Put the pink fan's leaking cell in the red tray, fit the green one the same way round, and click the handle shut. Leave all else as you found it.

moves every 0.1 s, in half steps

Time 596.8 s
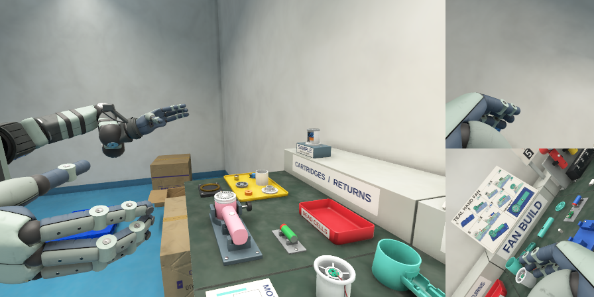C511 R472518300554494584581531450081t513490603i518589604m503590605r489590602e379540232 L465503404582493444449533421081t513510603i518411604m503411605r489410602e383503465

R498498502 L498500502
B504499504
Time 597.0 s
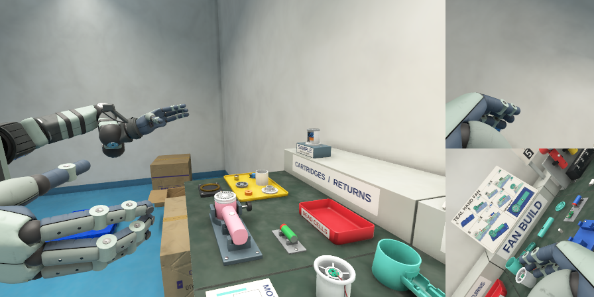C511 R473518300554494584581531450081t513490603i518589604m503590605r489590602e379540232 L465503404582493444449533421081t513510603i518411604m503411605r489410602e383503465

B514498515
B527497530
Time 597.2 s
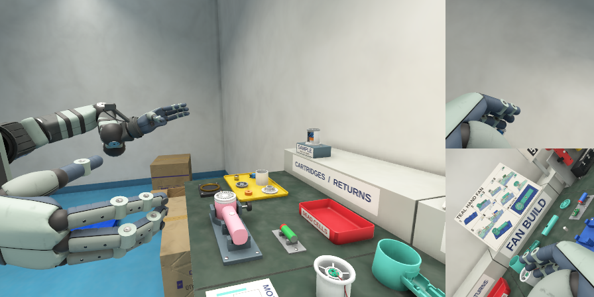C511 R477517304551494586583531453081t513490603i518589604m503590605r489590602e384540233 L466503408584492446451533419081t513510603i518411604m503411605r489410602e383503467

L505504503 B539496542
B546496550
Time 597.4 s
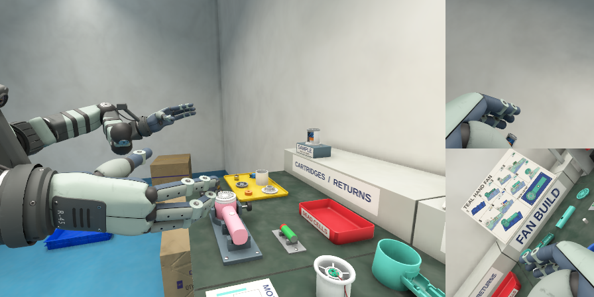C511 R490517316545494589586531459081t513490603i518589604m503590605r489590602e400540237 L471503419588493452457533416081t513510603i518411604m503411605r489410602e384503470

B549496553
B548496552
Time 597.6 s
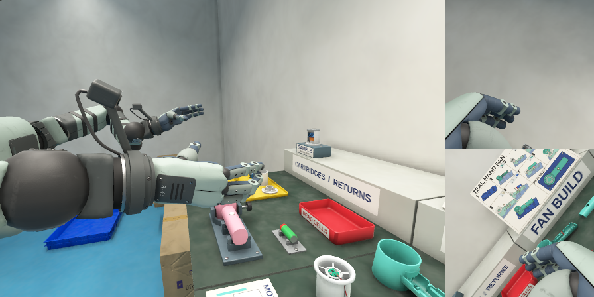C511 R504518331537495593589532466081t513490603i518589604m503590605r489590602e420540244 L477504432591493460464533413081t513510603i518411604m503411605r489410602e385503475

B541496546
L492496498 B532497536
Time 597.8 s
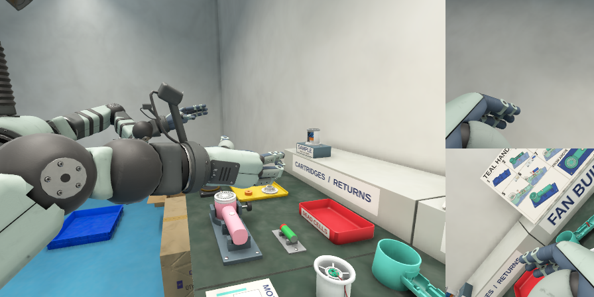C511 R513518344531495595591532472081t513490603i518589604m503590605r489590602e436540252 L480504442594493466470533410081t513510603i518411604m503411605r489410602e385503480

B520498522
hold
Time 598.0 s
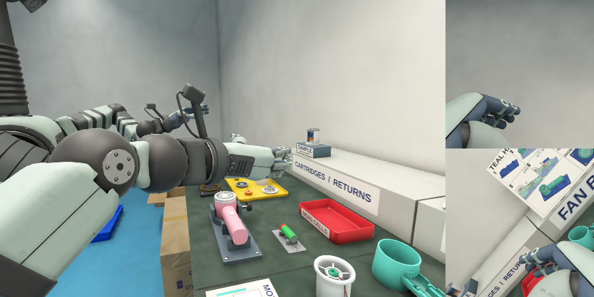C511 R517518349529495596591531474081t513490603i518589604m503590605r489590602e445541257 L480504447595493469472533410081t513510603i518411604m503411605r489410602e384503483

hold
B500500500
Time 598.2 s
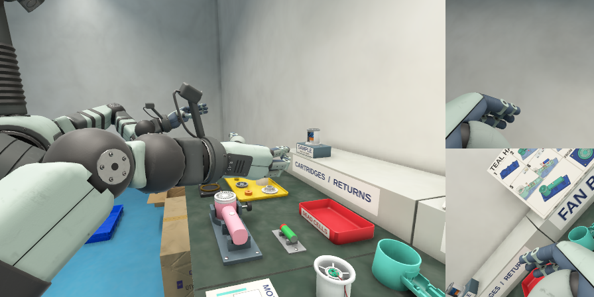C511 R516518348529494596591531474081t513490603i518589604m503590605r489590602e445541257 L480503446595493468472533410081t513510603i518411604m503411605r489410602e384503483

Rm500498500
Ri498500500m500483498r500489501
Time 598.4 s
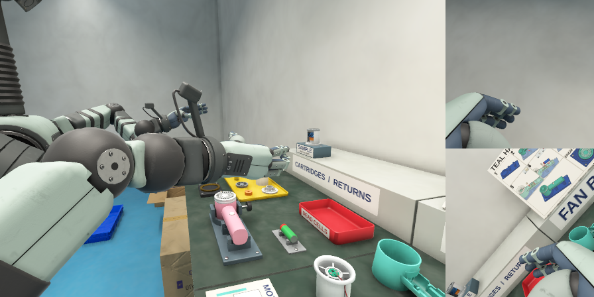C511 R516518348528494596592531475081t513490603i518589604m503588605r489590602e445540257 L480503446595493469473533410081t513510603i518411604m503411605r489410602e384503483

Ri496500500m500460486r500467495
Ri496500500m501452466r501448473
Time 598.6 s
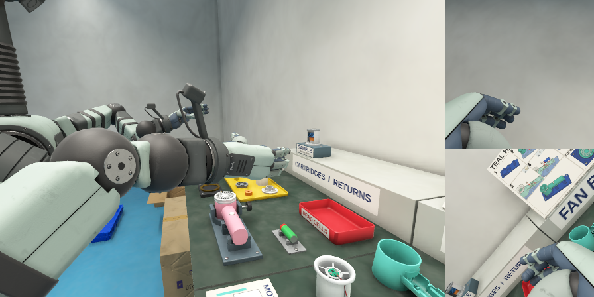C511 R516518348528495596591531475072t513490603i515589604m503560598r489567601e445540257 L480503446595493469472533410081t513510603i518411604m503411605r489410602e385503483

Ri497500500m502466461r502456458
Rm502486471r502478460
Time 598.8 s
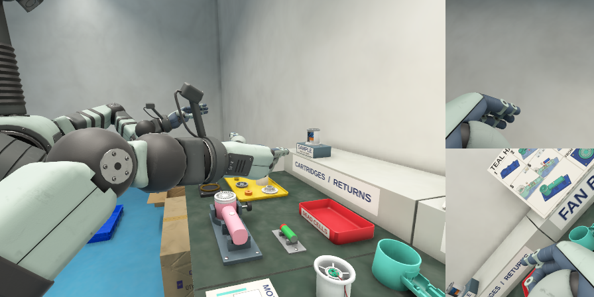C511 R516518348529494596592531475061t513490603i513589604m505538570r491535571e445540257 L480503446595493469472533410081t513510603i518411604m503411605r489410602e385503483

hold
hold
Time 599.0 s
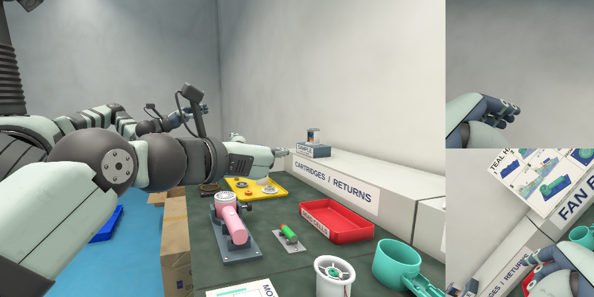C511 R516518348529495596591531475061t513489603i513589604m505537563r492534557e445540257 L480503446595493469472533410081t513510603i518411604m503411605r489410602e385503483

R501500494490496498500t500501500r500500497 L502504482507506507500t500499500i500501500m500501500r500501500
R503502486480490496500t500504501i500497501 L508508461513512517500t500496501i500504501m500504500r500504500
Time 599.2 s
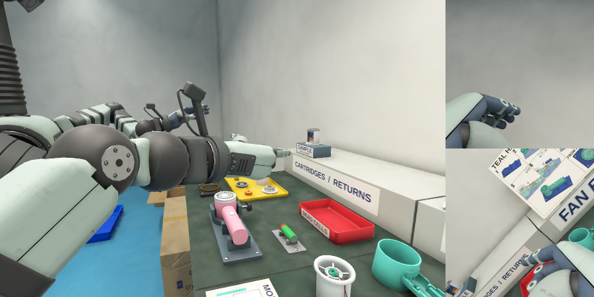C511 R517518348526499596592529475060t513490603i513589604m506537563r492534556e446540257 L481504443594498465468535412081t513510603i518412605m503411605r489411602e384502483

R504504478475488495500t500507501i500493501 L514512444516516522500t500493501i500507501m500508500r500508500
R509506475473488494500t500508498i500490497 L516518432518516524500t500491501i500509501m500510500r500510500
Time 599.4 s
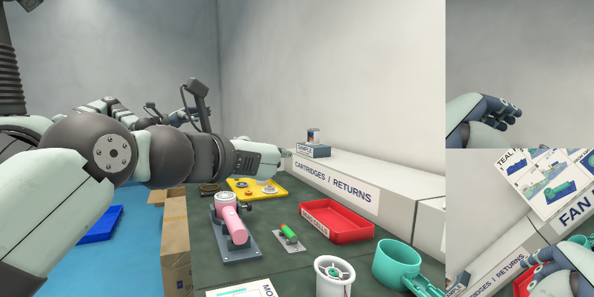C511 R517519345522508597594525477053t513495604i513583605m506537563r492534555e445539257 L483506437591508460460537416076t513505604i518417605m503416605r489416602e382496482

R512508474471486494500t500510493i500489492 L520524424517518526500t500489500i500510500m500511500r500511500
R512510472469484494500t500511489i500490489 L520526421519518526500t500489500i500510500m500511500r500511500
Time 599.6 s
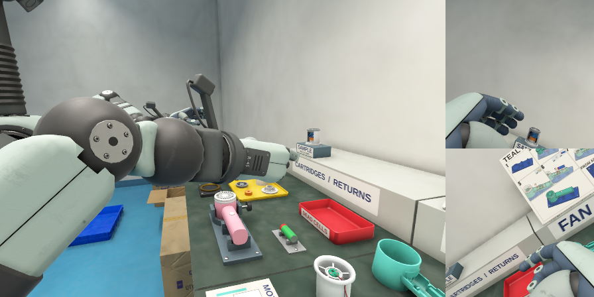C511 R519521342517519597596520479042t513502600i513575600m506537563r492534555e446538256 L485509428587519455451539422063t513498605i518423605m503423605r490423602e383491479

R512510472469484492500t500511488i500491489 L520528421521518527500i500506500m500507500r500506500
R510510471469486492500t500511492i500491494 L520528422521518529500t500488500i500507500m500505500r500505500
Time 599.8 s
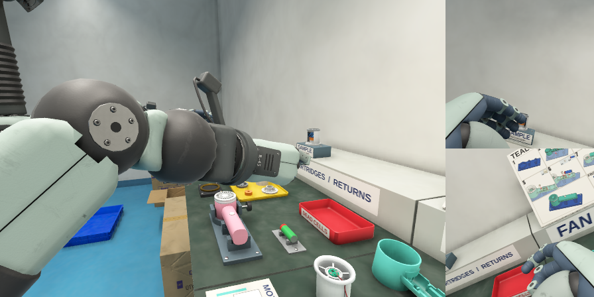C511 R520522339512530595597515483032t513509593i513569593m506537563r492534555e447536256 L487512418581531451442540429053t513493604i518427606m503428605r490427602e388485474

R510510473469486494500t501511496i501491497 L522530423521518529500t500498500i500501500m500501500r500501500e554458446
R509512475469484494500t501510499i501490500 L522530423521516527500t500498500i500503500m500503500r500504500e557464442
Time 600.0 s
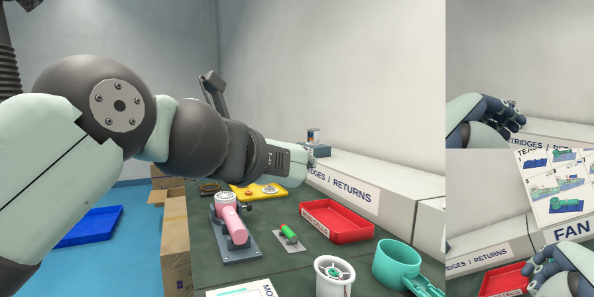C511 R522524335507541591599511487023t514515591i514564592m506537563r492534555e448534256 L490516409574543449433539436048t513490605i518430605m503429605r490428602e394480469

R511512478469484494500t501510500i500495500 L522532421519516526500t500490499i500506500m500504500e558468438
R509514477469486494500i501495500 L521534419519518526500t502475495i500514498m500508499
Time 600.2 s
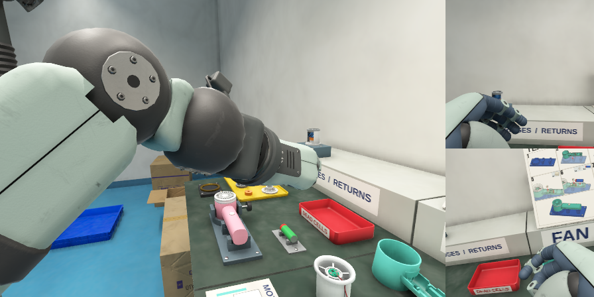C511 R523526333503552586599507492015t514521591i514560592m506537563r492534555e450531257 L492521400566554448426536444040t513485604i518433606m503431605r490431602e400476462

R509514477469486494500t500501500i501497499 L520534421521518527500t500501500i500501500m500501500
R509514477467486493500t500503497i502489495m500500498r500500498 L522534423521518527500i500496500
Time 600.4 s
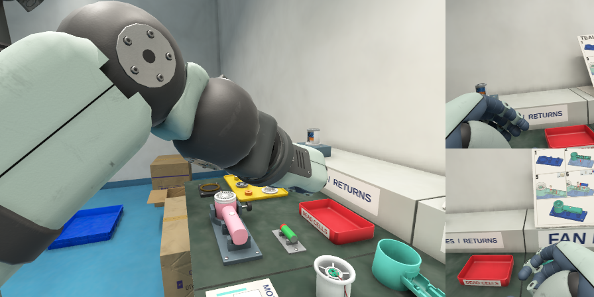C511 R524528330500562579600504497012t514522591i515557591m506537563r492534555e452529257 L495525391556565449418532452031t513479603i518437605m503434605r490431602e406474454

R509516477469486492500t500495499i500498500m499500500r500501500 L522538423519518526500t499515502
R508516479469484492500t500499500r500500501 L520540422519520526500
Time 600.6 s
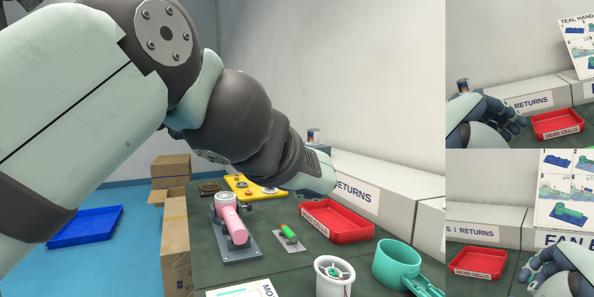C511 R525531327498571571600500502011t514521590i515553590m505537562r492534555e453526258 L497530383545574450412527460044t513488605i518432605m503432605r490431602e411473446

R508518481469484494500t500500501i499501502m500500501r500500501 L520544424519520526500
R508518481469486494500t501511497i502490496m500500498r500500499 L519544426519518524500
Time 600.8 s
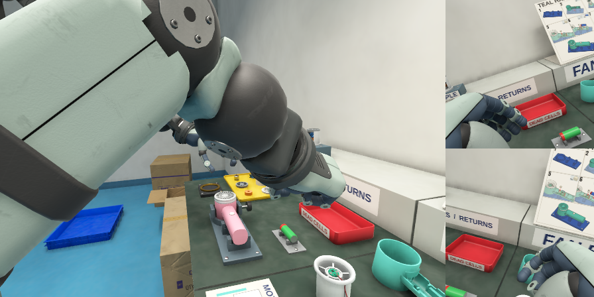C511 R527533324496579562600499508011t514522590i515554591m505537562r492534556e455524258 L500535375534582453407520469045t513489605i518432605m503432605r490431602e416473439

R506516483471488494500t500501500i500501500m501500500r500499500 L517540436518516522500
R503514486473488494500t500500501r500500501 L515534448516516522500
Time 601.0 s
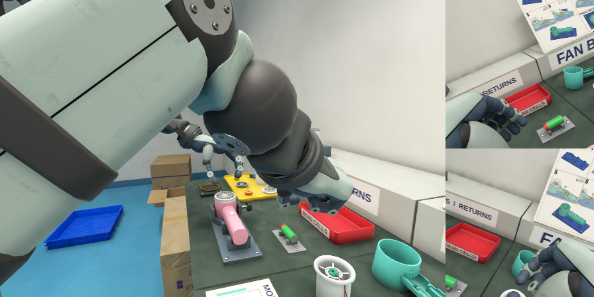C511 R527536322495585552599498513006t514526589i516551590m505537561r492533555e457522259 L501540368524587458404514476045t513490605i518432605m503432605r490431602e421475430

R501510494477490493500m500500501r500500501 L510524463512514519500
R500506498483492494500i499502501 L505516475511510515500
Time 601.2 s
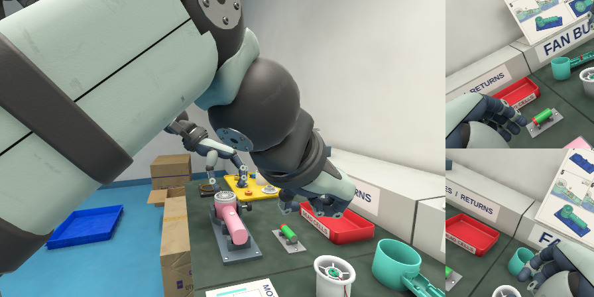C511 R528537321495589545598496517010t514524591i515555591m506537562r492534556e458520260 L502543364515591461402508481045t513490605i518432605m503432605r490431602e423476425

R498502500490496498500 L500508488
L498500498502502500500
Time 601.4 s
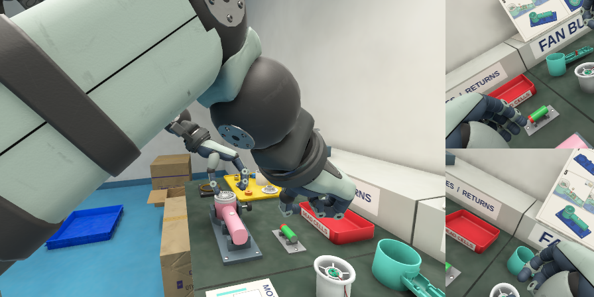C511 R528537321495590542598497518010t514524591i514555592m505537562r492534556e459519260 L503544363513592463402507482045t513490605i518432605m503432605r490431602e424477422

hold
hold
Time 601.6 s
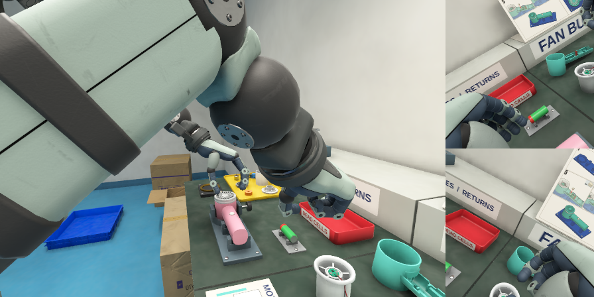C511 R528537321495590542598497518010t514524591i514555592m505537562r492534556e459519260 L503544363513592463402507483045t513490605i518432605m503432605r490431602e424477422

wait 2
R496496501 L496498501
hold
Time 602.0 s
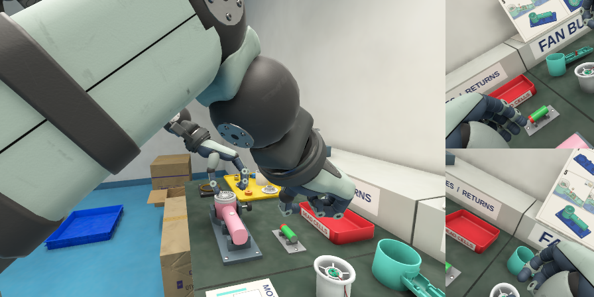C511 R528537321495590543598497518010t514524591i514555592m505537562r492534556e459519260 L503544363513592463402507483045t513490605i518432605m503432605r490431602e424477422

R496496501
hold
hold
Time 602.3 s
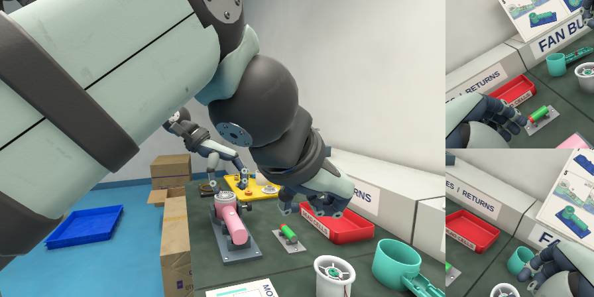C511 R528537321495590543598497518010t514524591i514555592m505537562r492534556e459519260 L503544363513592463402507483045t513490605i518432605m503432605r490431602e424477422

Le505510503
Le513524515
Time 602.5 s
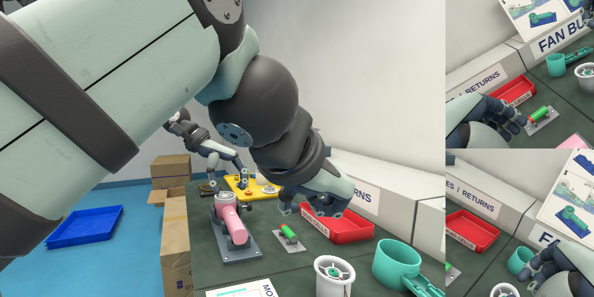C511 R528537321495590543598497518010t514524591i514555592m505537562r492534556e459519260 L503544363513592463402507483045t513490605i518432605m503432605r490431602e424477423

Le520538522
Le521544525
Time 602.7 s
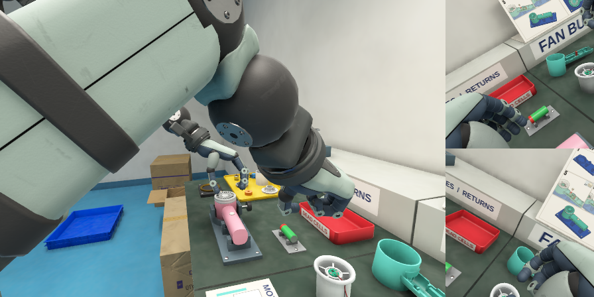C511 R528537321495590543598497518010t514524591i514555592m505537562r492534556e459519260 L503543363513592463402507483045t513490605i518432605m503432605r490431602e426481426

Le520546521
L496502499e520546512
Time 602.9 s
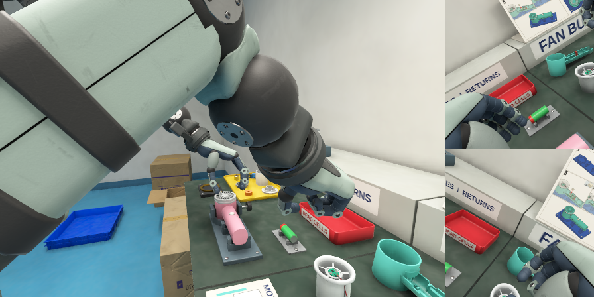C511 R528537321495590543598497518010t514524591i514555592m505537562r492534556e459519260 L503543363513592463402507483045t513490605i518432605m503432605r490431602e428486428

L500516490504498501500e519534488
L505530476510496500500e519524459
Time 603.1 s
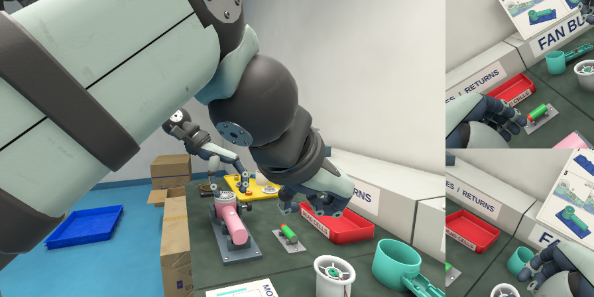C511 R528537321495590543598497518010t514524591i514555592m505537562r492534556e459519260 L503546362513593465402507482045t513490605i518432605m503432605r490431602e430490428

R496498499 L506550471512496500500e518520444
L506564473512494500500e518528442
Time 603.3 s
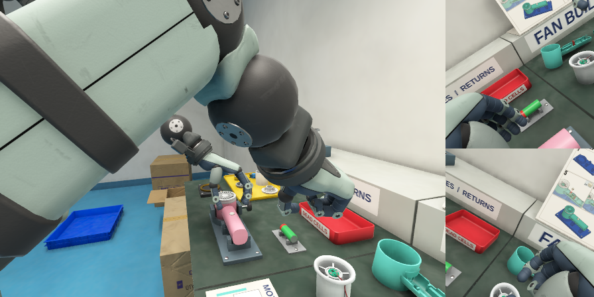C511 R528537321495590543598497518010t514524591i514555592m505537562r492534556e459519260 L504552359514594470402508480045t513490605i518432605m503432605r490431602e432492422

L503558484513494499500e519542455
L499546494510496500500e519558479
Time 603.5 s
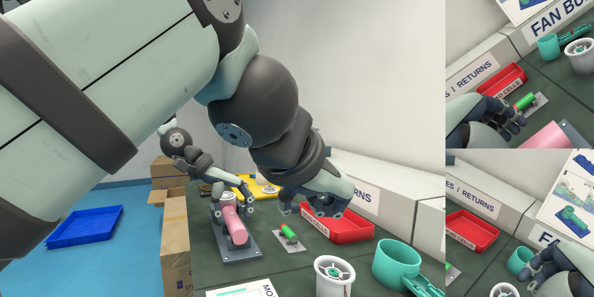C511 R528537321495590543598497518010t514524591i514555592m505537562r492534556e459519260 L505559357515596474403509479045t513490605i518432605m503432605r490431602e434496417

L496530499506498499500e513552495
L496518501e507530497
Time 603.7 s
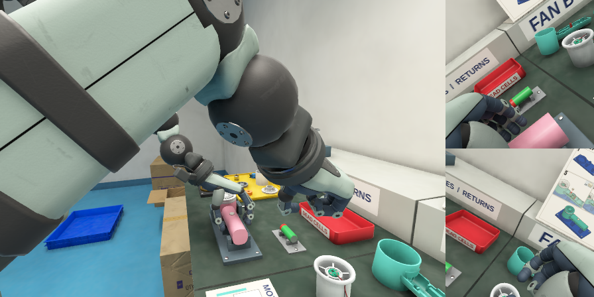C511 R528537321495590543598497518010t514524591i514555592m505537562r492534556e459519260 L505562357515596476403510478045t513490605i518432605m503432605r490431602e435502417

L496508501500500500500e502514500
hold
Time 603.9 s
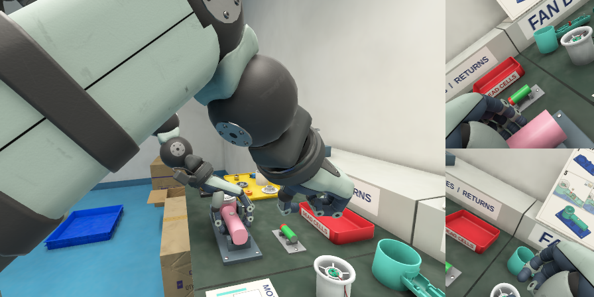C511 R528537321495590543598497518010t514524591i514555592m505537562r492534556e459519260 L505562357515596476403509478045t513490605i518432605m503432605r490431602e436504417

hold
hold
L500496498t500496500i500504500m500504500r500503500e503512495
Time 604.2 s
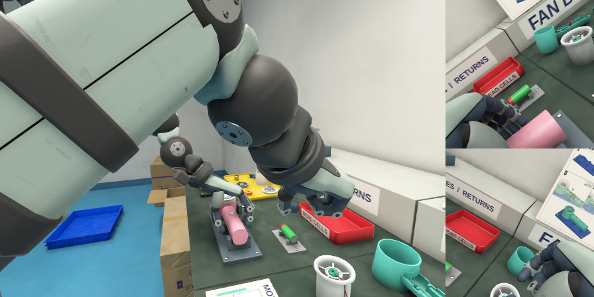C511 R528537321495590543598497518010t514524591i514555592m505537562r492534556e459519260 L505562357515596476403509478045t513490605i518432605m503432605r490431602e436504417

Lt500494500i500505500m500505500r500505500e505522497
Li500505500m500505500r500505500
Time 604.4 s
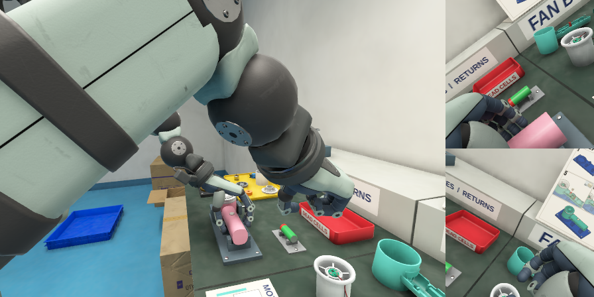C511 R528537321495590543598497518010t514524591i514555592m505537562r492534556e459519260 L505562357515596476403509478040t513487605i518435605m503435605r490434602e436506417

Lt500495500i500505500m500505500r500505500
Lt500496500i500505500m500505500r500505500
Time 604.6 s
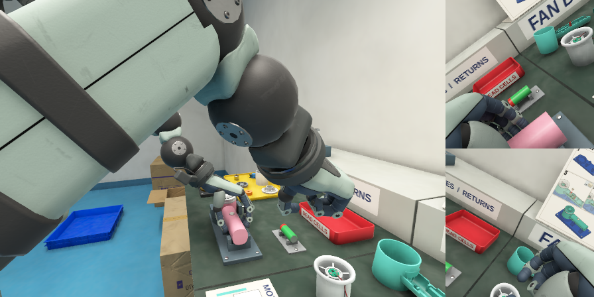C511 R528537321495590543598497518010t514524591i514555592m505537562r492534556e459519260 L505562357515596476403509478034t513484605i518438605m503437605r490437602e436507417

Lt500496500i500505500m500505500r500505500
Lt500496500i500505500m500505500r500505500
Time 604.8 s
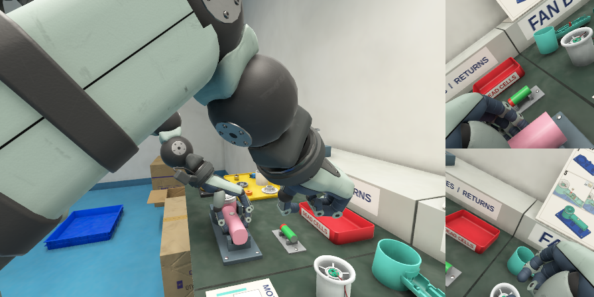C511 R528537321495590543598497518010t514524591i514555592m505537562r492534556e459519260 L505562357515596476403509478029t513482605i518441605m503440606r490440602e436507417

Lt500499500i500501500m500501500r500506500
L496498499t501482495i500509498m500505498r500503499
Lt503466486i499517494m500509496r500505498
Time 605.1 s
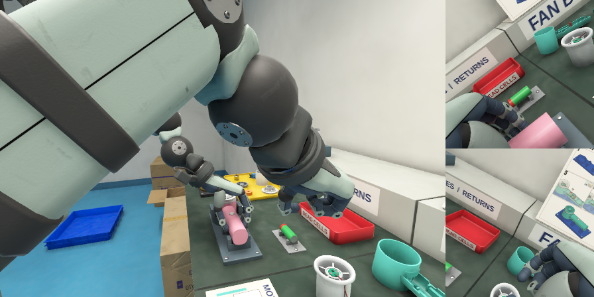C511 R528537321495590543598497518010t514524591i514555592m505537562r492534556e459519260 L505562357515596476403509478027t513481605i518442605m503441605r489441603e436506417

L496494499t506457477i499524490m500513494r501508498
L496490499t505459478r501507498
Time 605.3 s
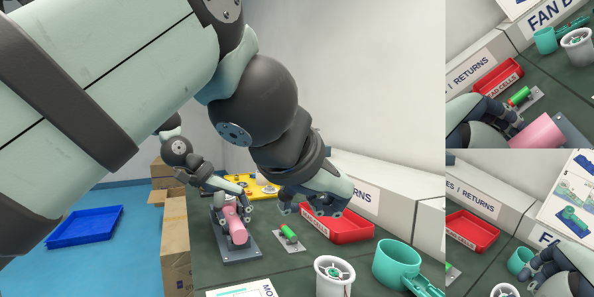C511 R528537321495590543598497518010t514524591i514555592m505537562r492534556e459519260 L505562356514596476403509479025t512479604i516442605m503441605r489441602e436506417

L498482502t506459478i500526489m501515494
L498474502r501508498
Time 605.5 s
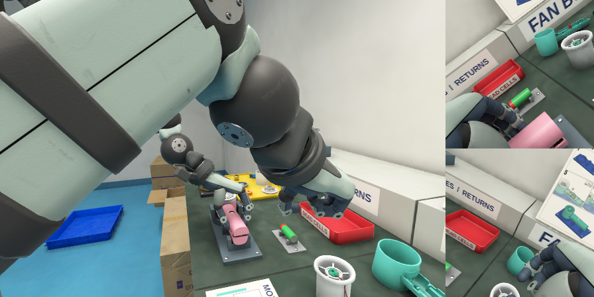C511 R528537321495590543598497518010t514524591i514555592m505537562r492534556e459519260 L505560356515596476403509479024t514479604i517442605m503442605r490442602e436506417

L496468501t505459478
L498468502m501514495
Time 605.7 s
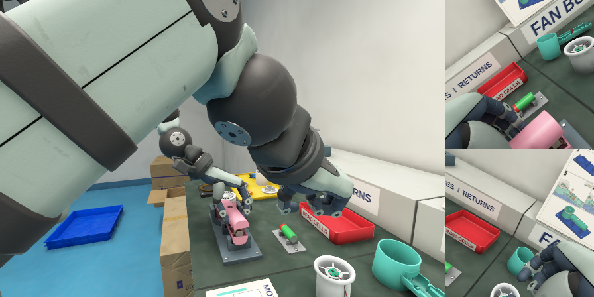C511 R528537321495590543598497518010t514524591i514555592m505537562r492534556e459519260 L505556356515596476403510478024t515479604i517442605m503443605r490443602e436504417

L497468504
L497478504
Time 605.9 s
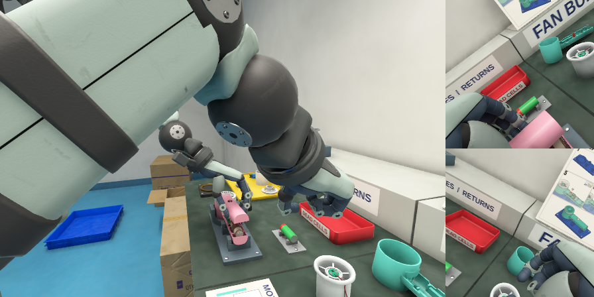C511 R528537321495590543598497518010t514524591i514555592m505537562r492534556e459519260 L505553357515596476403509478024t515479604i517442605m504443605r490443602e435502417

Le497488493
hold
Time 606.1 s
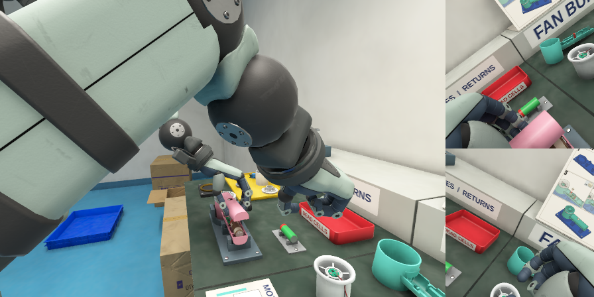C511 R528537321495590543598497518010t514524591i514555592m505537562r492534556e459519260 L505553357515596476403509478024t515479604i517442605m504443605r490443602e435500417

hold
hold
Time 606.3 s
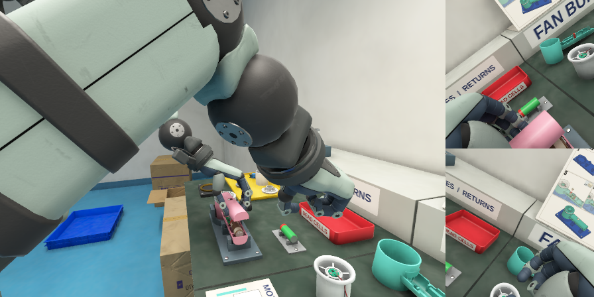C511 R528537321495590543598497518010t514524591i514555592m505537562r492534556e459519260 L505553357515596476403509478024t515479604i517442605m504443605r490443602e435500417

R485502515 L494488519498500498500t500461480i500524491m500512496
R469508530498498500500 L492476541496498497500t498467486i500519494m500510497r500504499
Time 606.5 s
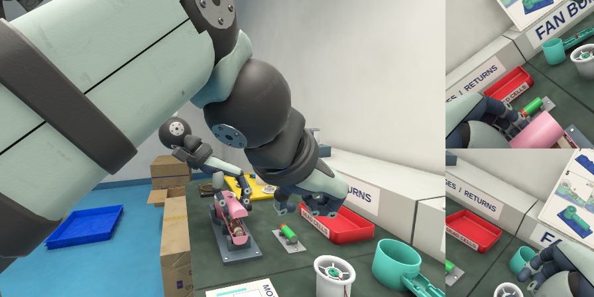C511 R526538323495590542598497518010t514524591i514555592m505537562r492534556e459520260 L505551359516596475403510478024t515479604i521443605m504442605r490442602e435500419

R456514544498498502500 L489470563495498495500t497474490i498515495m500508497r500503499
R448518553 L486472577493498494500t498477493i496512497m500507498
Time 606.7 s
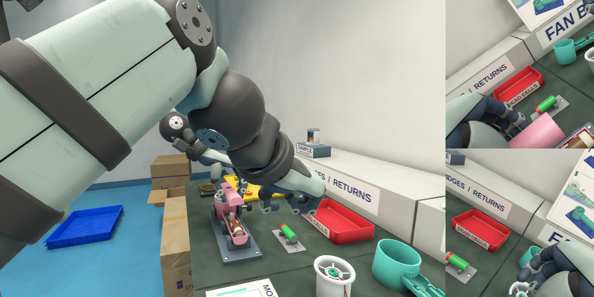C511 R521540328494591542598497519010t514524591i514555592m505537562r492534556e459520260 L504548367518595473403512477025t513480604i518443605m504442605r490442602e433498426

R445524560 L487476585493498494500t499480494i498510497m500506498r500504499
R446528564498500502500 L488480589493500494500t499482495i500509498r500503499e471510592
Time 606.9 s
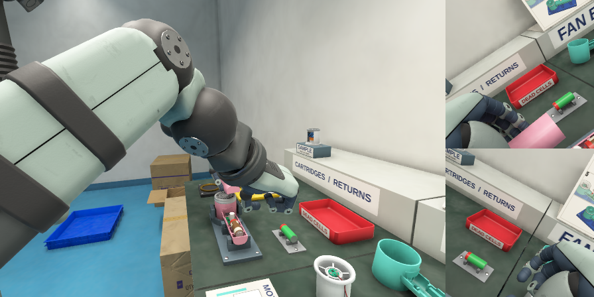C511 R515543335494591541598498519010t514524591i514555592m505537562r492534556e459520260 L503546377520594471404513476026t512481605i518443605m504442605r490442602e431497436

R449534567 L489482592493500494500t499483496i500508498m500505499e465516591
R453538568 L490486590493498494500t499484496i500507498m500504499r500502499e461514582
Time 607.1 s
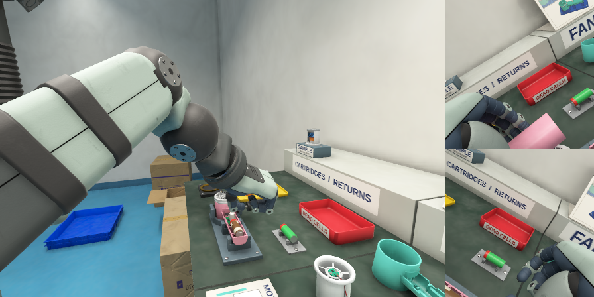C511 R510547343494591540598498519010t514524591i514555592m505537562r492534556e461518261 L502544387522592468404514475026t512481605i518443605m504442605r490442602e427499446

R463538560500500502500 L492490570495498495500t499485496e467512561
R473534550 L493492543497500495500i500506498
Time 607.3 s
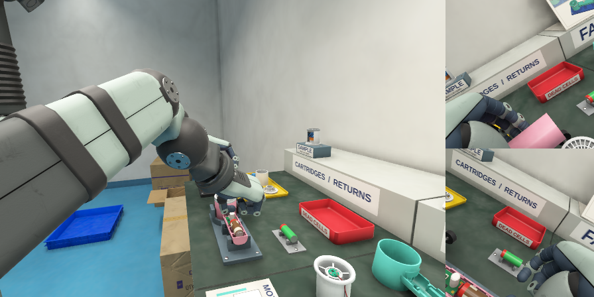C511 R506551349493591540598499519010t514524591i514555592m505537562r492534556e463516263 L501543394524591467405516475026t512481605i518443605m504442605r490441602e423500454

R484526536 L496496520498500498500t500486497r500502500
R491518523 Lm500504499r500501500
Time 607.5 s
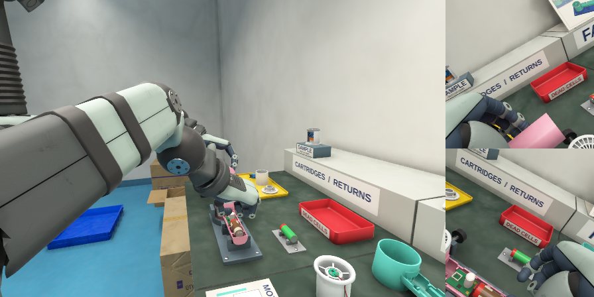C511 R505554353493591540598499519010t514524591i514555592m505537562r492534556e466514265 L501543395524591466405516475026t512481605i518443605m504442605r490441602e421501456

R494508511
Lt500487497r500502499
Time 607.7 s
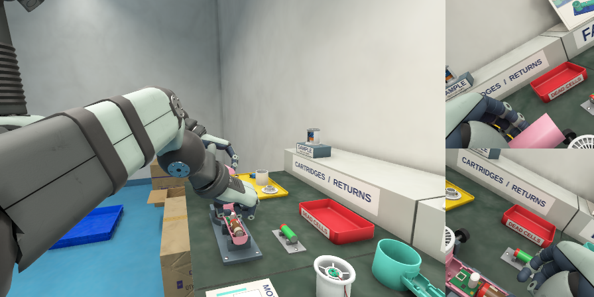C511 R505555353493591540598499519010t514524591i514555592m505537562r492534556e467514266 L501543395524591466405516475026t512481605i518443605m503442606r490441602e421501456

Li499505499
Lt501487497
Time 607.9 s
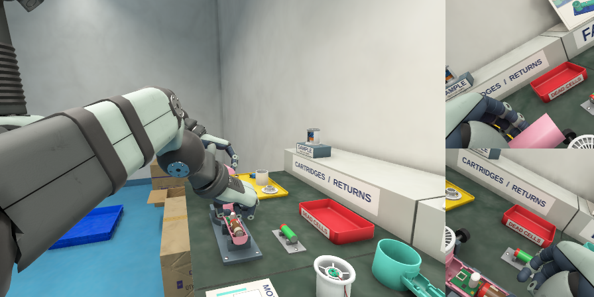C511 R505555353493591540598499519010t514524591i514555592m505537562r492534556e467514266 L501543395524591466405516475027t512481605i518443605m503442606r490441602e421501456

R498502502 Lr500501500
R500520510496498501500 L498498502
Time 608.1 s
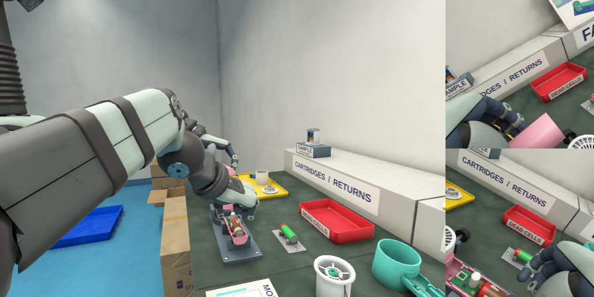C511 R505556354492591540598500519010t514524591i514555592m505537562r492534556e467514266 L501543395524591466405516475027t512481605i517442605m503442606r490441602e421501456

R500540518494496501500
R499542514
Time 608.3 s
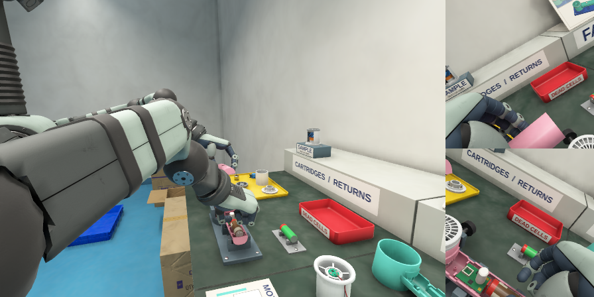C511 R505561356491592538598501521010t514524591i514555592m505537562r492534556e469513268 L501543395524591466405516475027t512481605i517442605m503442606r490441602e421501456

R497532505
R496520501
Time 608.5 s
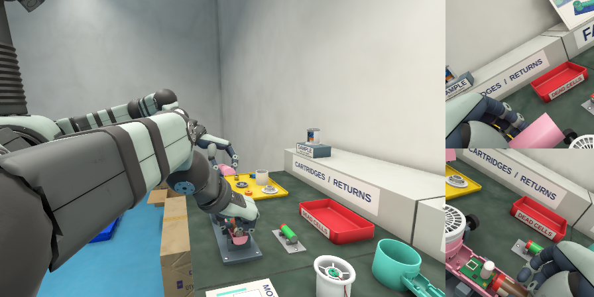C511 R505564356491592538598501521010t514524591i514555592m505537562r492534556e469513268 L501543395524591466405516474027t512481605i517442605m503442606r490441602e421501456

R496514501
hold
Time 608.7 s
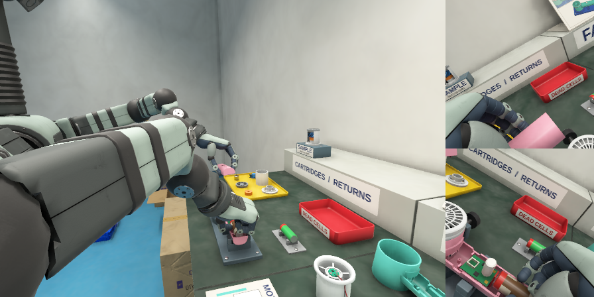C511 R505565356492592538598500521010t514524591i514555592m505537561r492534556e469514268 L501542395524591466405516475027t512481605i517442605m503442606r490441602e421501456

R496504499
Rm500500502
hold
Rt500502500i500498500
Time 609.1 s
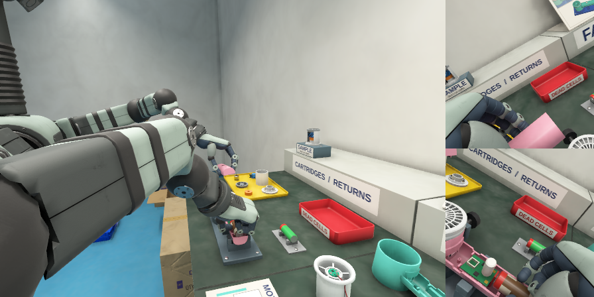C511 R505565356492592538598500521010t515524591i514555592m505537561r492534556e469514268 L501543395524591466405516475027t512481605i517442605m503442606r490441602e421501456

Rt500505500i501495500
Rm500500501
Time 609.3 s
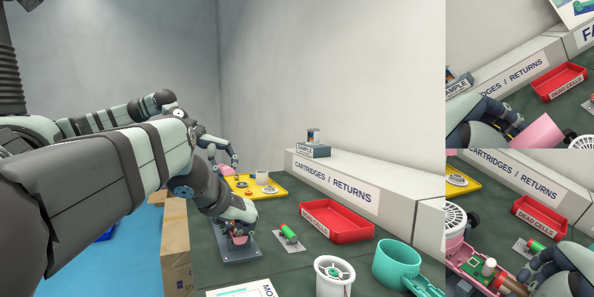C511 R505565356492592538598500521007t515525591i515553592m505537561r492534556e469514268 L501543395524591466405516475027t512481605i517442605m503442606r490441602e421501456

Rt500499500i501495500
Rt500502498i500497498
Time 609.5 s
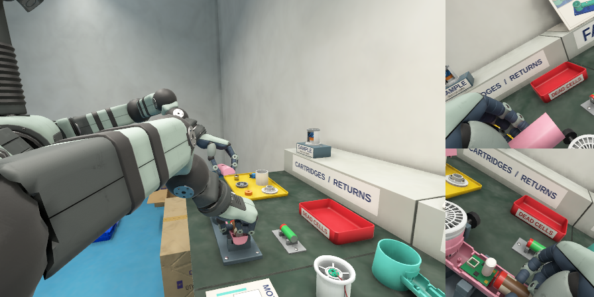C511 R505565356492592538598500521006t515525591i515551592m505537561r492534556e469514268 L501543395524591466405516475027t512481605i517442605m503442606r490441602e421501456

Rt501511494i502489493m500500499r500500498
Rt502519490i503483489m500500497
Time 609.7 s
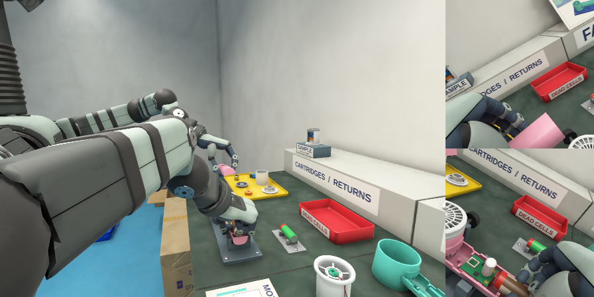C511 R505565356492592538598500521006t515525590i515551591m505537560r492534555e469514268 L501543395524591466405516475027t512481605i517442605m503442606r490441602e421501456

Rt502521488i504482487r500500497
Rt502522488i504480487m500500497
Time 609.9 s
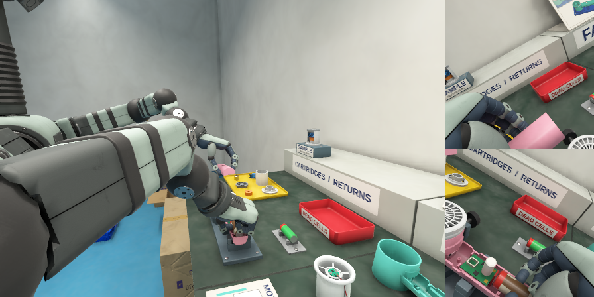C511 R505565356492592538598500521006t515526590i516551591m505537558r492534553e469514268 L501543395524591466405516475027t512481605i517442605m503442606r490441602e421501456

R496500501m500500497r500500498
R496498501r500500498
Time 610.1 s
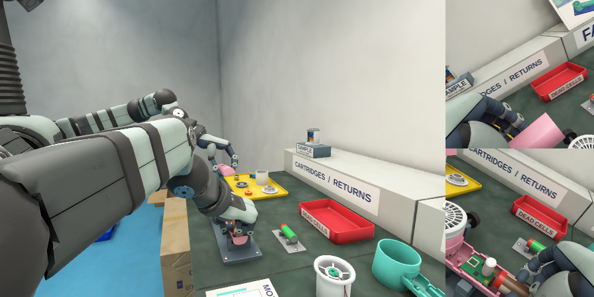C511 R505565356492592538598500521005t515526591i515551592m505537556r492534552e469514268 L501543395524591466405516475027t512481605i517442605m503442606r490441602e421501456

R496494501i504480486m500500498r500500498
R496490501
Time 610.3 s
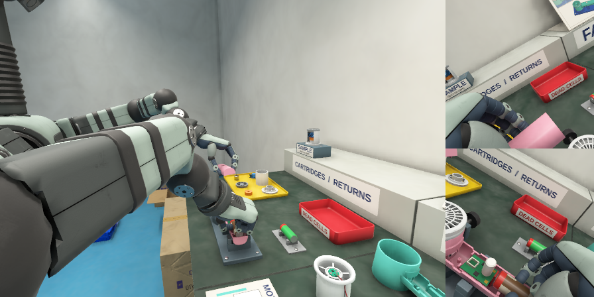C511 R505565356491592538598501521005t515526591i515551592m505537555r492534551e469514268 L501543395524591466405516475027t512481605i517442605m503442606r490441602e421501456

R496482501t502517490i503483489m500500498r500500498
R496474501t502517489m500500498r500500498
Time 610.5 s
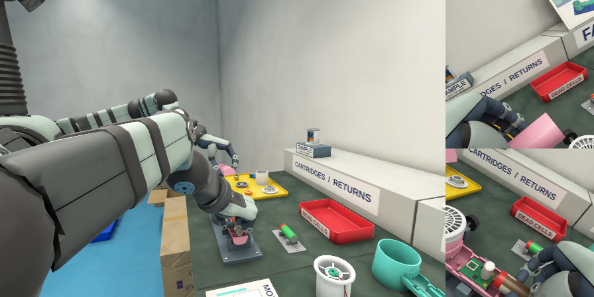C511 R505563356492592538598500521005t515527591i516551592m505537554r492534550e469513268 L501543395524591466405516475027t512481605i517442605m503442606r490441602e421501456

R496472499t502516490
R498474500t502512493i502488492m500501498r500501498
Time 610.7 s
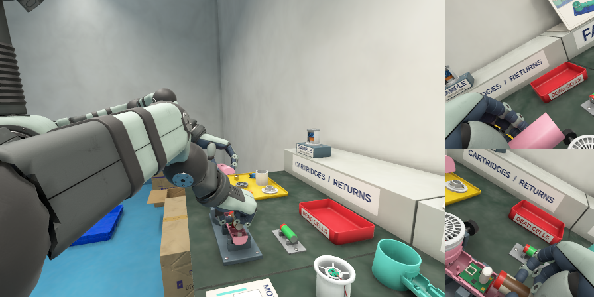C511 R505560356492592538598500521005t514527591i516551592m505537553r492534549e469512268 L501542395524591466405516475027t512481605i517442605m503442606r490441602e421501456

R498484500t502509495i501490494
Lt502487497
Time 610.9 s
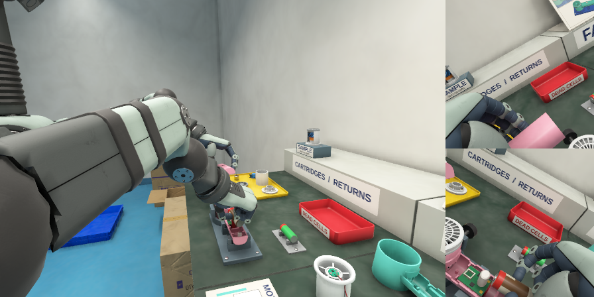C511 R505559356492592538598500521006t515526591i518551592m505538552r492535548e469512269 L501543395524591466405516475027t512481605i517442605m503442606r490441602e421501456

Ri498490494r500501499
hold
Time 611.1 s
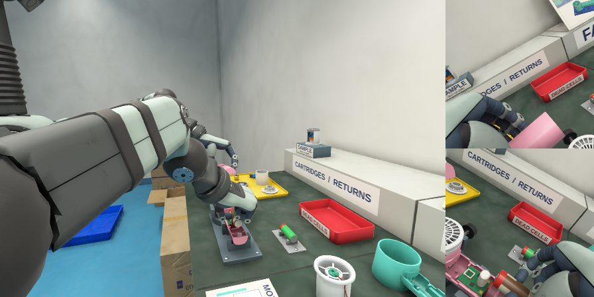C511 R505559356492592538598500521006t515526591i516551592m505538552r492535547e469512269 L501543395524591466405516475027t513481605i517442605m503442606r490441602e421501456

R502496502t501509496i500491495r500501499
R515490507500500498500t501507497i500493496
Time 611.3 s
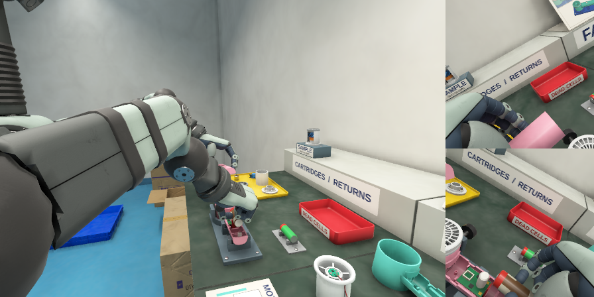C511 R506558356492592538598500521006t515526591i515551592m505538552r492536547e470512269 L501543395524591466405516475027t514481605i517442605m503442606r490441602e421501456

R532484511502500498500t500505497i500494497
R552480515502500498500t500505498i501496498
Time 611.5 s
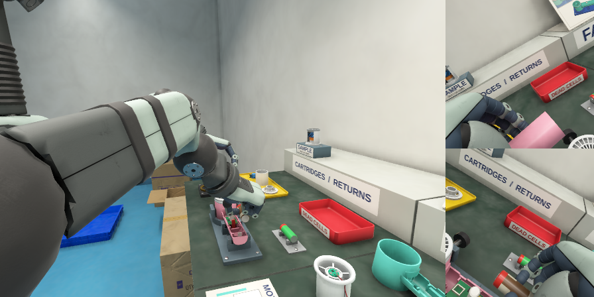C511 R510557358492592539598500521006t515525591i515551592m505538552r492536547e471511270 L501543395524591466405516475026t514481605i517442605m503442606r490441602e421501456

R565480520502502498500t500504498m500500501
R575486524503502496500t500503498i500497498r500500501
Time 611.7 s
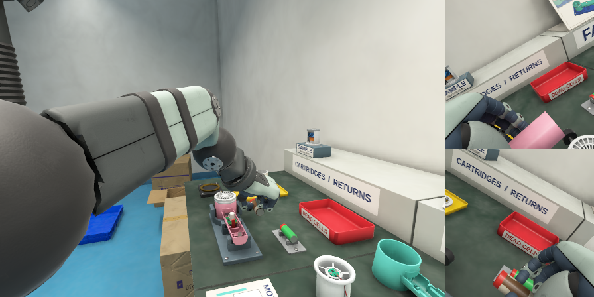C511 R519555360493592540598499520006t515525591i515551592m505538552r492536547e473509273 L501543395524591466405516475026t514481605i517442605m503442606r490441602e421501456

R581490525505502497500m500500502r500500502 Lt499487497m500504498r500502500
R585494524
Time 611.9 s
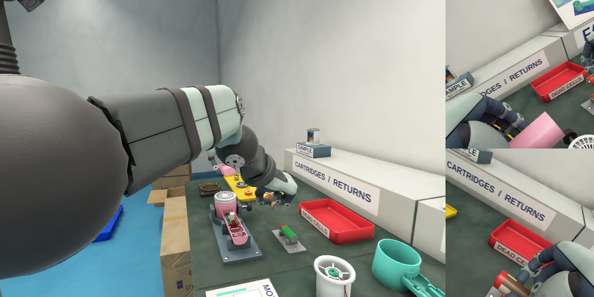C511 R528554363494591541598498520006t515525590i515551592m505538554r492536548e476507276 L501543395524591466405516474026t513481605i517442605m503442605r490441602e421501456

R585496524503502496500t501504499i501496498
R585500524503502496500e531496547
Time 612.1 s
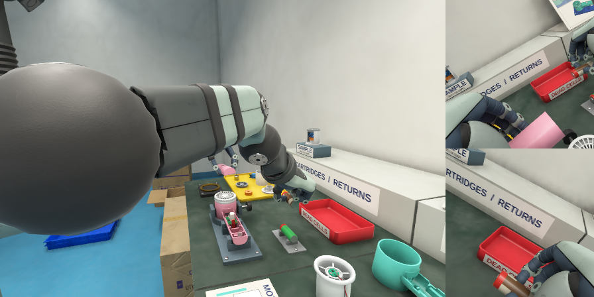C511 R538554365495591542598497519007t515525590i515551592m505538554r492536548e479505281 L501543395524591466405516475026t513481605i517442605m503442605r490441602e421501456

R585504526505502497500t501505499r500500499
R583510525505502497500t500506498i501495498m500500499
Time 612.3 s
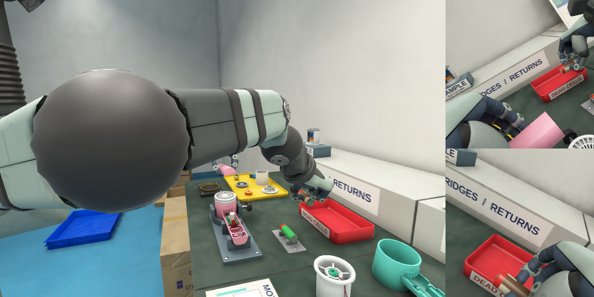C511 R548555368495590543598496519006t516525591i515551592m505538554r492536548e483505287 L501543395524591466405516474026t513481605i517442605m503442605r490441602e421501456

R581512523503502496500
R571516521503502496500
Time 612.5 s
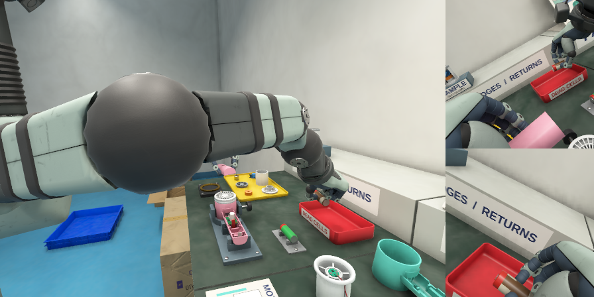C511 R557557371496590544598495518006t515526591i515551592m505538553r492536548e486505293 L501543395524591466405516474026t513481605i517442605m503442605r490441602e421501456

R558516518503504496500r500500499
R538512512
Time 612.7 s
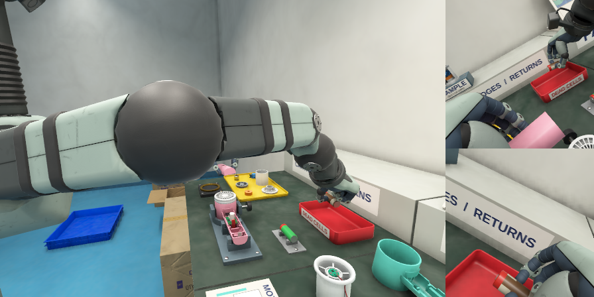C511 R563559373497589545598494517006t515526591i515551592m505538553r492536547e488505299 L501543395524591466405516474026t513481605i517442605m503442605r490441602e421501456

R523508507502502498500t500504498
R509504504502500498500t500503499i500497499m500500501r500500501
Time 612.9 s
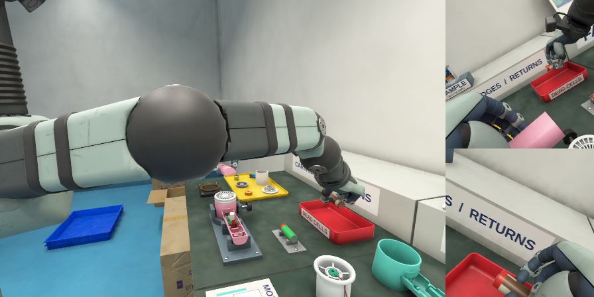C511 R566560373498589546598494516006t515526591i515551592m505538553r492536547e489506302 L501543395524591466405516475026t513481605i517442605m503442605r490441602e421501456

Rm500499502r500499502
R498498500m500499503r500499503
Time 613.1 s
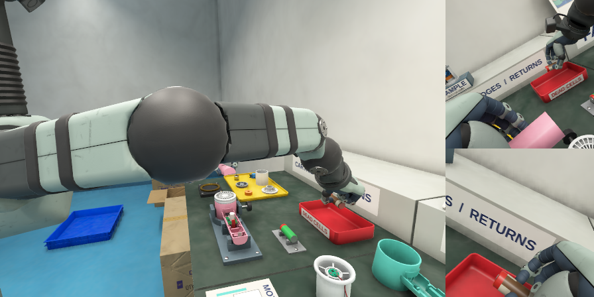C511 R566560373498589546598494517006t515526591i515551592m505537555r492535548e489506302 L501543395524591466405516475026t513481605i517442605m503442605r490441602e421501456

hold
R496502501r500500502
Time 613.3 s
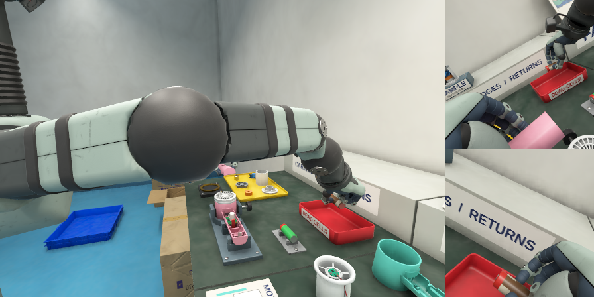C511 R566560373498589546598494517006t515526591i515551592m505537556r492535550e489506302 L501543395524591466405516475026t513481605i517442605m503442605r490441602e421501456

R495522505497498504500
R494542507495496505500
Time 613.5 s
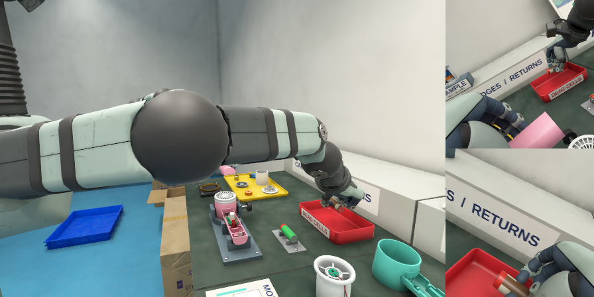C511 R566564374496589545598496518006t515526591i515551592m505537556r492535550e490507303 L501543395524591466405516475026t513481605i517442605m503442605r490441602e421501456

R494552507495496505500
R495552505494496507500
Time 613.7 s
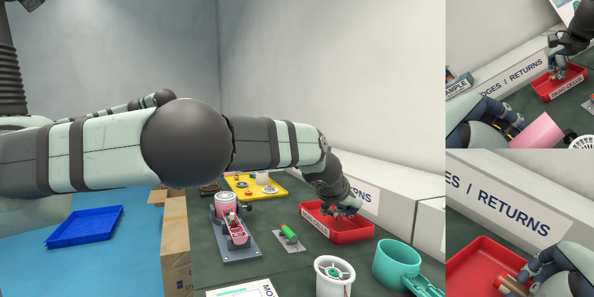C511 R565570374493590543598498519006t515526591i515551592m505537556r492535550e491509305 L501543395524591466405516475026t513481605i517442605m503442605r490441602e421501456

R495534503
R496514501
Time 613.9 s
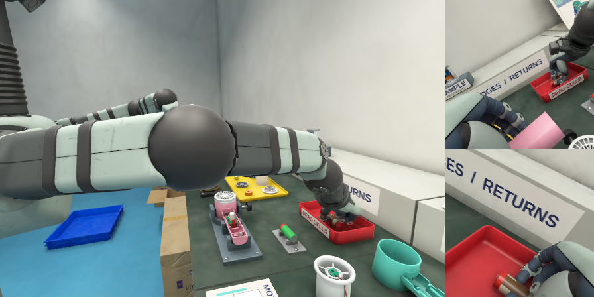C511 R565573375491590542598500520006t515526591i515551592m505537556r492535550e491510307 L501543395524591466405516475026t513481605i517442605m503442605r490441602e421501456

R496504499
hold
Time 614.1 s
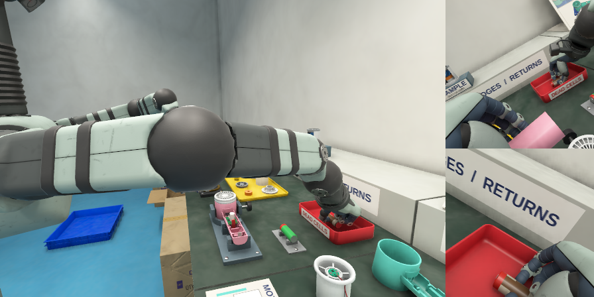C511 R565573375492590542598500520006t515526591i515551592m505537556r492535550e491511307 L501543395524591466405516475026t513481605i517442605m503442605r490441602e421501456

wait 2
Rt500501499i500498499 Lt498488497i501506499r500503499
R498498500t500500501i500500501
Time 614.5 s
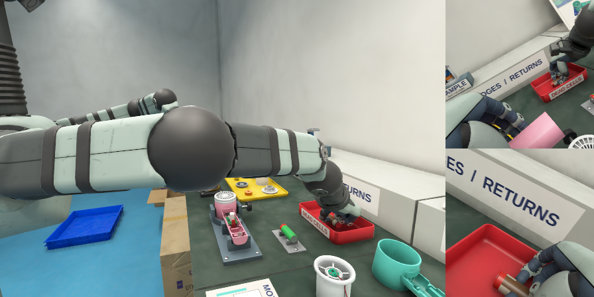C511 R565573375492590542598500520006t515525591i515551592m505537556r492535550e491511307 L501543395524591466405516475027t513481605i517442605m503442605r490441602e421501456

Rt500499500i500501500
Rt500499500
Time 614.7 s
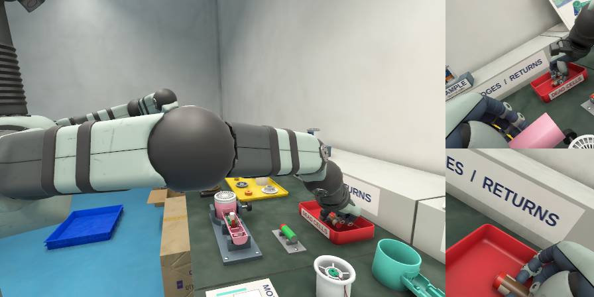C511 R565573375492590542598500520007t515525591i515552593m505537556r492535550e491511307 L501543395524591466405516475027t512481605i518443605m503442605r490442602e421501456

R496496501t500499500i500502500
R496492501t500498500
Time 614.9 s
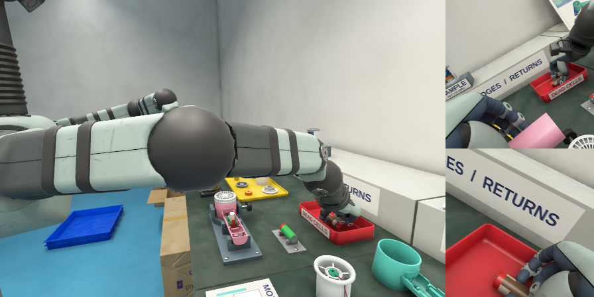C511 R565573375492590542598500520008t515524591i515552592m505537556r492535550e491511307 L501543395524591466405516475027t512481605i518443605m503442605r490442602e421501456

R498478500t499495500i499505500
R496462499t499497500m500500502r500500501
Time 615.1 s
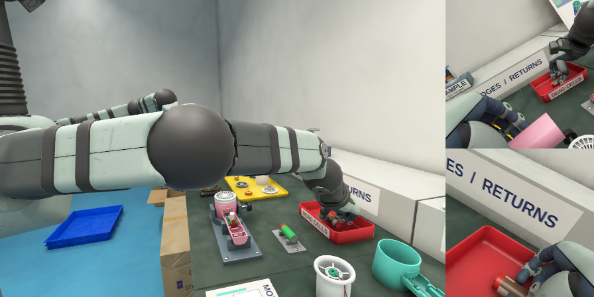C511 R565572375492590542598500520011t515522591i515554592m505537556r492535550e491510307 L501543395524591466405516475027t512481605i518443605m503442605r490442602e421501456

R487446495t499499500m500500504r500499503e496486489 L496498501
R474436488500502500500m500500504r500499504e491478476 Lt500487497m500504499r500502499
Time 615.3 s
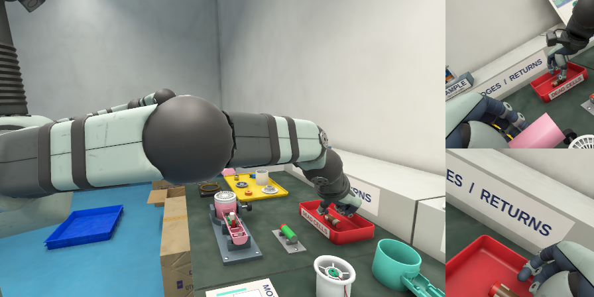C511 R564566374492590542598500520014t514521591i514557592m505537558r492535552e491508305 L501543395524591466405516475027t512481605i518443605m503442605r490442602e421501456

R451446471500504500500m500500504e480480447
R427464458i500500499
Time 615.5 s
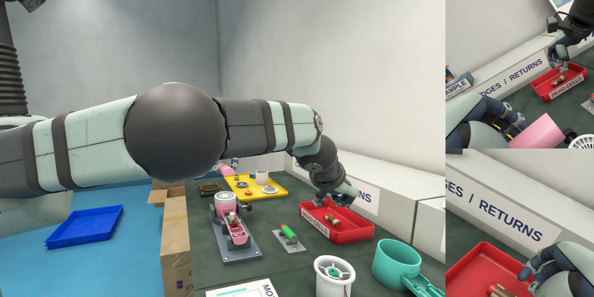C511 R559560371492590542598500519013t514521591i514557592m505537561r492534554e488505299 L501543395524591466405516475027t512481605i518443605m503442605r490441602e421501456

R416484452500502500500r500500501
R414500452500504500500 Lr500501500
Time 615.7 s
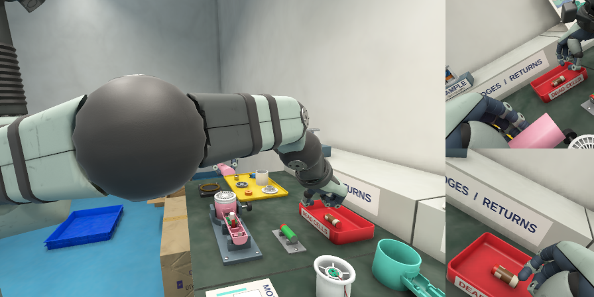C511 R550558366493590542598499518013t514521591i514557591m505537562r492534555e484505289 L501543395524591466405516475027t512481605i518443605m503442605r490441602e421501456

R423510458
R435514466500502502500
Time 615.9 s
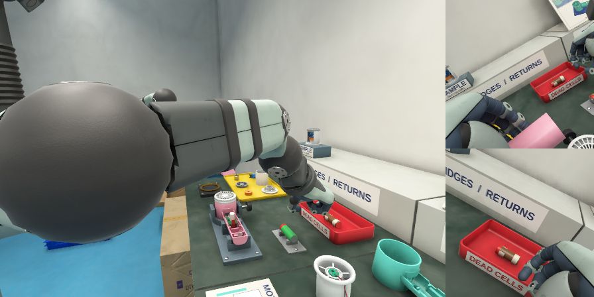C511 R542559361494590542599499516013t514521591i514557591m505537562r492534555e480507281 L501543395524591466405516475027t512481605i518443605m503442605r490441602e421501456

R454512476
R471510484
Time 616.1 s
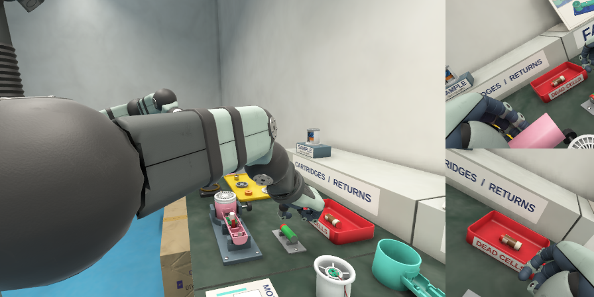C511 R537561358494590542599500515013t514521591i514557591m505537562r492534555e477509277 L501543395524591466405516475027t512481605i518443605m503442605r489441602e421501456

R483504492
R492500498498502500500
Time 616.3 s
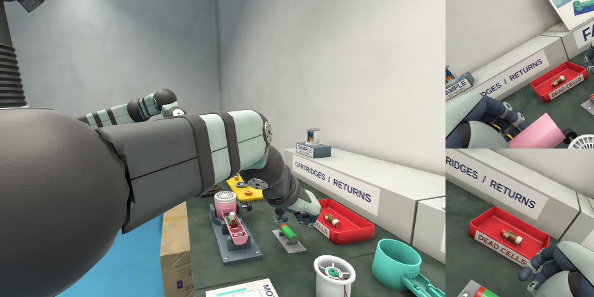C511 R535562357494590542599500516013t514521591i514557591m505537562r492534555e476510276 L501543395524591466405516475027t512481605i518443605m503442605r489441602e421501456

hold
R498498502500500500500
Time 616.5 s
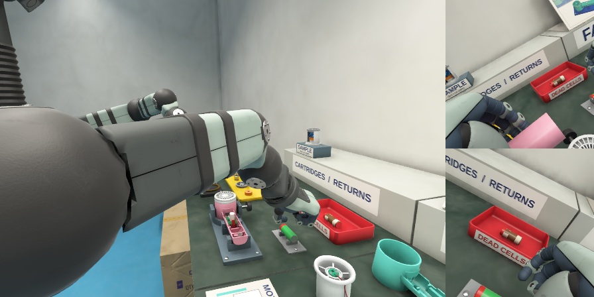C511 R535562357494591542599500515013t514521591i514557591m505537562r492534555e476510276 L501543395524591466405516475027t512481605i518443605m503442605r489441602e421501456

R498500502 Lt501487497i499506498
R496514509498496500500
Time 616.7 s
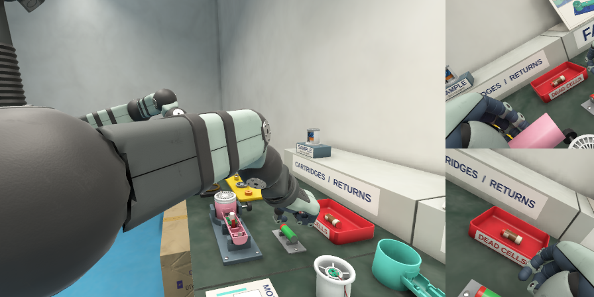C511 R535562357494591542599500515013t514521591i514557591m505537562r492534555e476510276 L501543395524591466405516475027t512481605i518443605m503442605r489441602e421501456

R492528517496492499500
R492536517496490499500
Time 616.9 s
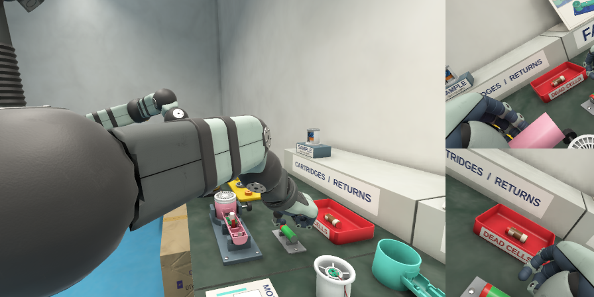C511 R534565359493591540598500518013t514521591i514557591m505537562r492534555e477510277 L501543395524591466405516475027t513481605i518442605m503442605r489441602e421501456

R494536509496492499500
R495526503
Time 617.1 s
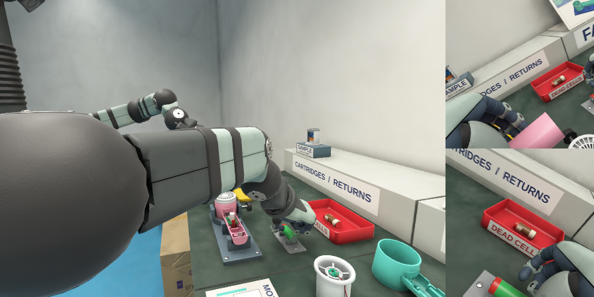C511 R534569360492592539598500521013t514521591i514557591m505537562r492534555e478511278 L501543395524591466405516475027t513481604i518442605m503442605r489441602e421501456

R498514502
R498506502
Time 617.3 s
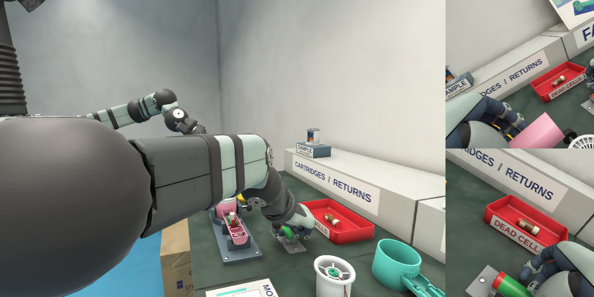C511 R534571360492592539598500521013t514521591i514557591m505537562r492534555e478511278 L501543395524591466405516475027t513481604i518442605m503442605r489441602e421501456

hold
Rm500500501
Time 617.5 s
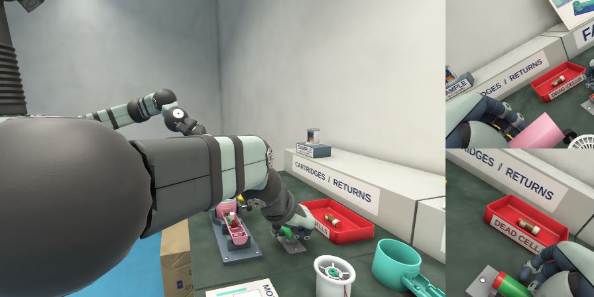C511 R534571360492592539598500521013t514521591i514557591m505537561r492534555e478511278 L501543395524591466405516475027t513481604i518442605m503442605r489441602e421501456

hold
Rt500502499i500499500
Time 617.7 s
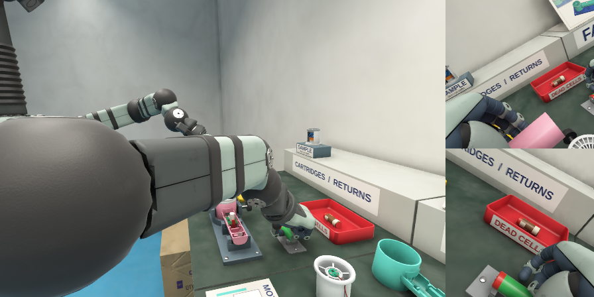C511 R534571360492592539598500521013t514521591i514557591m506537561r492534555e478511278 L501543395524591466405516475027t513481604i518442605m503442605r489441602e421501456

Rt501505499i501495500
Rt501505500
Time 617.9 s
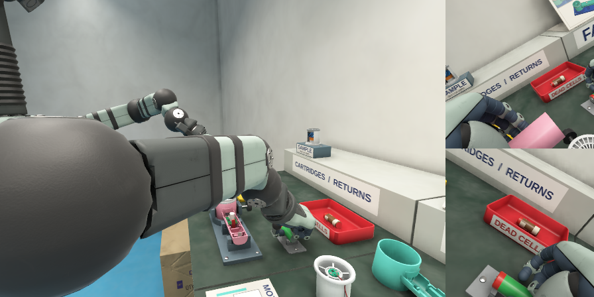C511 R534571360492592539598500521011t514523590i514556591m506537561r492534555e478511278 L501543395524591466405516475027t513481604i518442605m503442605r489441602e421501456

Ri500495500
Rt500497500i500495500
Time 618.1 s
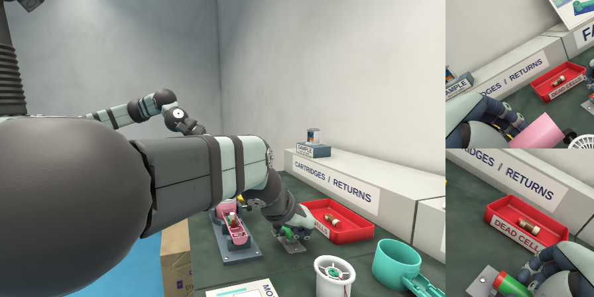C511 R534571360492592539598500521008t515525591i515553591m506537561r492534555e478511278 L501543395524591466405516475027t513481604i518442605m503442605r489441602e421501456

hold
Rt500499500i500499500
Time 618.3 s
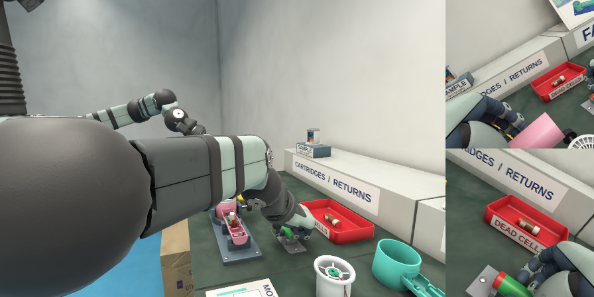C511 R534571360492592539598500521008t515523590i515551592m506537561r492534555e478511278 L501543395524591466405516475027t513481604i518442605m503442605r489441602e421501456

Rt500503499i500498498m499500500
Rt500506498i501496497m500500498r500500497
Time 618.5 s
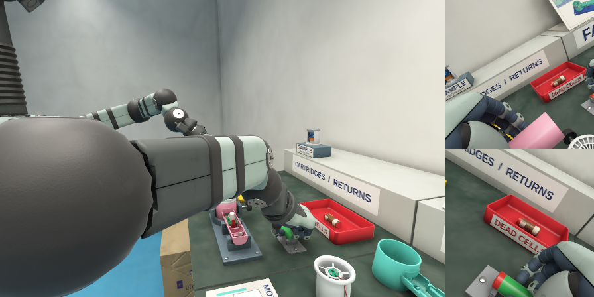C511 R534571360492592539598500521008t515523591i515550591m505536561r492534555e478511278 L501543395524591466405516475027t513481604i518442605m503442605r489441602e421501456

Rt500506497i501495497m500500497
R496498499t500506498i501494498
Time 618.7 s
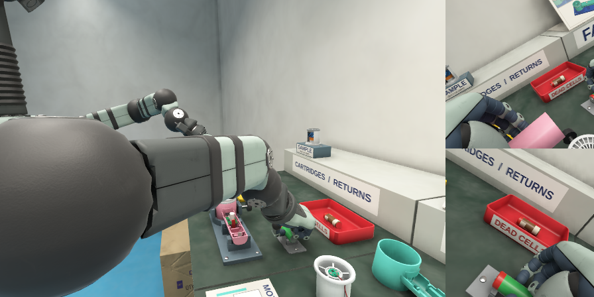C511 R534572360492592538598500521007t515524590i515551591m505537560r492534553e478511278 L501543395524591466405516475027t513481604i518442605m503442605r489441602e421501456

R496488499m500500497r500500498
R496476501t500503499i501495498r500500498
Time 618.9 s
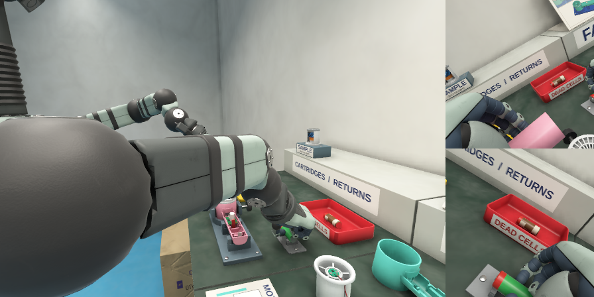C511 R534571360491592538598500521006t515525590i515551592m505537558r492534552e478511278 L501543395524591466405516475027t513481604i518442605m503442605r489441602e421501456

R494460501502500500500t500502499i500497498m500500497r500500498
R488446500504500501500r500501498
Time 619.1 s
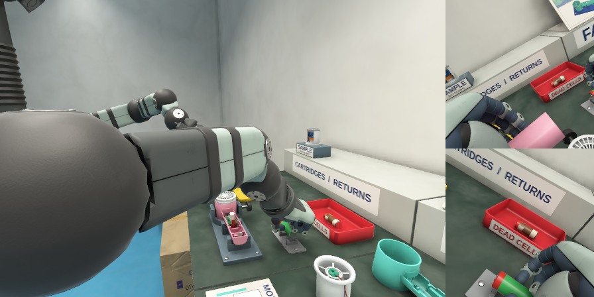C511 R533567360491592539598500521006t515525590i515551592m505537557r492534551e477510278 L501543395524591466405516475027t513481604i518442605m503442605r489441602e421501456

R468440497506500501500
R444442495508500502500
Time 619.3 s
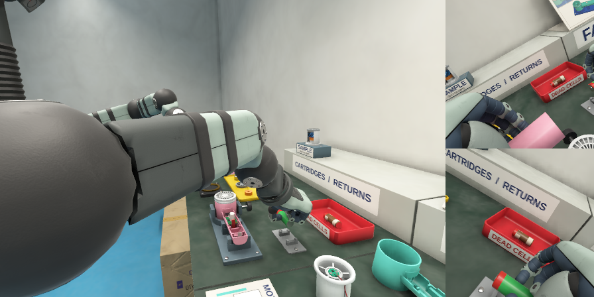C511 R530561360491591541598500521006t515525590i515551591m505537555r492535549e476509276 L501543395524591466405516475027t513481604i518442605m503442605r489441602e421501456

R424462491508500502500
R413486488506500501500i501496499m500500501
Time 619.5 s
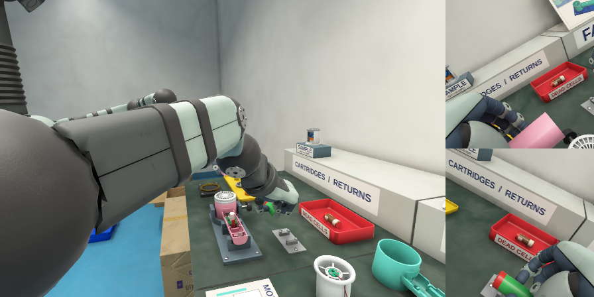C511 R522556359491589544598500521006t515525590i515551591m505537555r492535549e472510271 L501543395524591466405516475027t513481604i518442605m503442605r489441602e421501456

R416502491506500501500t500503499i501496498m500501500
R430510494506500501500i501495498m500501499r500500499
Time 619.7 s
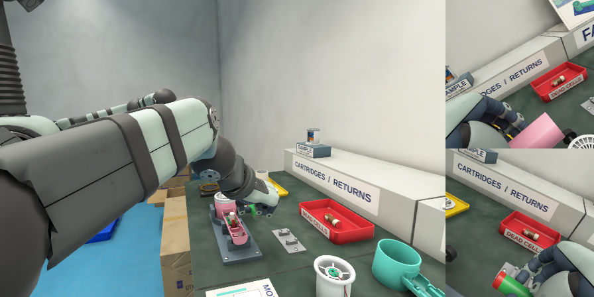C511 R513556357491588546598500521006t515525590i515551592m505537556r492535549e468513268 L501543395524591466405516475027t513481604i518442605m503442605r489441602e421501456

R448512495505500503500
R466510497t500502499i500497499
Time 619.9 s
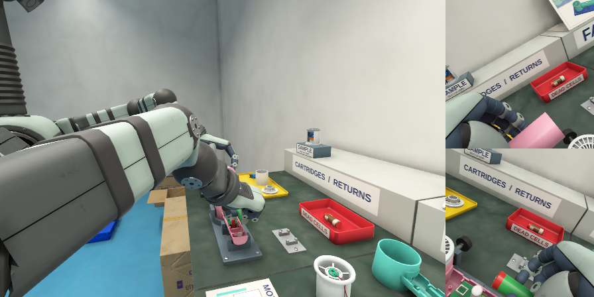C511 R508558357490587548598500521007t515525591i515551592m505537555r492535549e466516265 L501543395524591466405516475027t513481604i518442605m503442605r489441602e421501456

R484506499502500500500m500500501r500500501
hold
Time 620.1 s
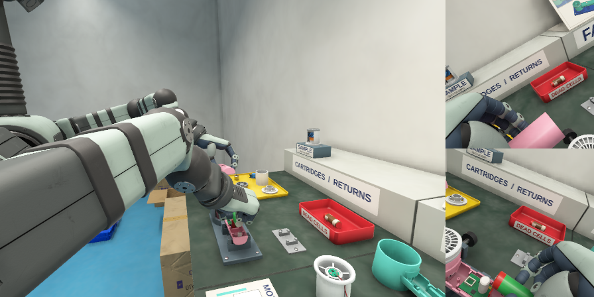C511 R505559357490587549598500521007t515525591i515551592m505538555r492535549e465517264 L501543395524591466405516475027t513481604i518442605m503442605r489441602e421501456

R496498499
hold
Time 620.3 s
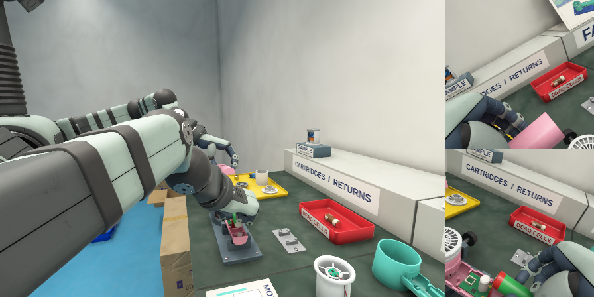C511 R505559357490587549598500521007t515525591i515551592m505538556r492535549e465517264 L501543395524591466405516475027t513481604i518442605m503442605r489441602e421501456

R498498502500498500500
R498506500502498500500
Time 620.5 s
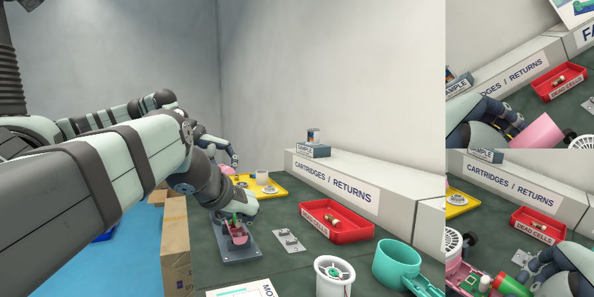C511 R505559357489587549598500522007t515525591i515551592m505538556r492535549e465517264 L501543395524591466405516475027t513481604i518442605m503442605r489441602e421501456

R496512499506498501500
R496510497
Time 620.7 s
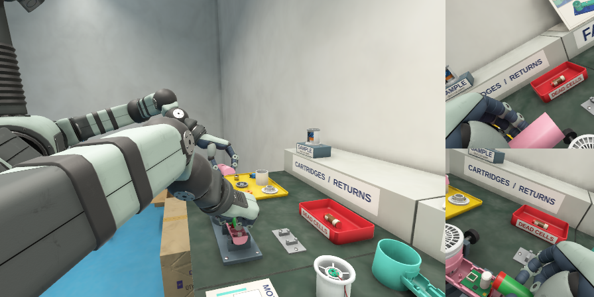C511 R505561357488585551598500522007t515525591i515551592m505538556r492535549e463518263 L501543395524591466405516475027t513481604i518442605m503442605r489441602e421501456

R498506498
R498504498498500500500t500501499m500499501r500500501
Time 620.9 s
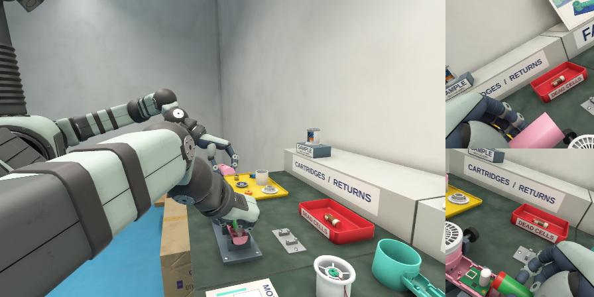C511 R505561356488585551598500522007t515525591i515551592m505537556r492535550e463519263 L501543395524591466405516475027t513481604i518442605m503442605r489441602e421501456

R498502498496500499500
R498502500490500498500
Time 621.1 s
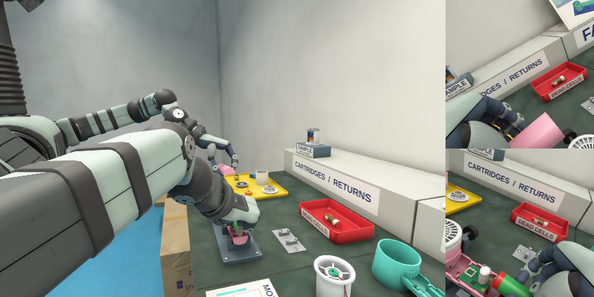C511 R505562356489586549598500522006t515525590i515551592m505537556r492535550e463519263 L501543395524591466405516475027t513481604i518442605m503442605r489441602e421501456

R498504502485500495500
R498508502487500495500
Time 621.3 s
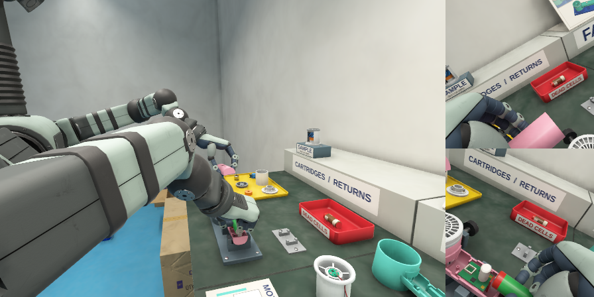C511 R505563356490589544597500522006t515525590i515551592m505537556r492535550e465517265 L501543395524591466405516475027t513481604i518442605m503442605r489441602e421501456

R498510502490502498500
R496506501
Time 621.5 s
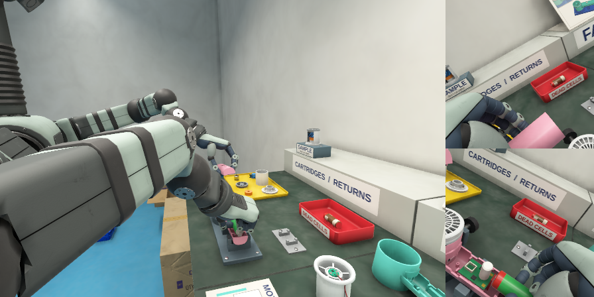C511 R505564356491591541598500521006t515525590i515551592m505537556r492535550e467515266 L501543395524591466405516475027t513481604i518442605m503442605r489441602e421501456

R496504501498500500500t500502499i501497498
Ri501496498r500500499
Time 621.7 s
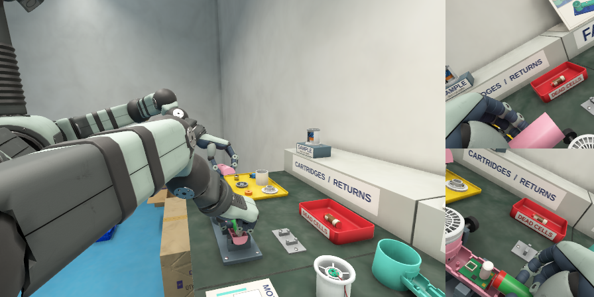C511 R505564356491591541598500521006t515525590i515551591m505537556r492535550e467515266 L501543395524591466405516475027t513481604i518442605m503442605r489441602e421501456

Rt500503499m500501499
hold
Rt500501500i500499500m500500499
R496500499t500499500i500501500m500499501r500500501
hold
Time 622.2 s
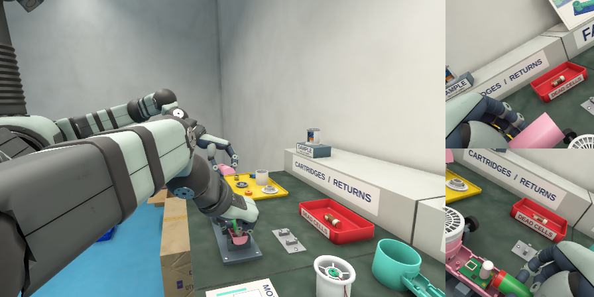C511 R505564356491591541598500522007t515525590i515551591m505537556r492535550e467515266 L501543395524591466405516475027t513481604i518442605m503442605r489441602e421501456

R498498502t500498500i500501500
R498492502i500501500
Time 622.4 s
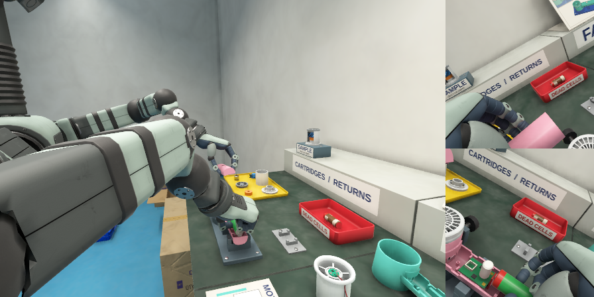C511 R505564356491591541598500522008t515524590i515552591m505536557r492535550e467515267 L501543395524591466405516475027t513481604i518442605m503442605r489441602e421501456

R498486502t499498500i499502500
R495482503
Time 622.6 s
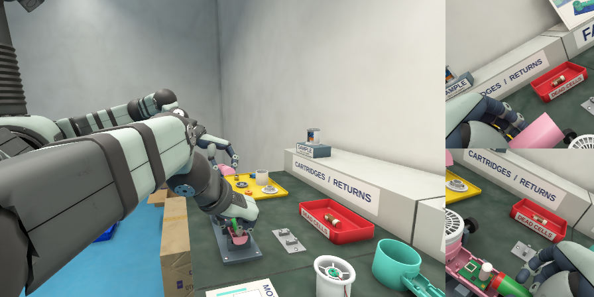C511 R505563356491591541598500522009t515523590i515553591m505536557r492535550e468515267 L501543395524591466405516475027t513481604i518442605m503442605r489441602e421501456

R495482505t499500500i499502500m500500503r500499503
R497488504i500502500m500500504r500499504
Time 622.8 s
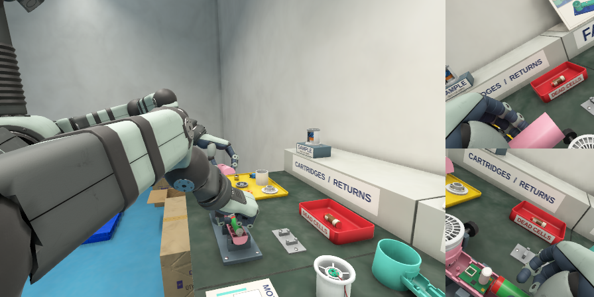C511 R505561356491591541598500522010t515522590i515554591m505536557r492535551e468514267 L501543395524591466405516475027t513481604i518442605m503442605r489441602e421501456

Rm500500504
Rm500500503r500500502
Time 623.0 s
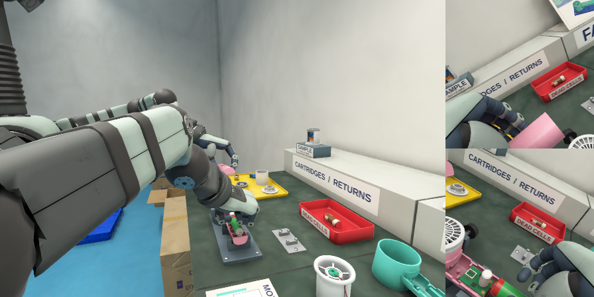C511 R505560357491591541598500522010t514523590i515555591m505536560r492534554e468514267 L501543395524591466405516475027t513481604i518442605m503442605r489441602e421501456

hold
Rt500501500i500499500r500500501
Rt500505500i500495500
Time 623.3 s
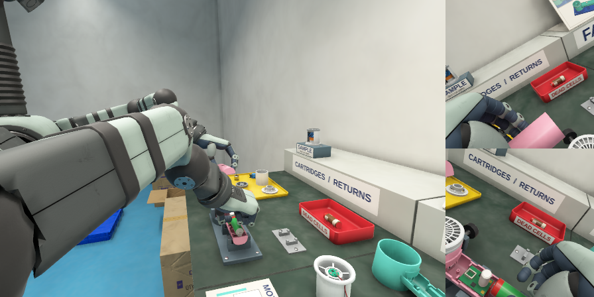C511 R505560357491591541598500522010t514523590i515555591m505536562r492534555e468514267 L501543395524591466405516475027t513481604i518442605m503442605r489441602e421501456

R498500502
R498502502i500495500
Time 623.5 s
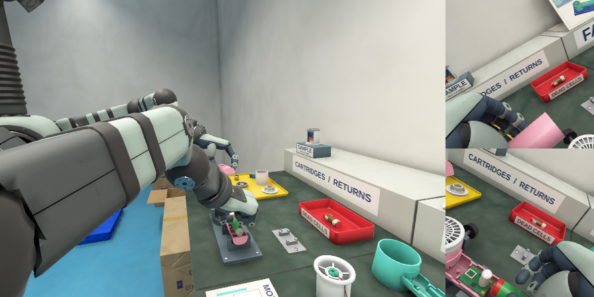C511 R505561357491591541598500522005t514527590i515551591m505536562r492534555e468514267 L501543395524591466405516475027t513481604i518442605m503442605r489441602e421501456

R496504501i500496500
R496508499t500501500
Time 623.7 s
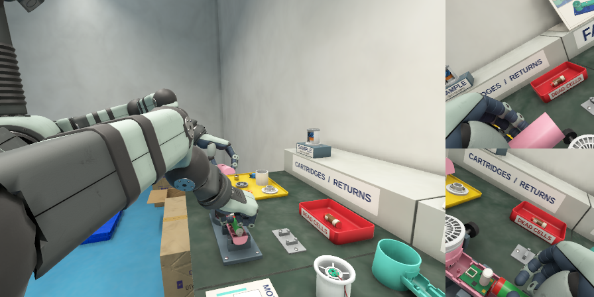C511 R505561357491591541598500522003t514528590i515549592m505536562r492534555e468514267 L501543395524591466405516475027t513481604i518442605m503442605r489441602e421501456

R498514500t500502500
R498522500t500501499i500497498
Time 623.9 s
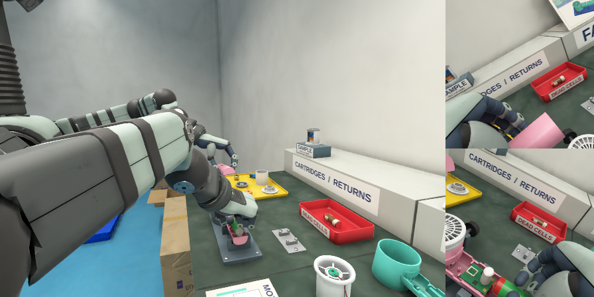C511 R505562357491591541598499522003t515527590i515549591m505536562r492534555e468514267 L501542395524591466405516475027t513481604i518442605m503442605r489441602e421501456

R498528500m500500499r500500499
R498526498r500500498
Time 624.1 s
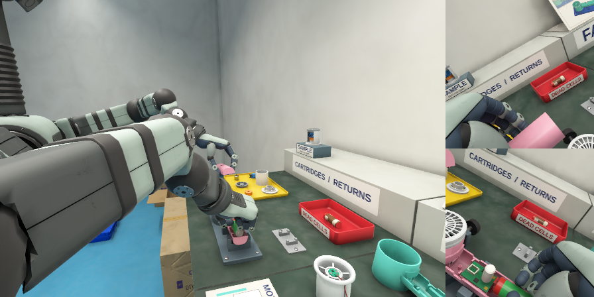C511 R505563357492591542598499522003t515527588i515549590m505536561r492534555e468515267 L501542395524591466405516475027t513481604i518442605m503442605r489441602e421501456

R496528497m500500498
hold
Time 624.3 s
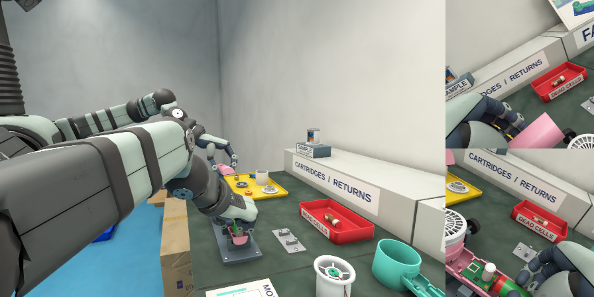C511 R505564357492590542598498522003t516527588i515550589m506536560r492534553e467515267 L501542395525591466405516475027t513481604i518442605m503442605r489441602e421501456

Ri500496500
hold
R498524500
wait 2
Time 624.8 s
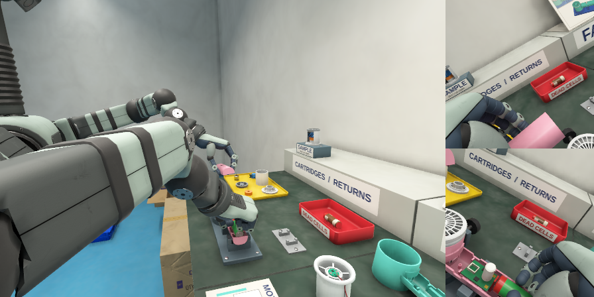C511 R505564357492590542598498522003t516527588i515549589m506536560r492534553e468515267 L501542395524591466405516475027t513481604i518442605m503442605r489441602e421501456

R502504490t499501501i500498501 L501500494
R508484481498498502500t499500500i500499500 L503502484502498502500
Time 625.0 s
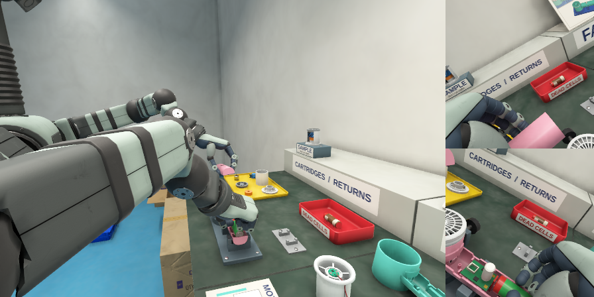C511 R505563356491591541598499522003t516527589i515549590m506536560r492534553e467515267 L501543395524591466405516474027t513481604i518442605m503442605r489441602e422501455

R519458467t499500499i500501499 L504500472505498505500
R530434455502498498500t500498500i500504500 L500500459507498507500
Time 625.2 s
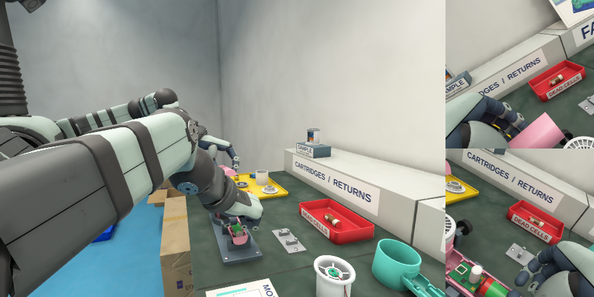C511 R508560353491591541597500523003t515527588i516548590m506536560r492534553e465516265 L502543392523592468405514474027t513481604i518442605m503442605r489441602e424500452

R535432448t500494501i499508501m500500502r500500501 L500502451505498507500
R542440447500496498500t499495502i499508502r500500502 L503506447505496507500
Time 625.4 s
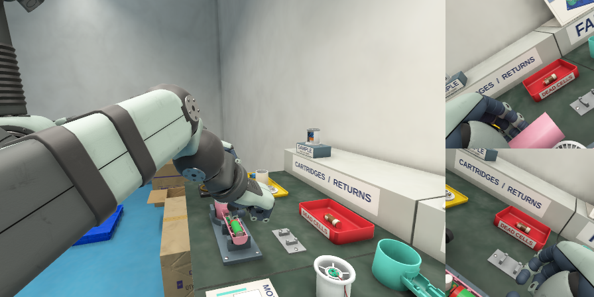C511 R512552347491591541597499523007t515525588i515552590m506536560r492534553e463518263 L502544386520593470404512473027t513481604i518442605m503442605r489441602e426498446

R547448449t499496502 L507510444507496507500
R548452447500498498500 L508514440507498507500
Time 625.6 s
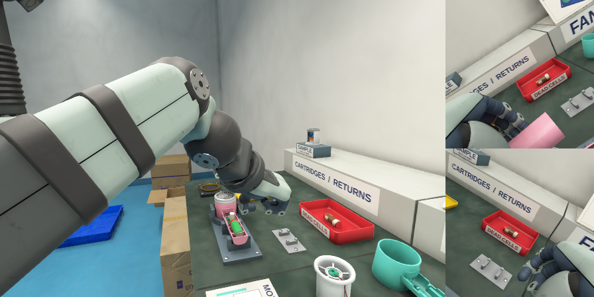C511 R518546341491591541597498525012t515522590i515557591m506536561r492534555e462518262 L503545380518594472404510472027t513481604i518442605m503442605r489441602e429497438

R545458450500498498500m500501501 L505518448507498507500e522506435
R538466457500498498500 L503516458505498507500
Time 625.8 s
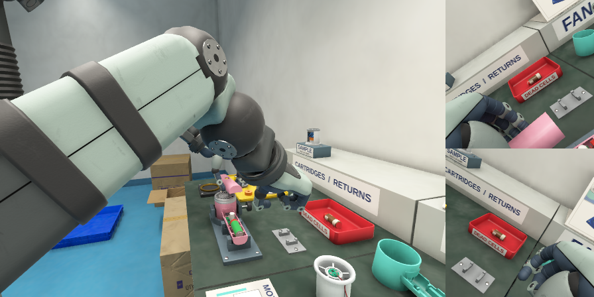C511 R523542335491590542597498526013t515521590i515557591m506536562r492534555e462517262 L504547374515596475404508472027t513481604i518442605m503442605r489441602e432497431

R529472467500498498500 L502514472505498505500
R521480476 L500510482504498503500
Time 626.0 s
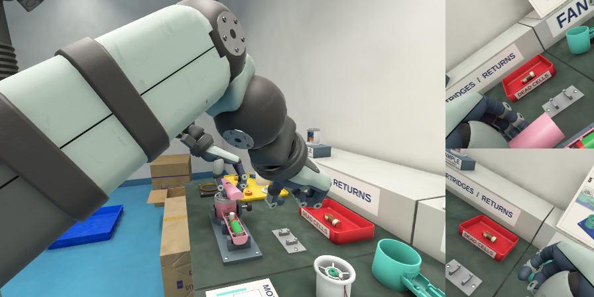C511 R527539331491590542596497526014t515521590i515558591m506537562r492534555e462517262 L505549371513596477404506471027t513481604i518442605m503442605r489441602e433497426

R511490488 L498506491
hold
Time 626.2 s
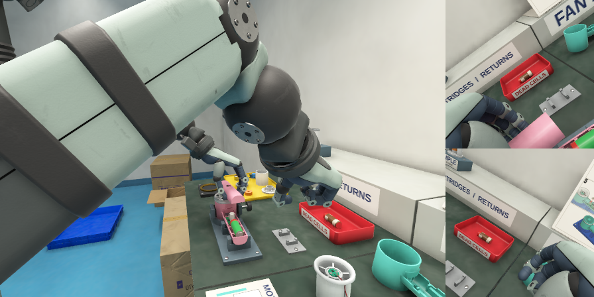C511 R528538329491590542596497526014t515521590i515558591m506537562r492534555e463516263 L505550369513597477405506471027t513481604i518442605m503442605r489441602e433497424

L498498502500500500500
hold
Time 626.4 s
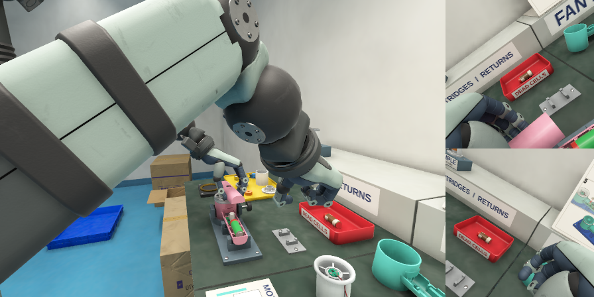C511 R528538330491590542596497526014t515521590i515558591m506537562r492534555e463516263 L505550370513597477405505470027t513481604i518442605m503442605r489441602e433497424

hold
B500500499
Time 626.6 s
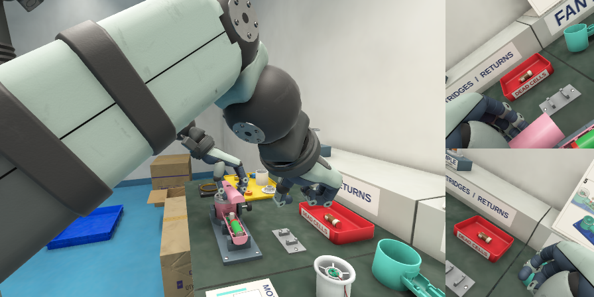C511 R528538330491590542596497526014t515521590i515558591m506537562r492534555e463516263 L505550370512597478405505471027t513481604i518442605m503442605r489441602e433497424

B500500489
B500500474
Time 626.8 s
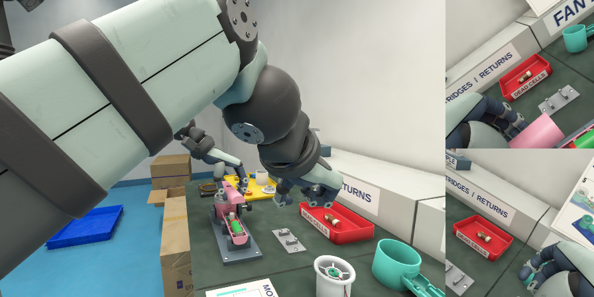C511 R528538328492591542597497525014t515521590i515558591m506537562r492534555e461516262 L505550368512597477404505472027t513481604i518442605m503442605r489441602e434497423

B500500464
B500500466
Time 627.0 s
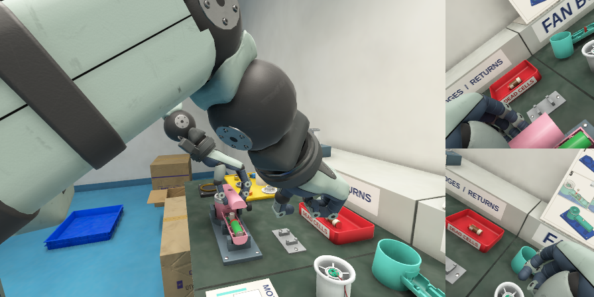C511 R526538319494590542598497520014t515521590i515558591m506537562r492534555e456516257 L505550361511597477403505477027t513481604i518442605m503442605r489441602e438497420

B500500479
hold
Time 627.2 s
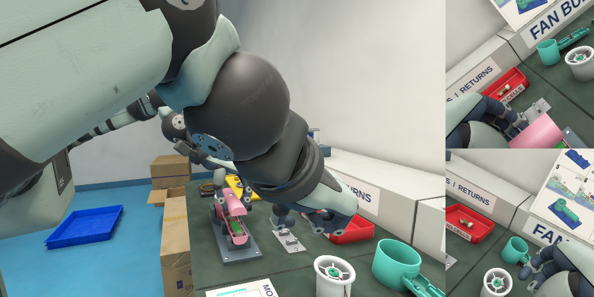C511 R524538313496590543599497516014t515521590i515558591m506537562r492534555e452516254 L505550355510597477402506481027t513481604i518442605m503442605r489441602e440497417

hold
hold
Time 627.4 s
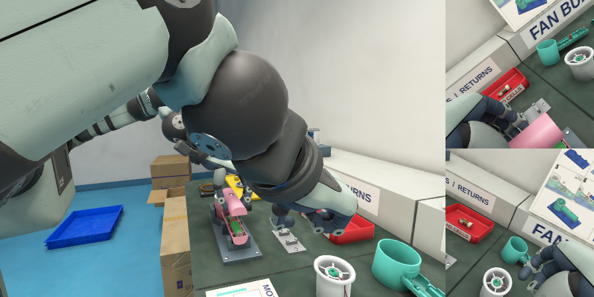C511 R525538314496590542599497516014t515521590i515558591m506537562r492534555e452516254 L505550356510597476402505481027t513481604i518442605m503442605r489441602e440497418

hold
hold
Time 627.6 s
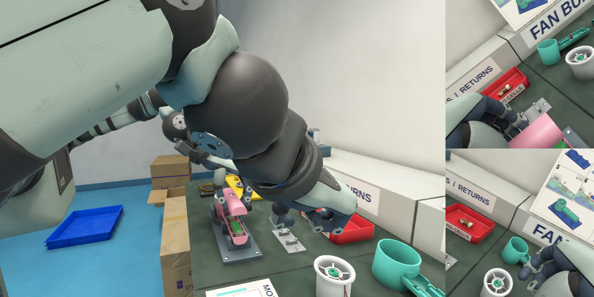C511 R525538314496591542599497516014t515521590i515558591m506537562r492534555e452516254 L505550356510597476402505481027t513481604i518442605m503442605r489441602e440497418

hold
R498496502
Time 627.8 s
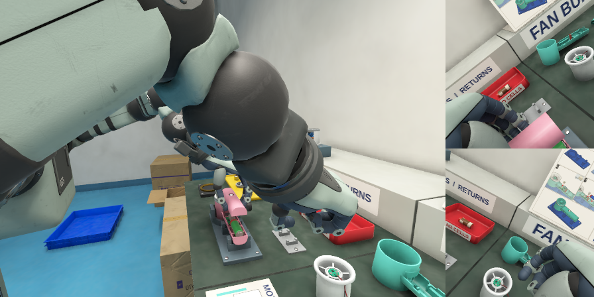C511 R524538314496590542599497516014t515521590i515558591m506537562r492534555e452516254 L505550356510597476402505481027t513481604i518442605m503442605r489441602e440497417

hold
hold
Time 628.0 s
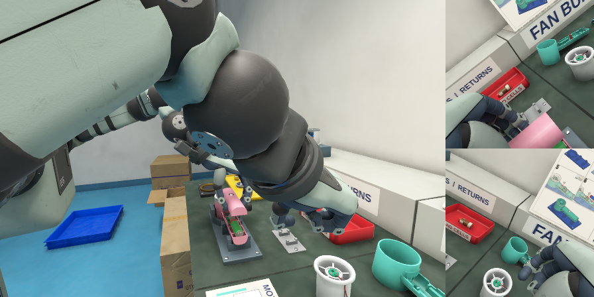C511 R525538314496590542599497516014t515521590i515558591m506537562r492534555e452516254 L505550356510597476402505481027t513481604i518442605m503442605r489441602e440497418

L498500502
L496510501
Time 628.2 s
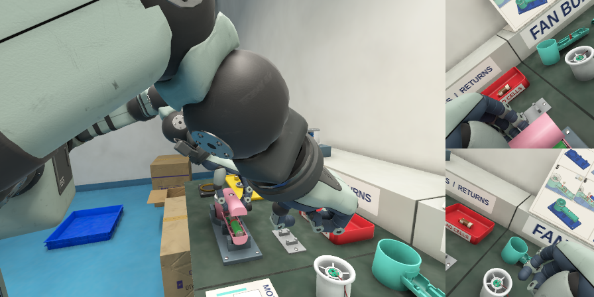C511 R525538314496590542599497516014t515521590i515558591m506537562r492534555e452516254 L505550356510597476402505481027t513481604i518442605m503442605r489441602e440497418

L496520501498500502500
L498528502
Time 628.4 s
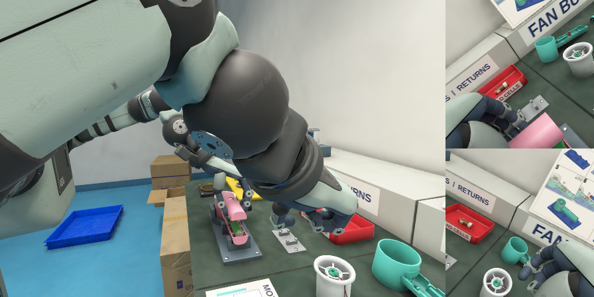C511 R525538314496590542599497516014t515521590i515558591m506537562r492534555e452516254 L505553356509596475402504481027t513481604i518442605m503442605r489441602e440499418

L498532502
L498530502
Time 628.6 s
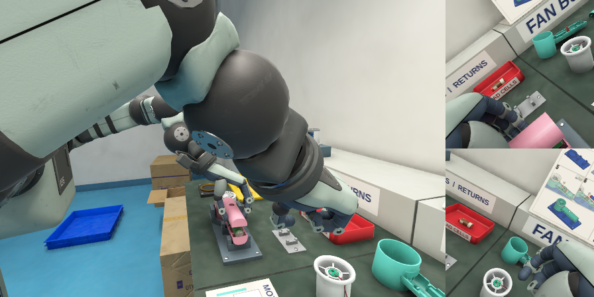C511 R525538314496590542599497516014t515521590i515558591m506537562r492534555e452516254 L505557356509596475402504481027t513481604i518442605m503442605r489441602e441501418

L497524504
L495518503
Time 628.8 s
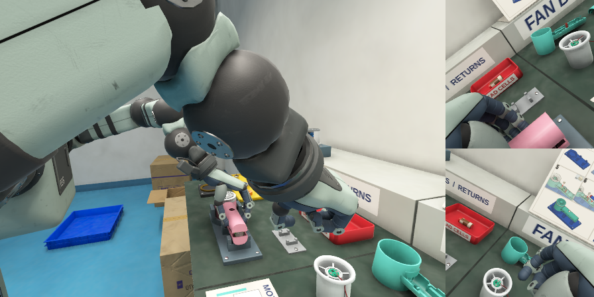C511 R525538314496590542599497516014t515521590i515558591m506537562r492534555e452516254 L505559357509596475402504481027t513481604i518442605m503442605r489441602e441502419

L496512501
L498508502
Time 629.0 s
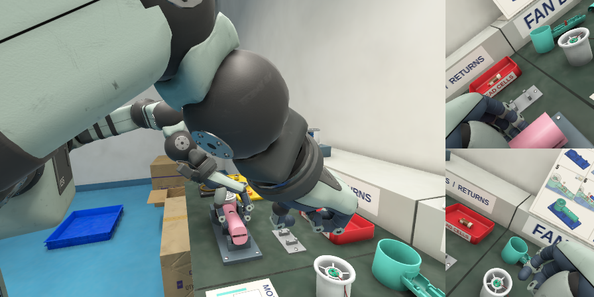C511 R525538314496590542599497516014t515521590i515558591m506537562r492534555e452516254 L505561357509596475402504481027t513481604i518442605m503442605r489441602e441503419

L498506502
L498504502
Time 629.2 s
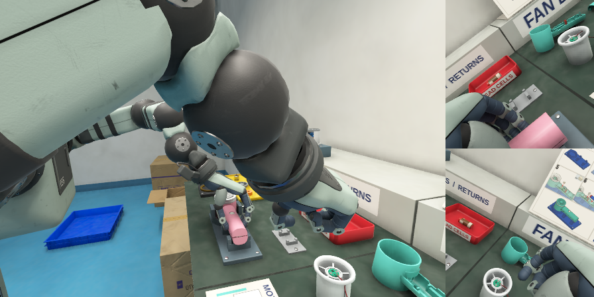C511 R525538314496590542599497516014t515521590i515558591m506537562r492534555e452516254 L505561357509596475402505481027t513481604i518442605m503442605r489441602e441503419

hold
hold
Lt500490498i500504499m501503499
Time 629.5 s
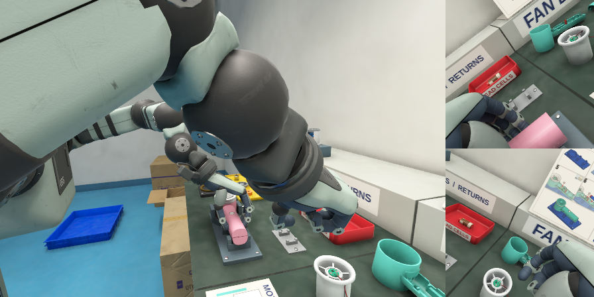C511 R525538314496590542599497516014t515521590i515558591m506537562r492534555e452516254 L505561357509596475402505481027t513481604i518442605m503442605r489441602e441504419

L496502499t500497500i500501500m500501500r500501500
Lt500501500i500499500m500499500r500499500
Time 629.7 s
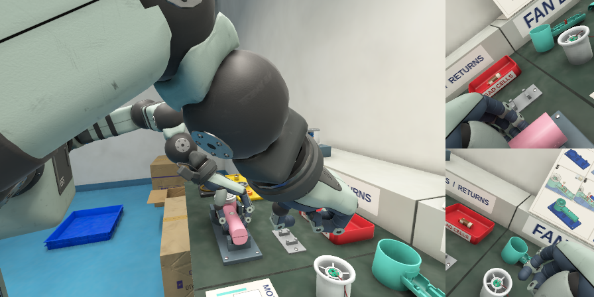C511 R525538314496590542599497516014t515521590i515558591m506537562r492534555e452516254 L505562357510596475402505481027t513481605i518442605m504441605r489441602e441504419

L496500499
L496496499t500501500i500499500m500499500r500499500
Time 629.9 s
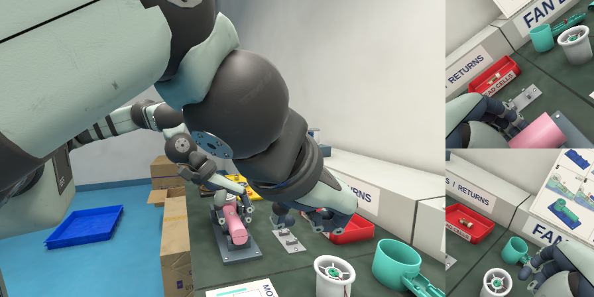C511 R525538314496590542599497516014t515521590i515558591m506537562r492534555e452516254 L505562357509596475402505481030t513483605i518441605m503440605r489440602e441504419

L498488502i500499500m500499500r500499500
L500474502499500496500t500503500i500497500m500497500r500497500
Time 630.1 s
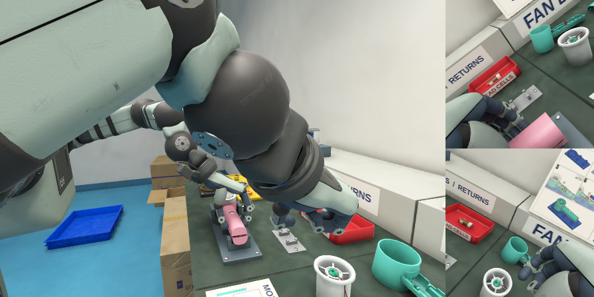C511 R525538314496590542599497516014t515521590i515558591m506537562r492534555e452516254 L505560357509596475402505481031t513483605i518440605m503440605r489439602e441503419

L501462506495498493500t500505500i500494500m500494500r500494500
L510462512493498493500t500504500m500495500
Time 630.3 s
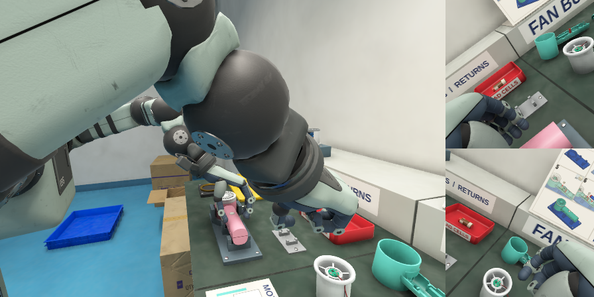C511 R525538314496590542599497516014t515521590i515558591m506537562r492534555e452516254 L506556357512596473402507480037t512486605i518437605m503436605r489436602e441501420

L517472518493498494500
L521490519495498495500
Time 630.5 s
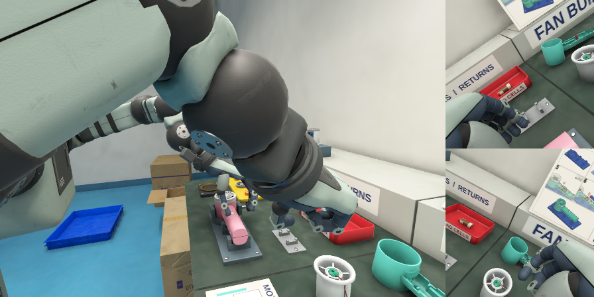C511 R525538314496590542599497516014t515521590i515558591m506537562r492534555e452516254 L508553359514595471403508479040t512487605i518435605m503434605r489434602e440500422

L519506518495498493500
L510514510e504522511
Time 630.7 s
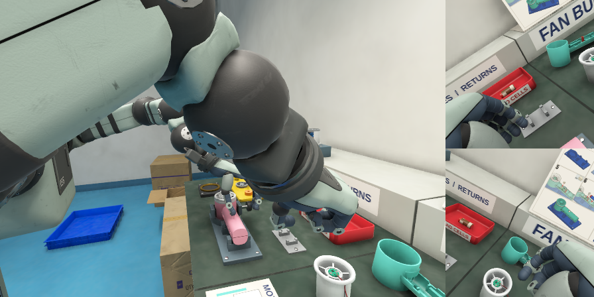C511 R525538314496590542599497516014t515521590i515558591m506537562r492534555e452516254 L511555361517594470403510478040t512487605i518435605m503434605r489434602e440501424

L503516505
L500518502
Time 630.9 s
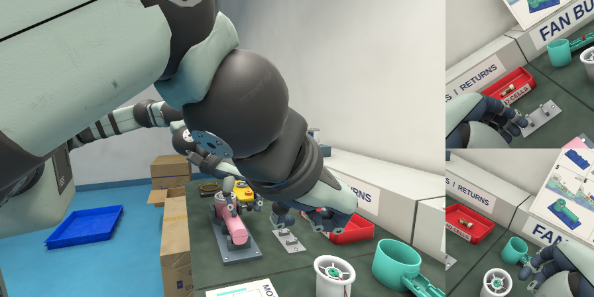C511 R524538314496590542599497516014t515521590i515558591m506537562r492534555e452516254 L511556361517594469403511478041t513488605i518435605m503434605r489434602e441503425

L498524502
L498528500
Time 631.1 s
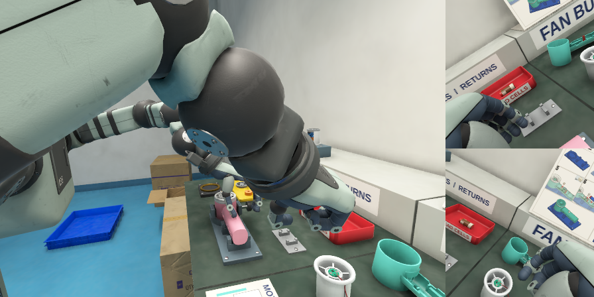C511 R524537314496590542599497516014t515521590i515558591m506537562r492534555e452516254 L511556361517593469403511478041t514487604i518435605m503434605r489434602e441504425

L500530500t498500500
hold
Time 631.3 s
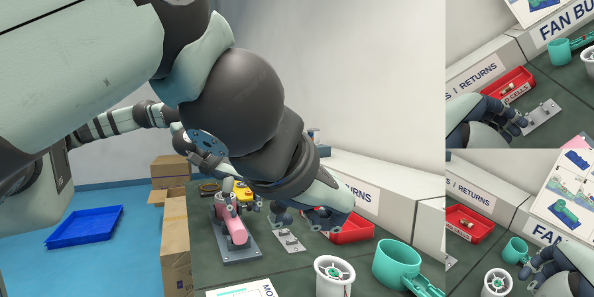C511 R524537314496590542599497516014t515521590i515558591m506537562r492534555e452516254 L511556361517593468403510478041t515488604i518435605m503434605r489434602e441504425

Lt497499500
Lt496499500
hold
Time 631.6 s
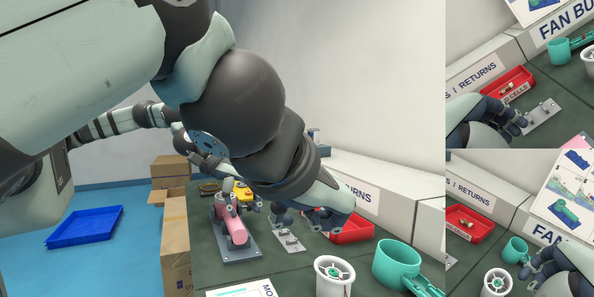C511 R524538314496590542599497516014t515521590i515558591m506537562r492534555e452516254 L511556361516593468403509478041t515488604i518435605m503434605r489434602e441504425

Lt495498501
hold
Rt499498500i499502500 L498524498t494498501
Rt499495500i499505500 L498506498500498498500t494498501
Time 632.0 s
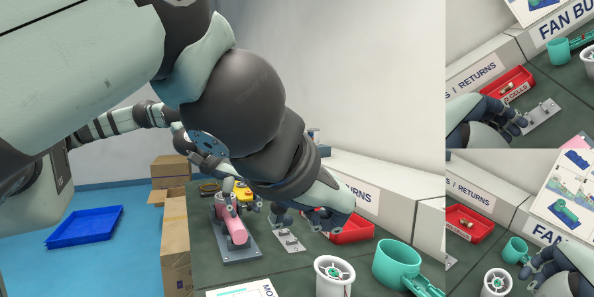C511 R524538314496590542599497516015t514520590i514559591m506537562r492534555e452516254 L511556361516594468403509478040t514487604i518435605m503434605r489434602e441504425

Rt499492500i499509500 L500482498
Rt498492500i499508500 L500448500497500495500t494499500
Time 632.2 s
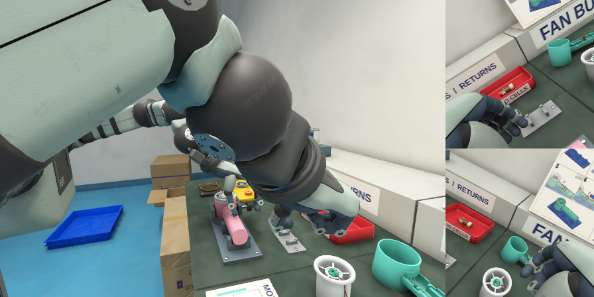C511 R525538314496590542599497516023t514515590i513564591m506537562r492534555e452516254 L512554361516593468403509478040t510486605i518435605m503434605r489434602e441503425

L489422504495500495500t500500499
Rt500497500 L456424515495498495500t503501500
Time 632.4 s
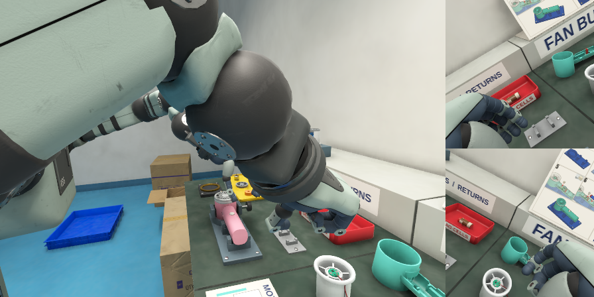C511 R525538314496590542599497516028t512512590i513567591m506537562r492534555e452516254 L510545361517592466403510477039t509486604i518435605m503434605r489434602e439499426

L430438520495500497500t504501500
L434458521494500499500
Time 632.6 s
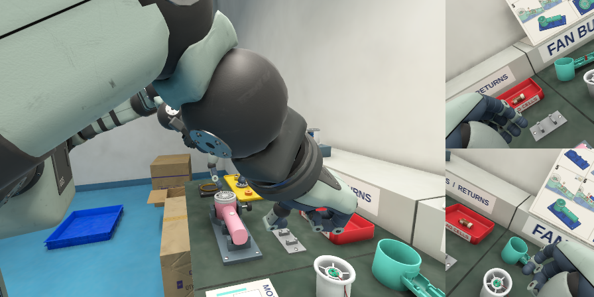C511 R524537314496590542599497516029t513511591i513567591m506537562r492534555e452516254 L502539364519591464403511477040t512487605i518435605m503434605r489434602e437494432

L449474518e482476529
L472488508e487480514
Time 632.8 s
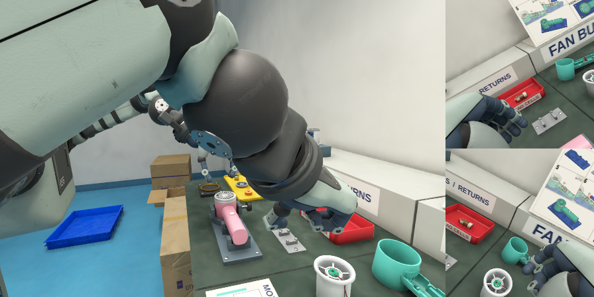C511 R525538314496590542599497516029t513511591i513567591m506537562r492534555e452516254 L497537365519591463403510477040t512487605i518435605m503434605r489434602e435492435

hold
hold
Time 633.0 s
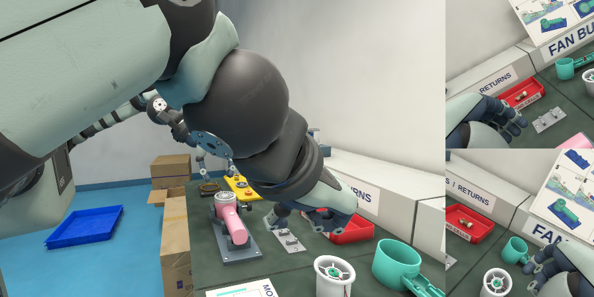C511 R525538314496590542599497516029t513511591i513567591m506537562r492534555e452516254 L497537365518591463403510477040t512487605i518435605m503434605r489434602e434491436

hold
L498498502498500500500
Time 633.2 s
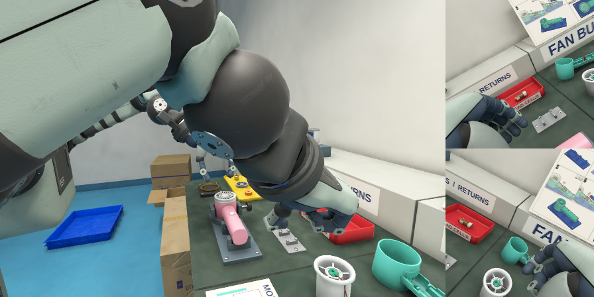C511 R525538314496590542599497516029t513511591i513567591m506537562r492534555e452516254 L497537365518591463403510477040t512487605i518435605m503434605r489434602e434491436

L496498501
hold
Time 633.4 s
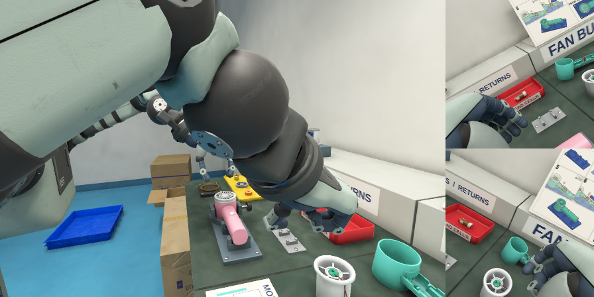C511 R525538314496590542599497516029t513511591i513567591m506537562r492534555e452516254 L497537365518591462403510477040t512487605i518435605m503434605r489434602e434491436

hold
hold
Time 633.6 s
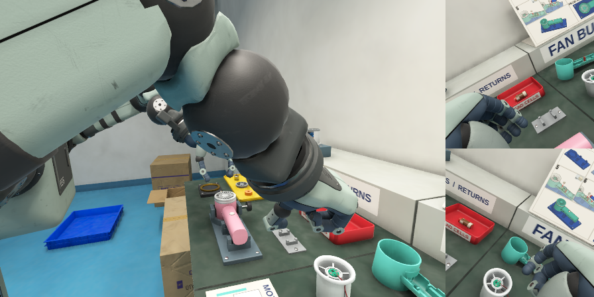C511 R525538314496590542599497516029t513511591i513567591m506537562r492534555e452516254 L497537365518591462403510477040t512487605i518435605m503434605r489434602e434491436

hold
hold
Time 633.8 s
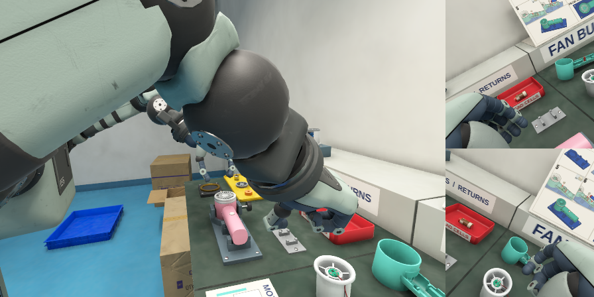C511 R525538314496590542599497516029t513511591i513567591m506537562r492534555e452516254 L497537365518591462403510477040t512487605i518435605m503434605r489434602e434491436

hold
hold
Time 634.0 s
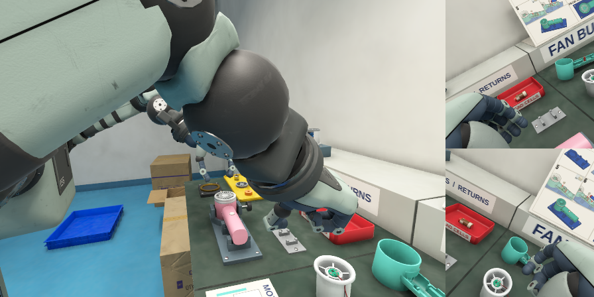C511 R525538314496590542599497516029t513511591i513567591m506537562r492534555e452516254 L497537365518591462403510477040t512487605i518435605m503434605r489434602e434491436

hold
hold
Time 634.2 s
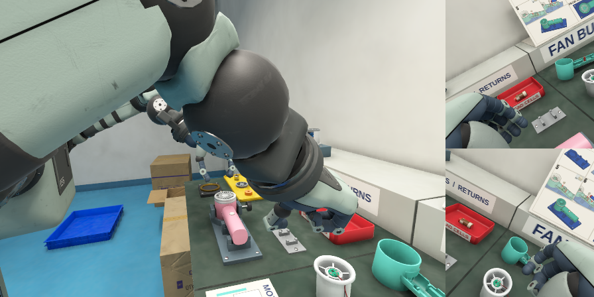C511 R525538314496590542599497516029t513511591i513567591m506537562r492534555e452516254 L497537365518591462403510477040t512487605i518435605m503434605r489434602e434491436

done
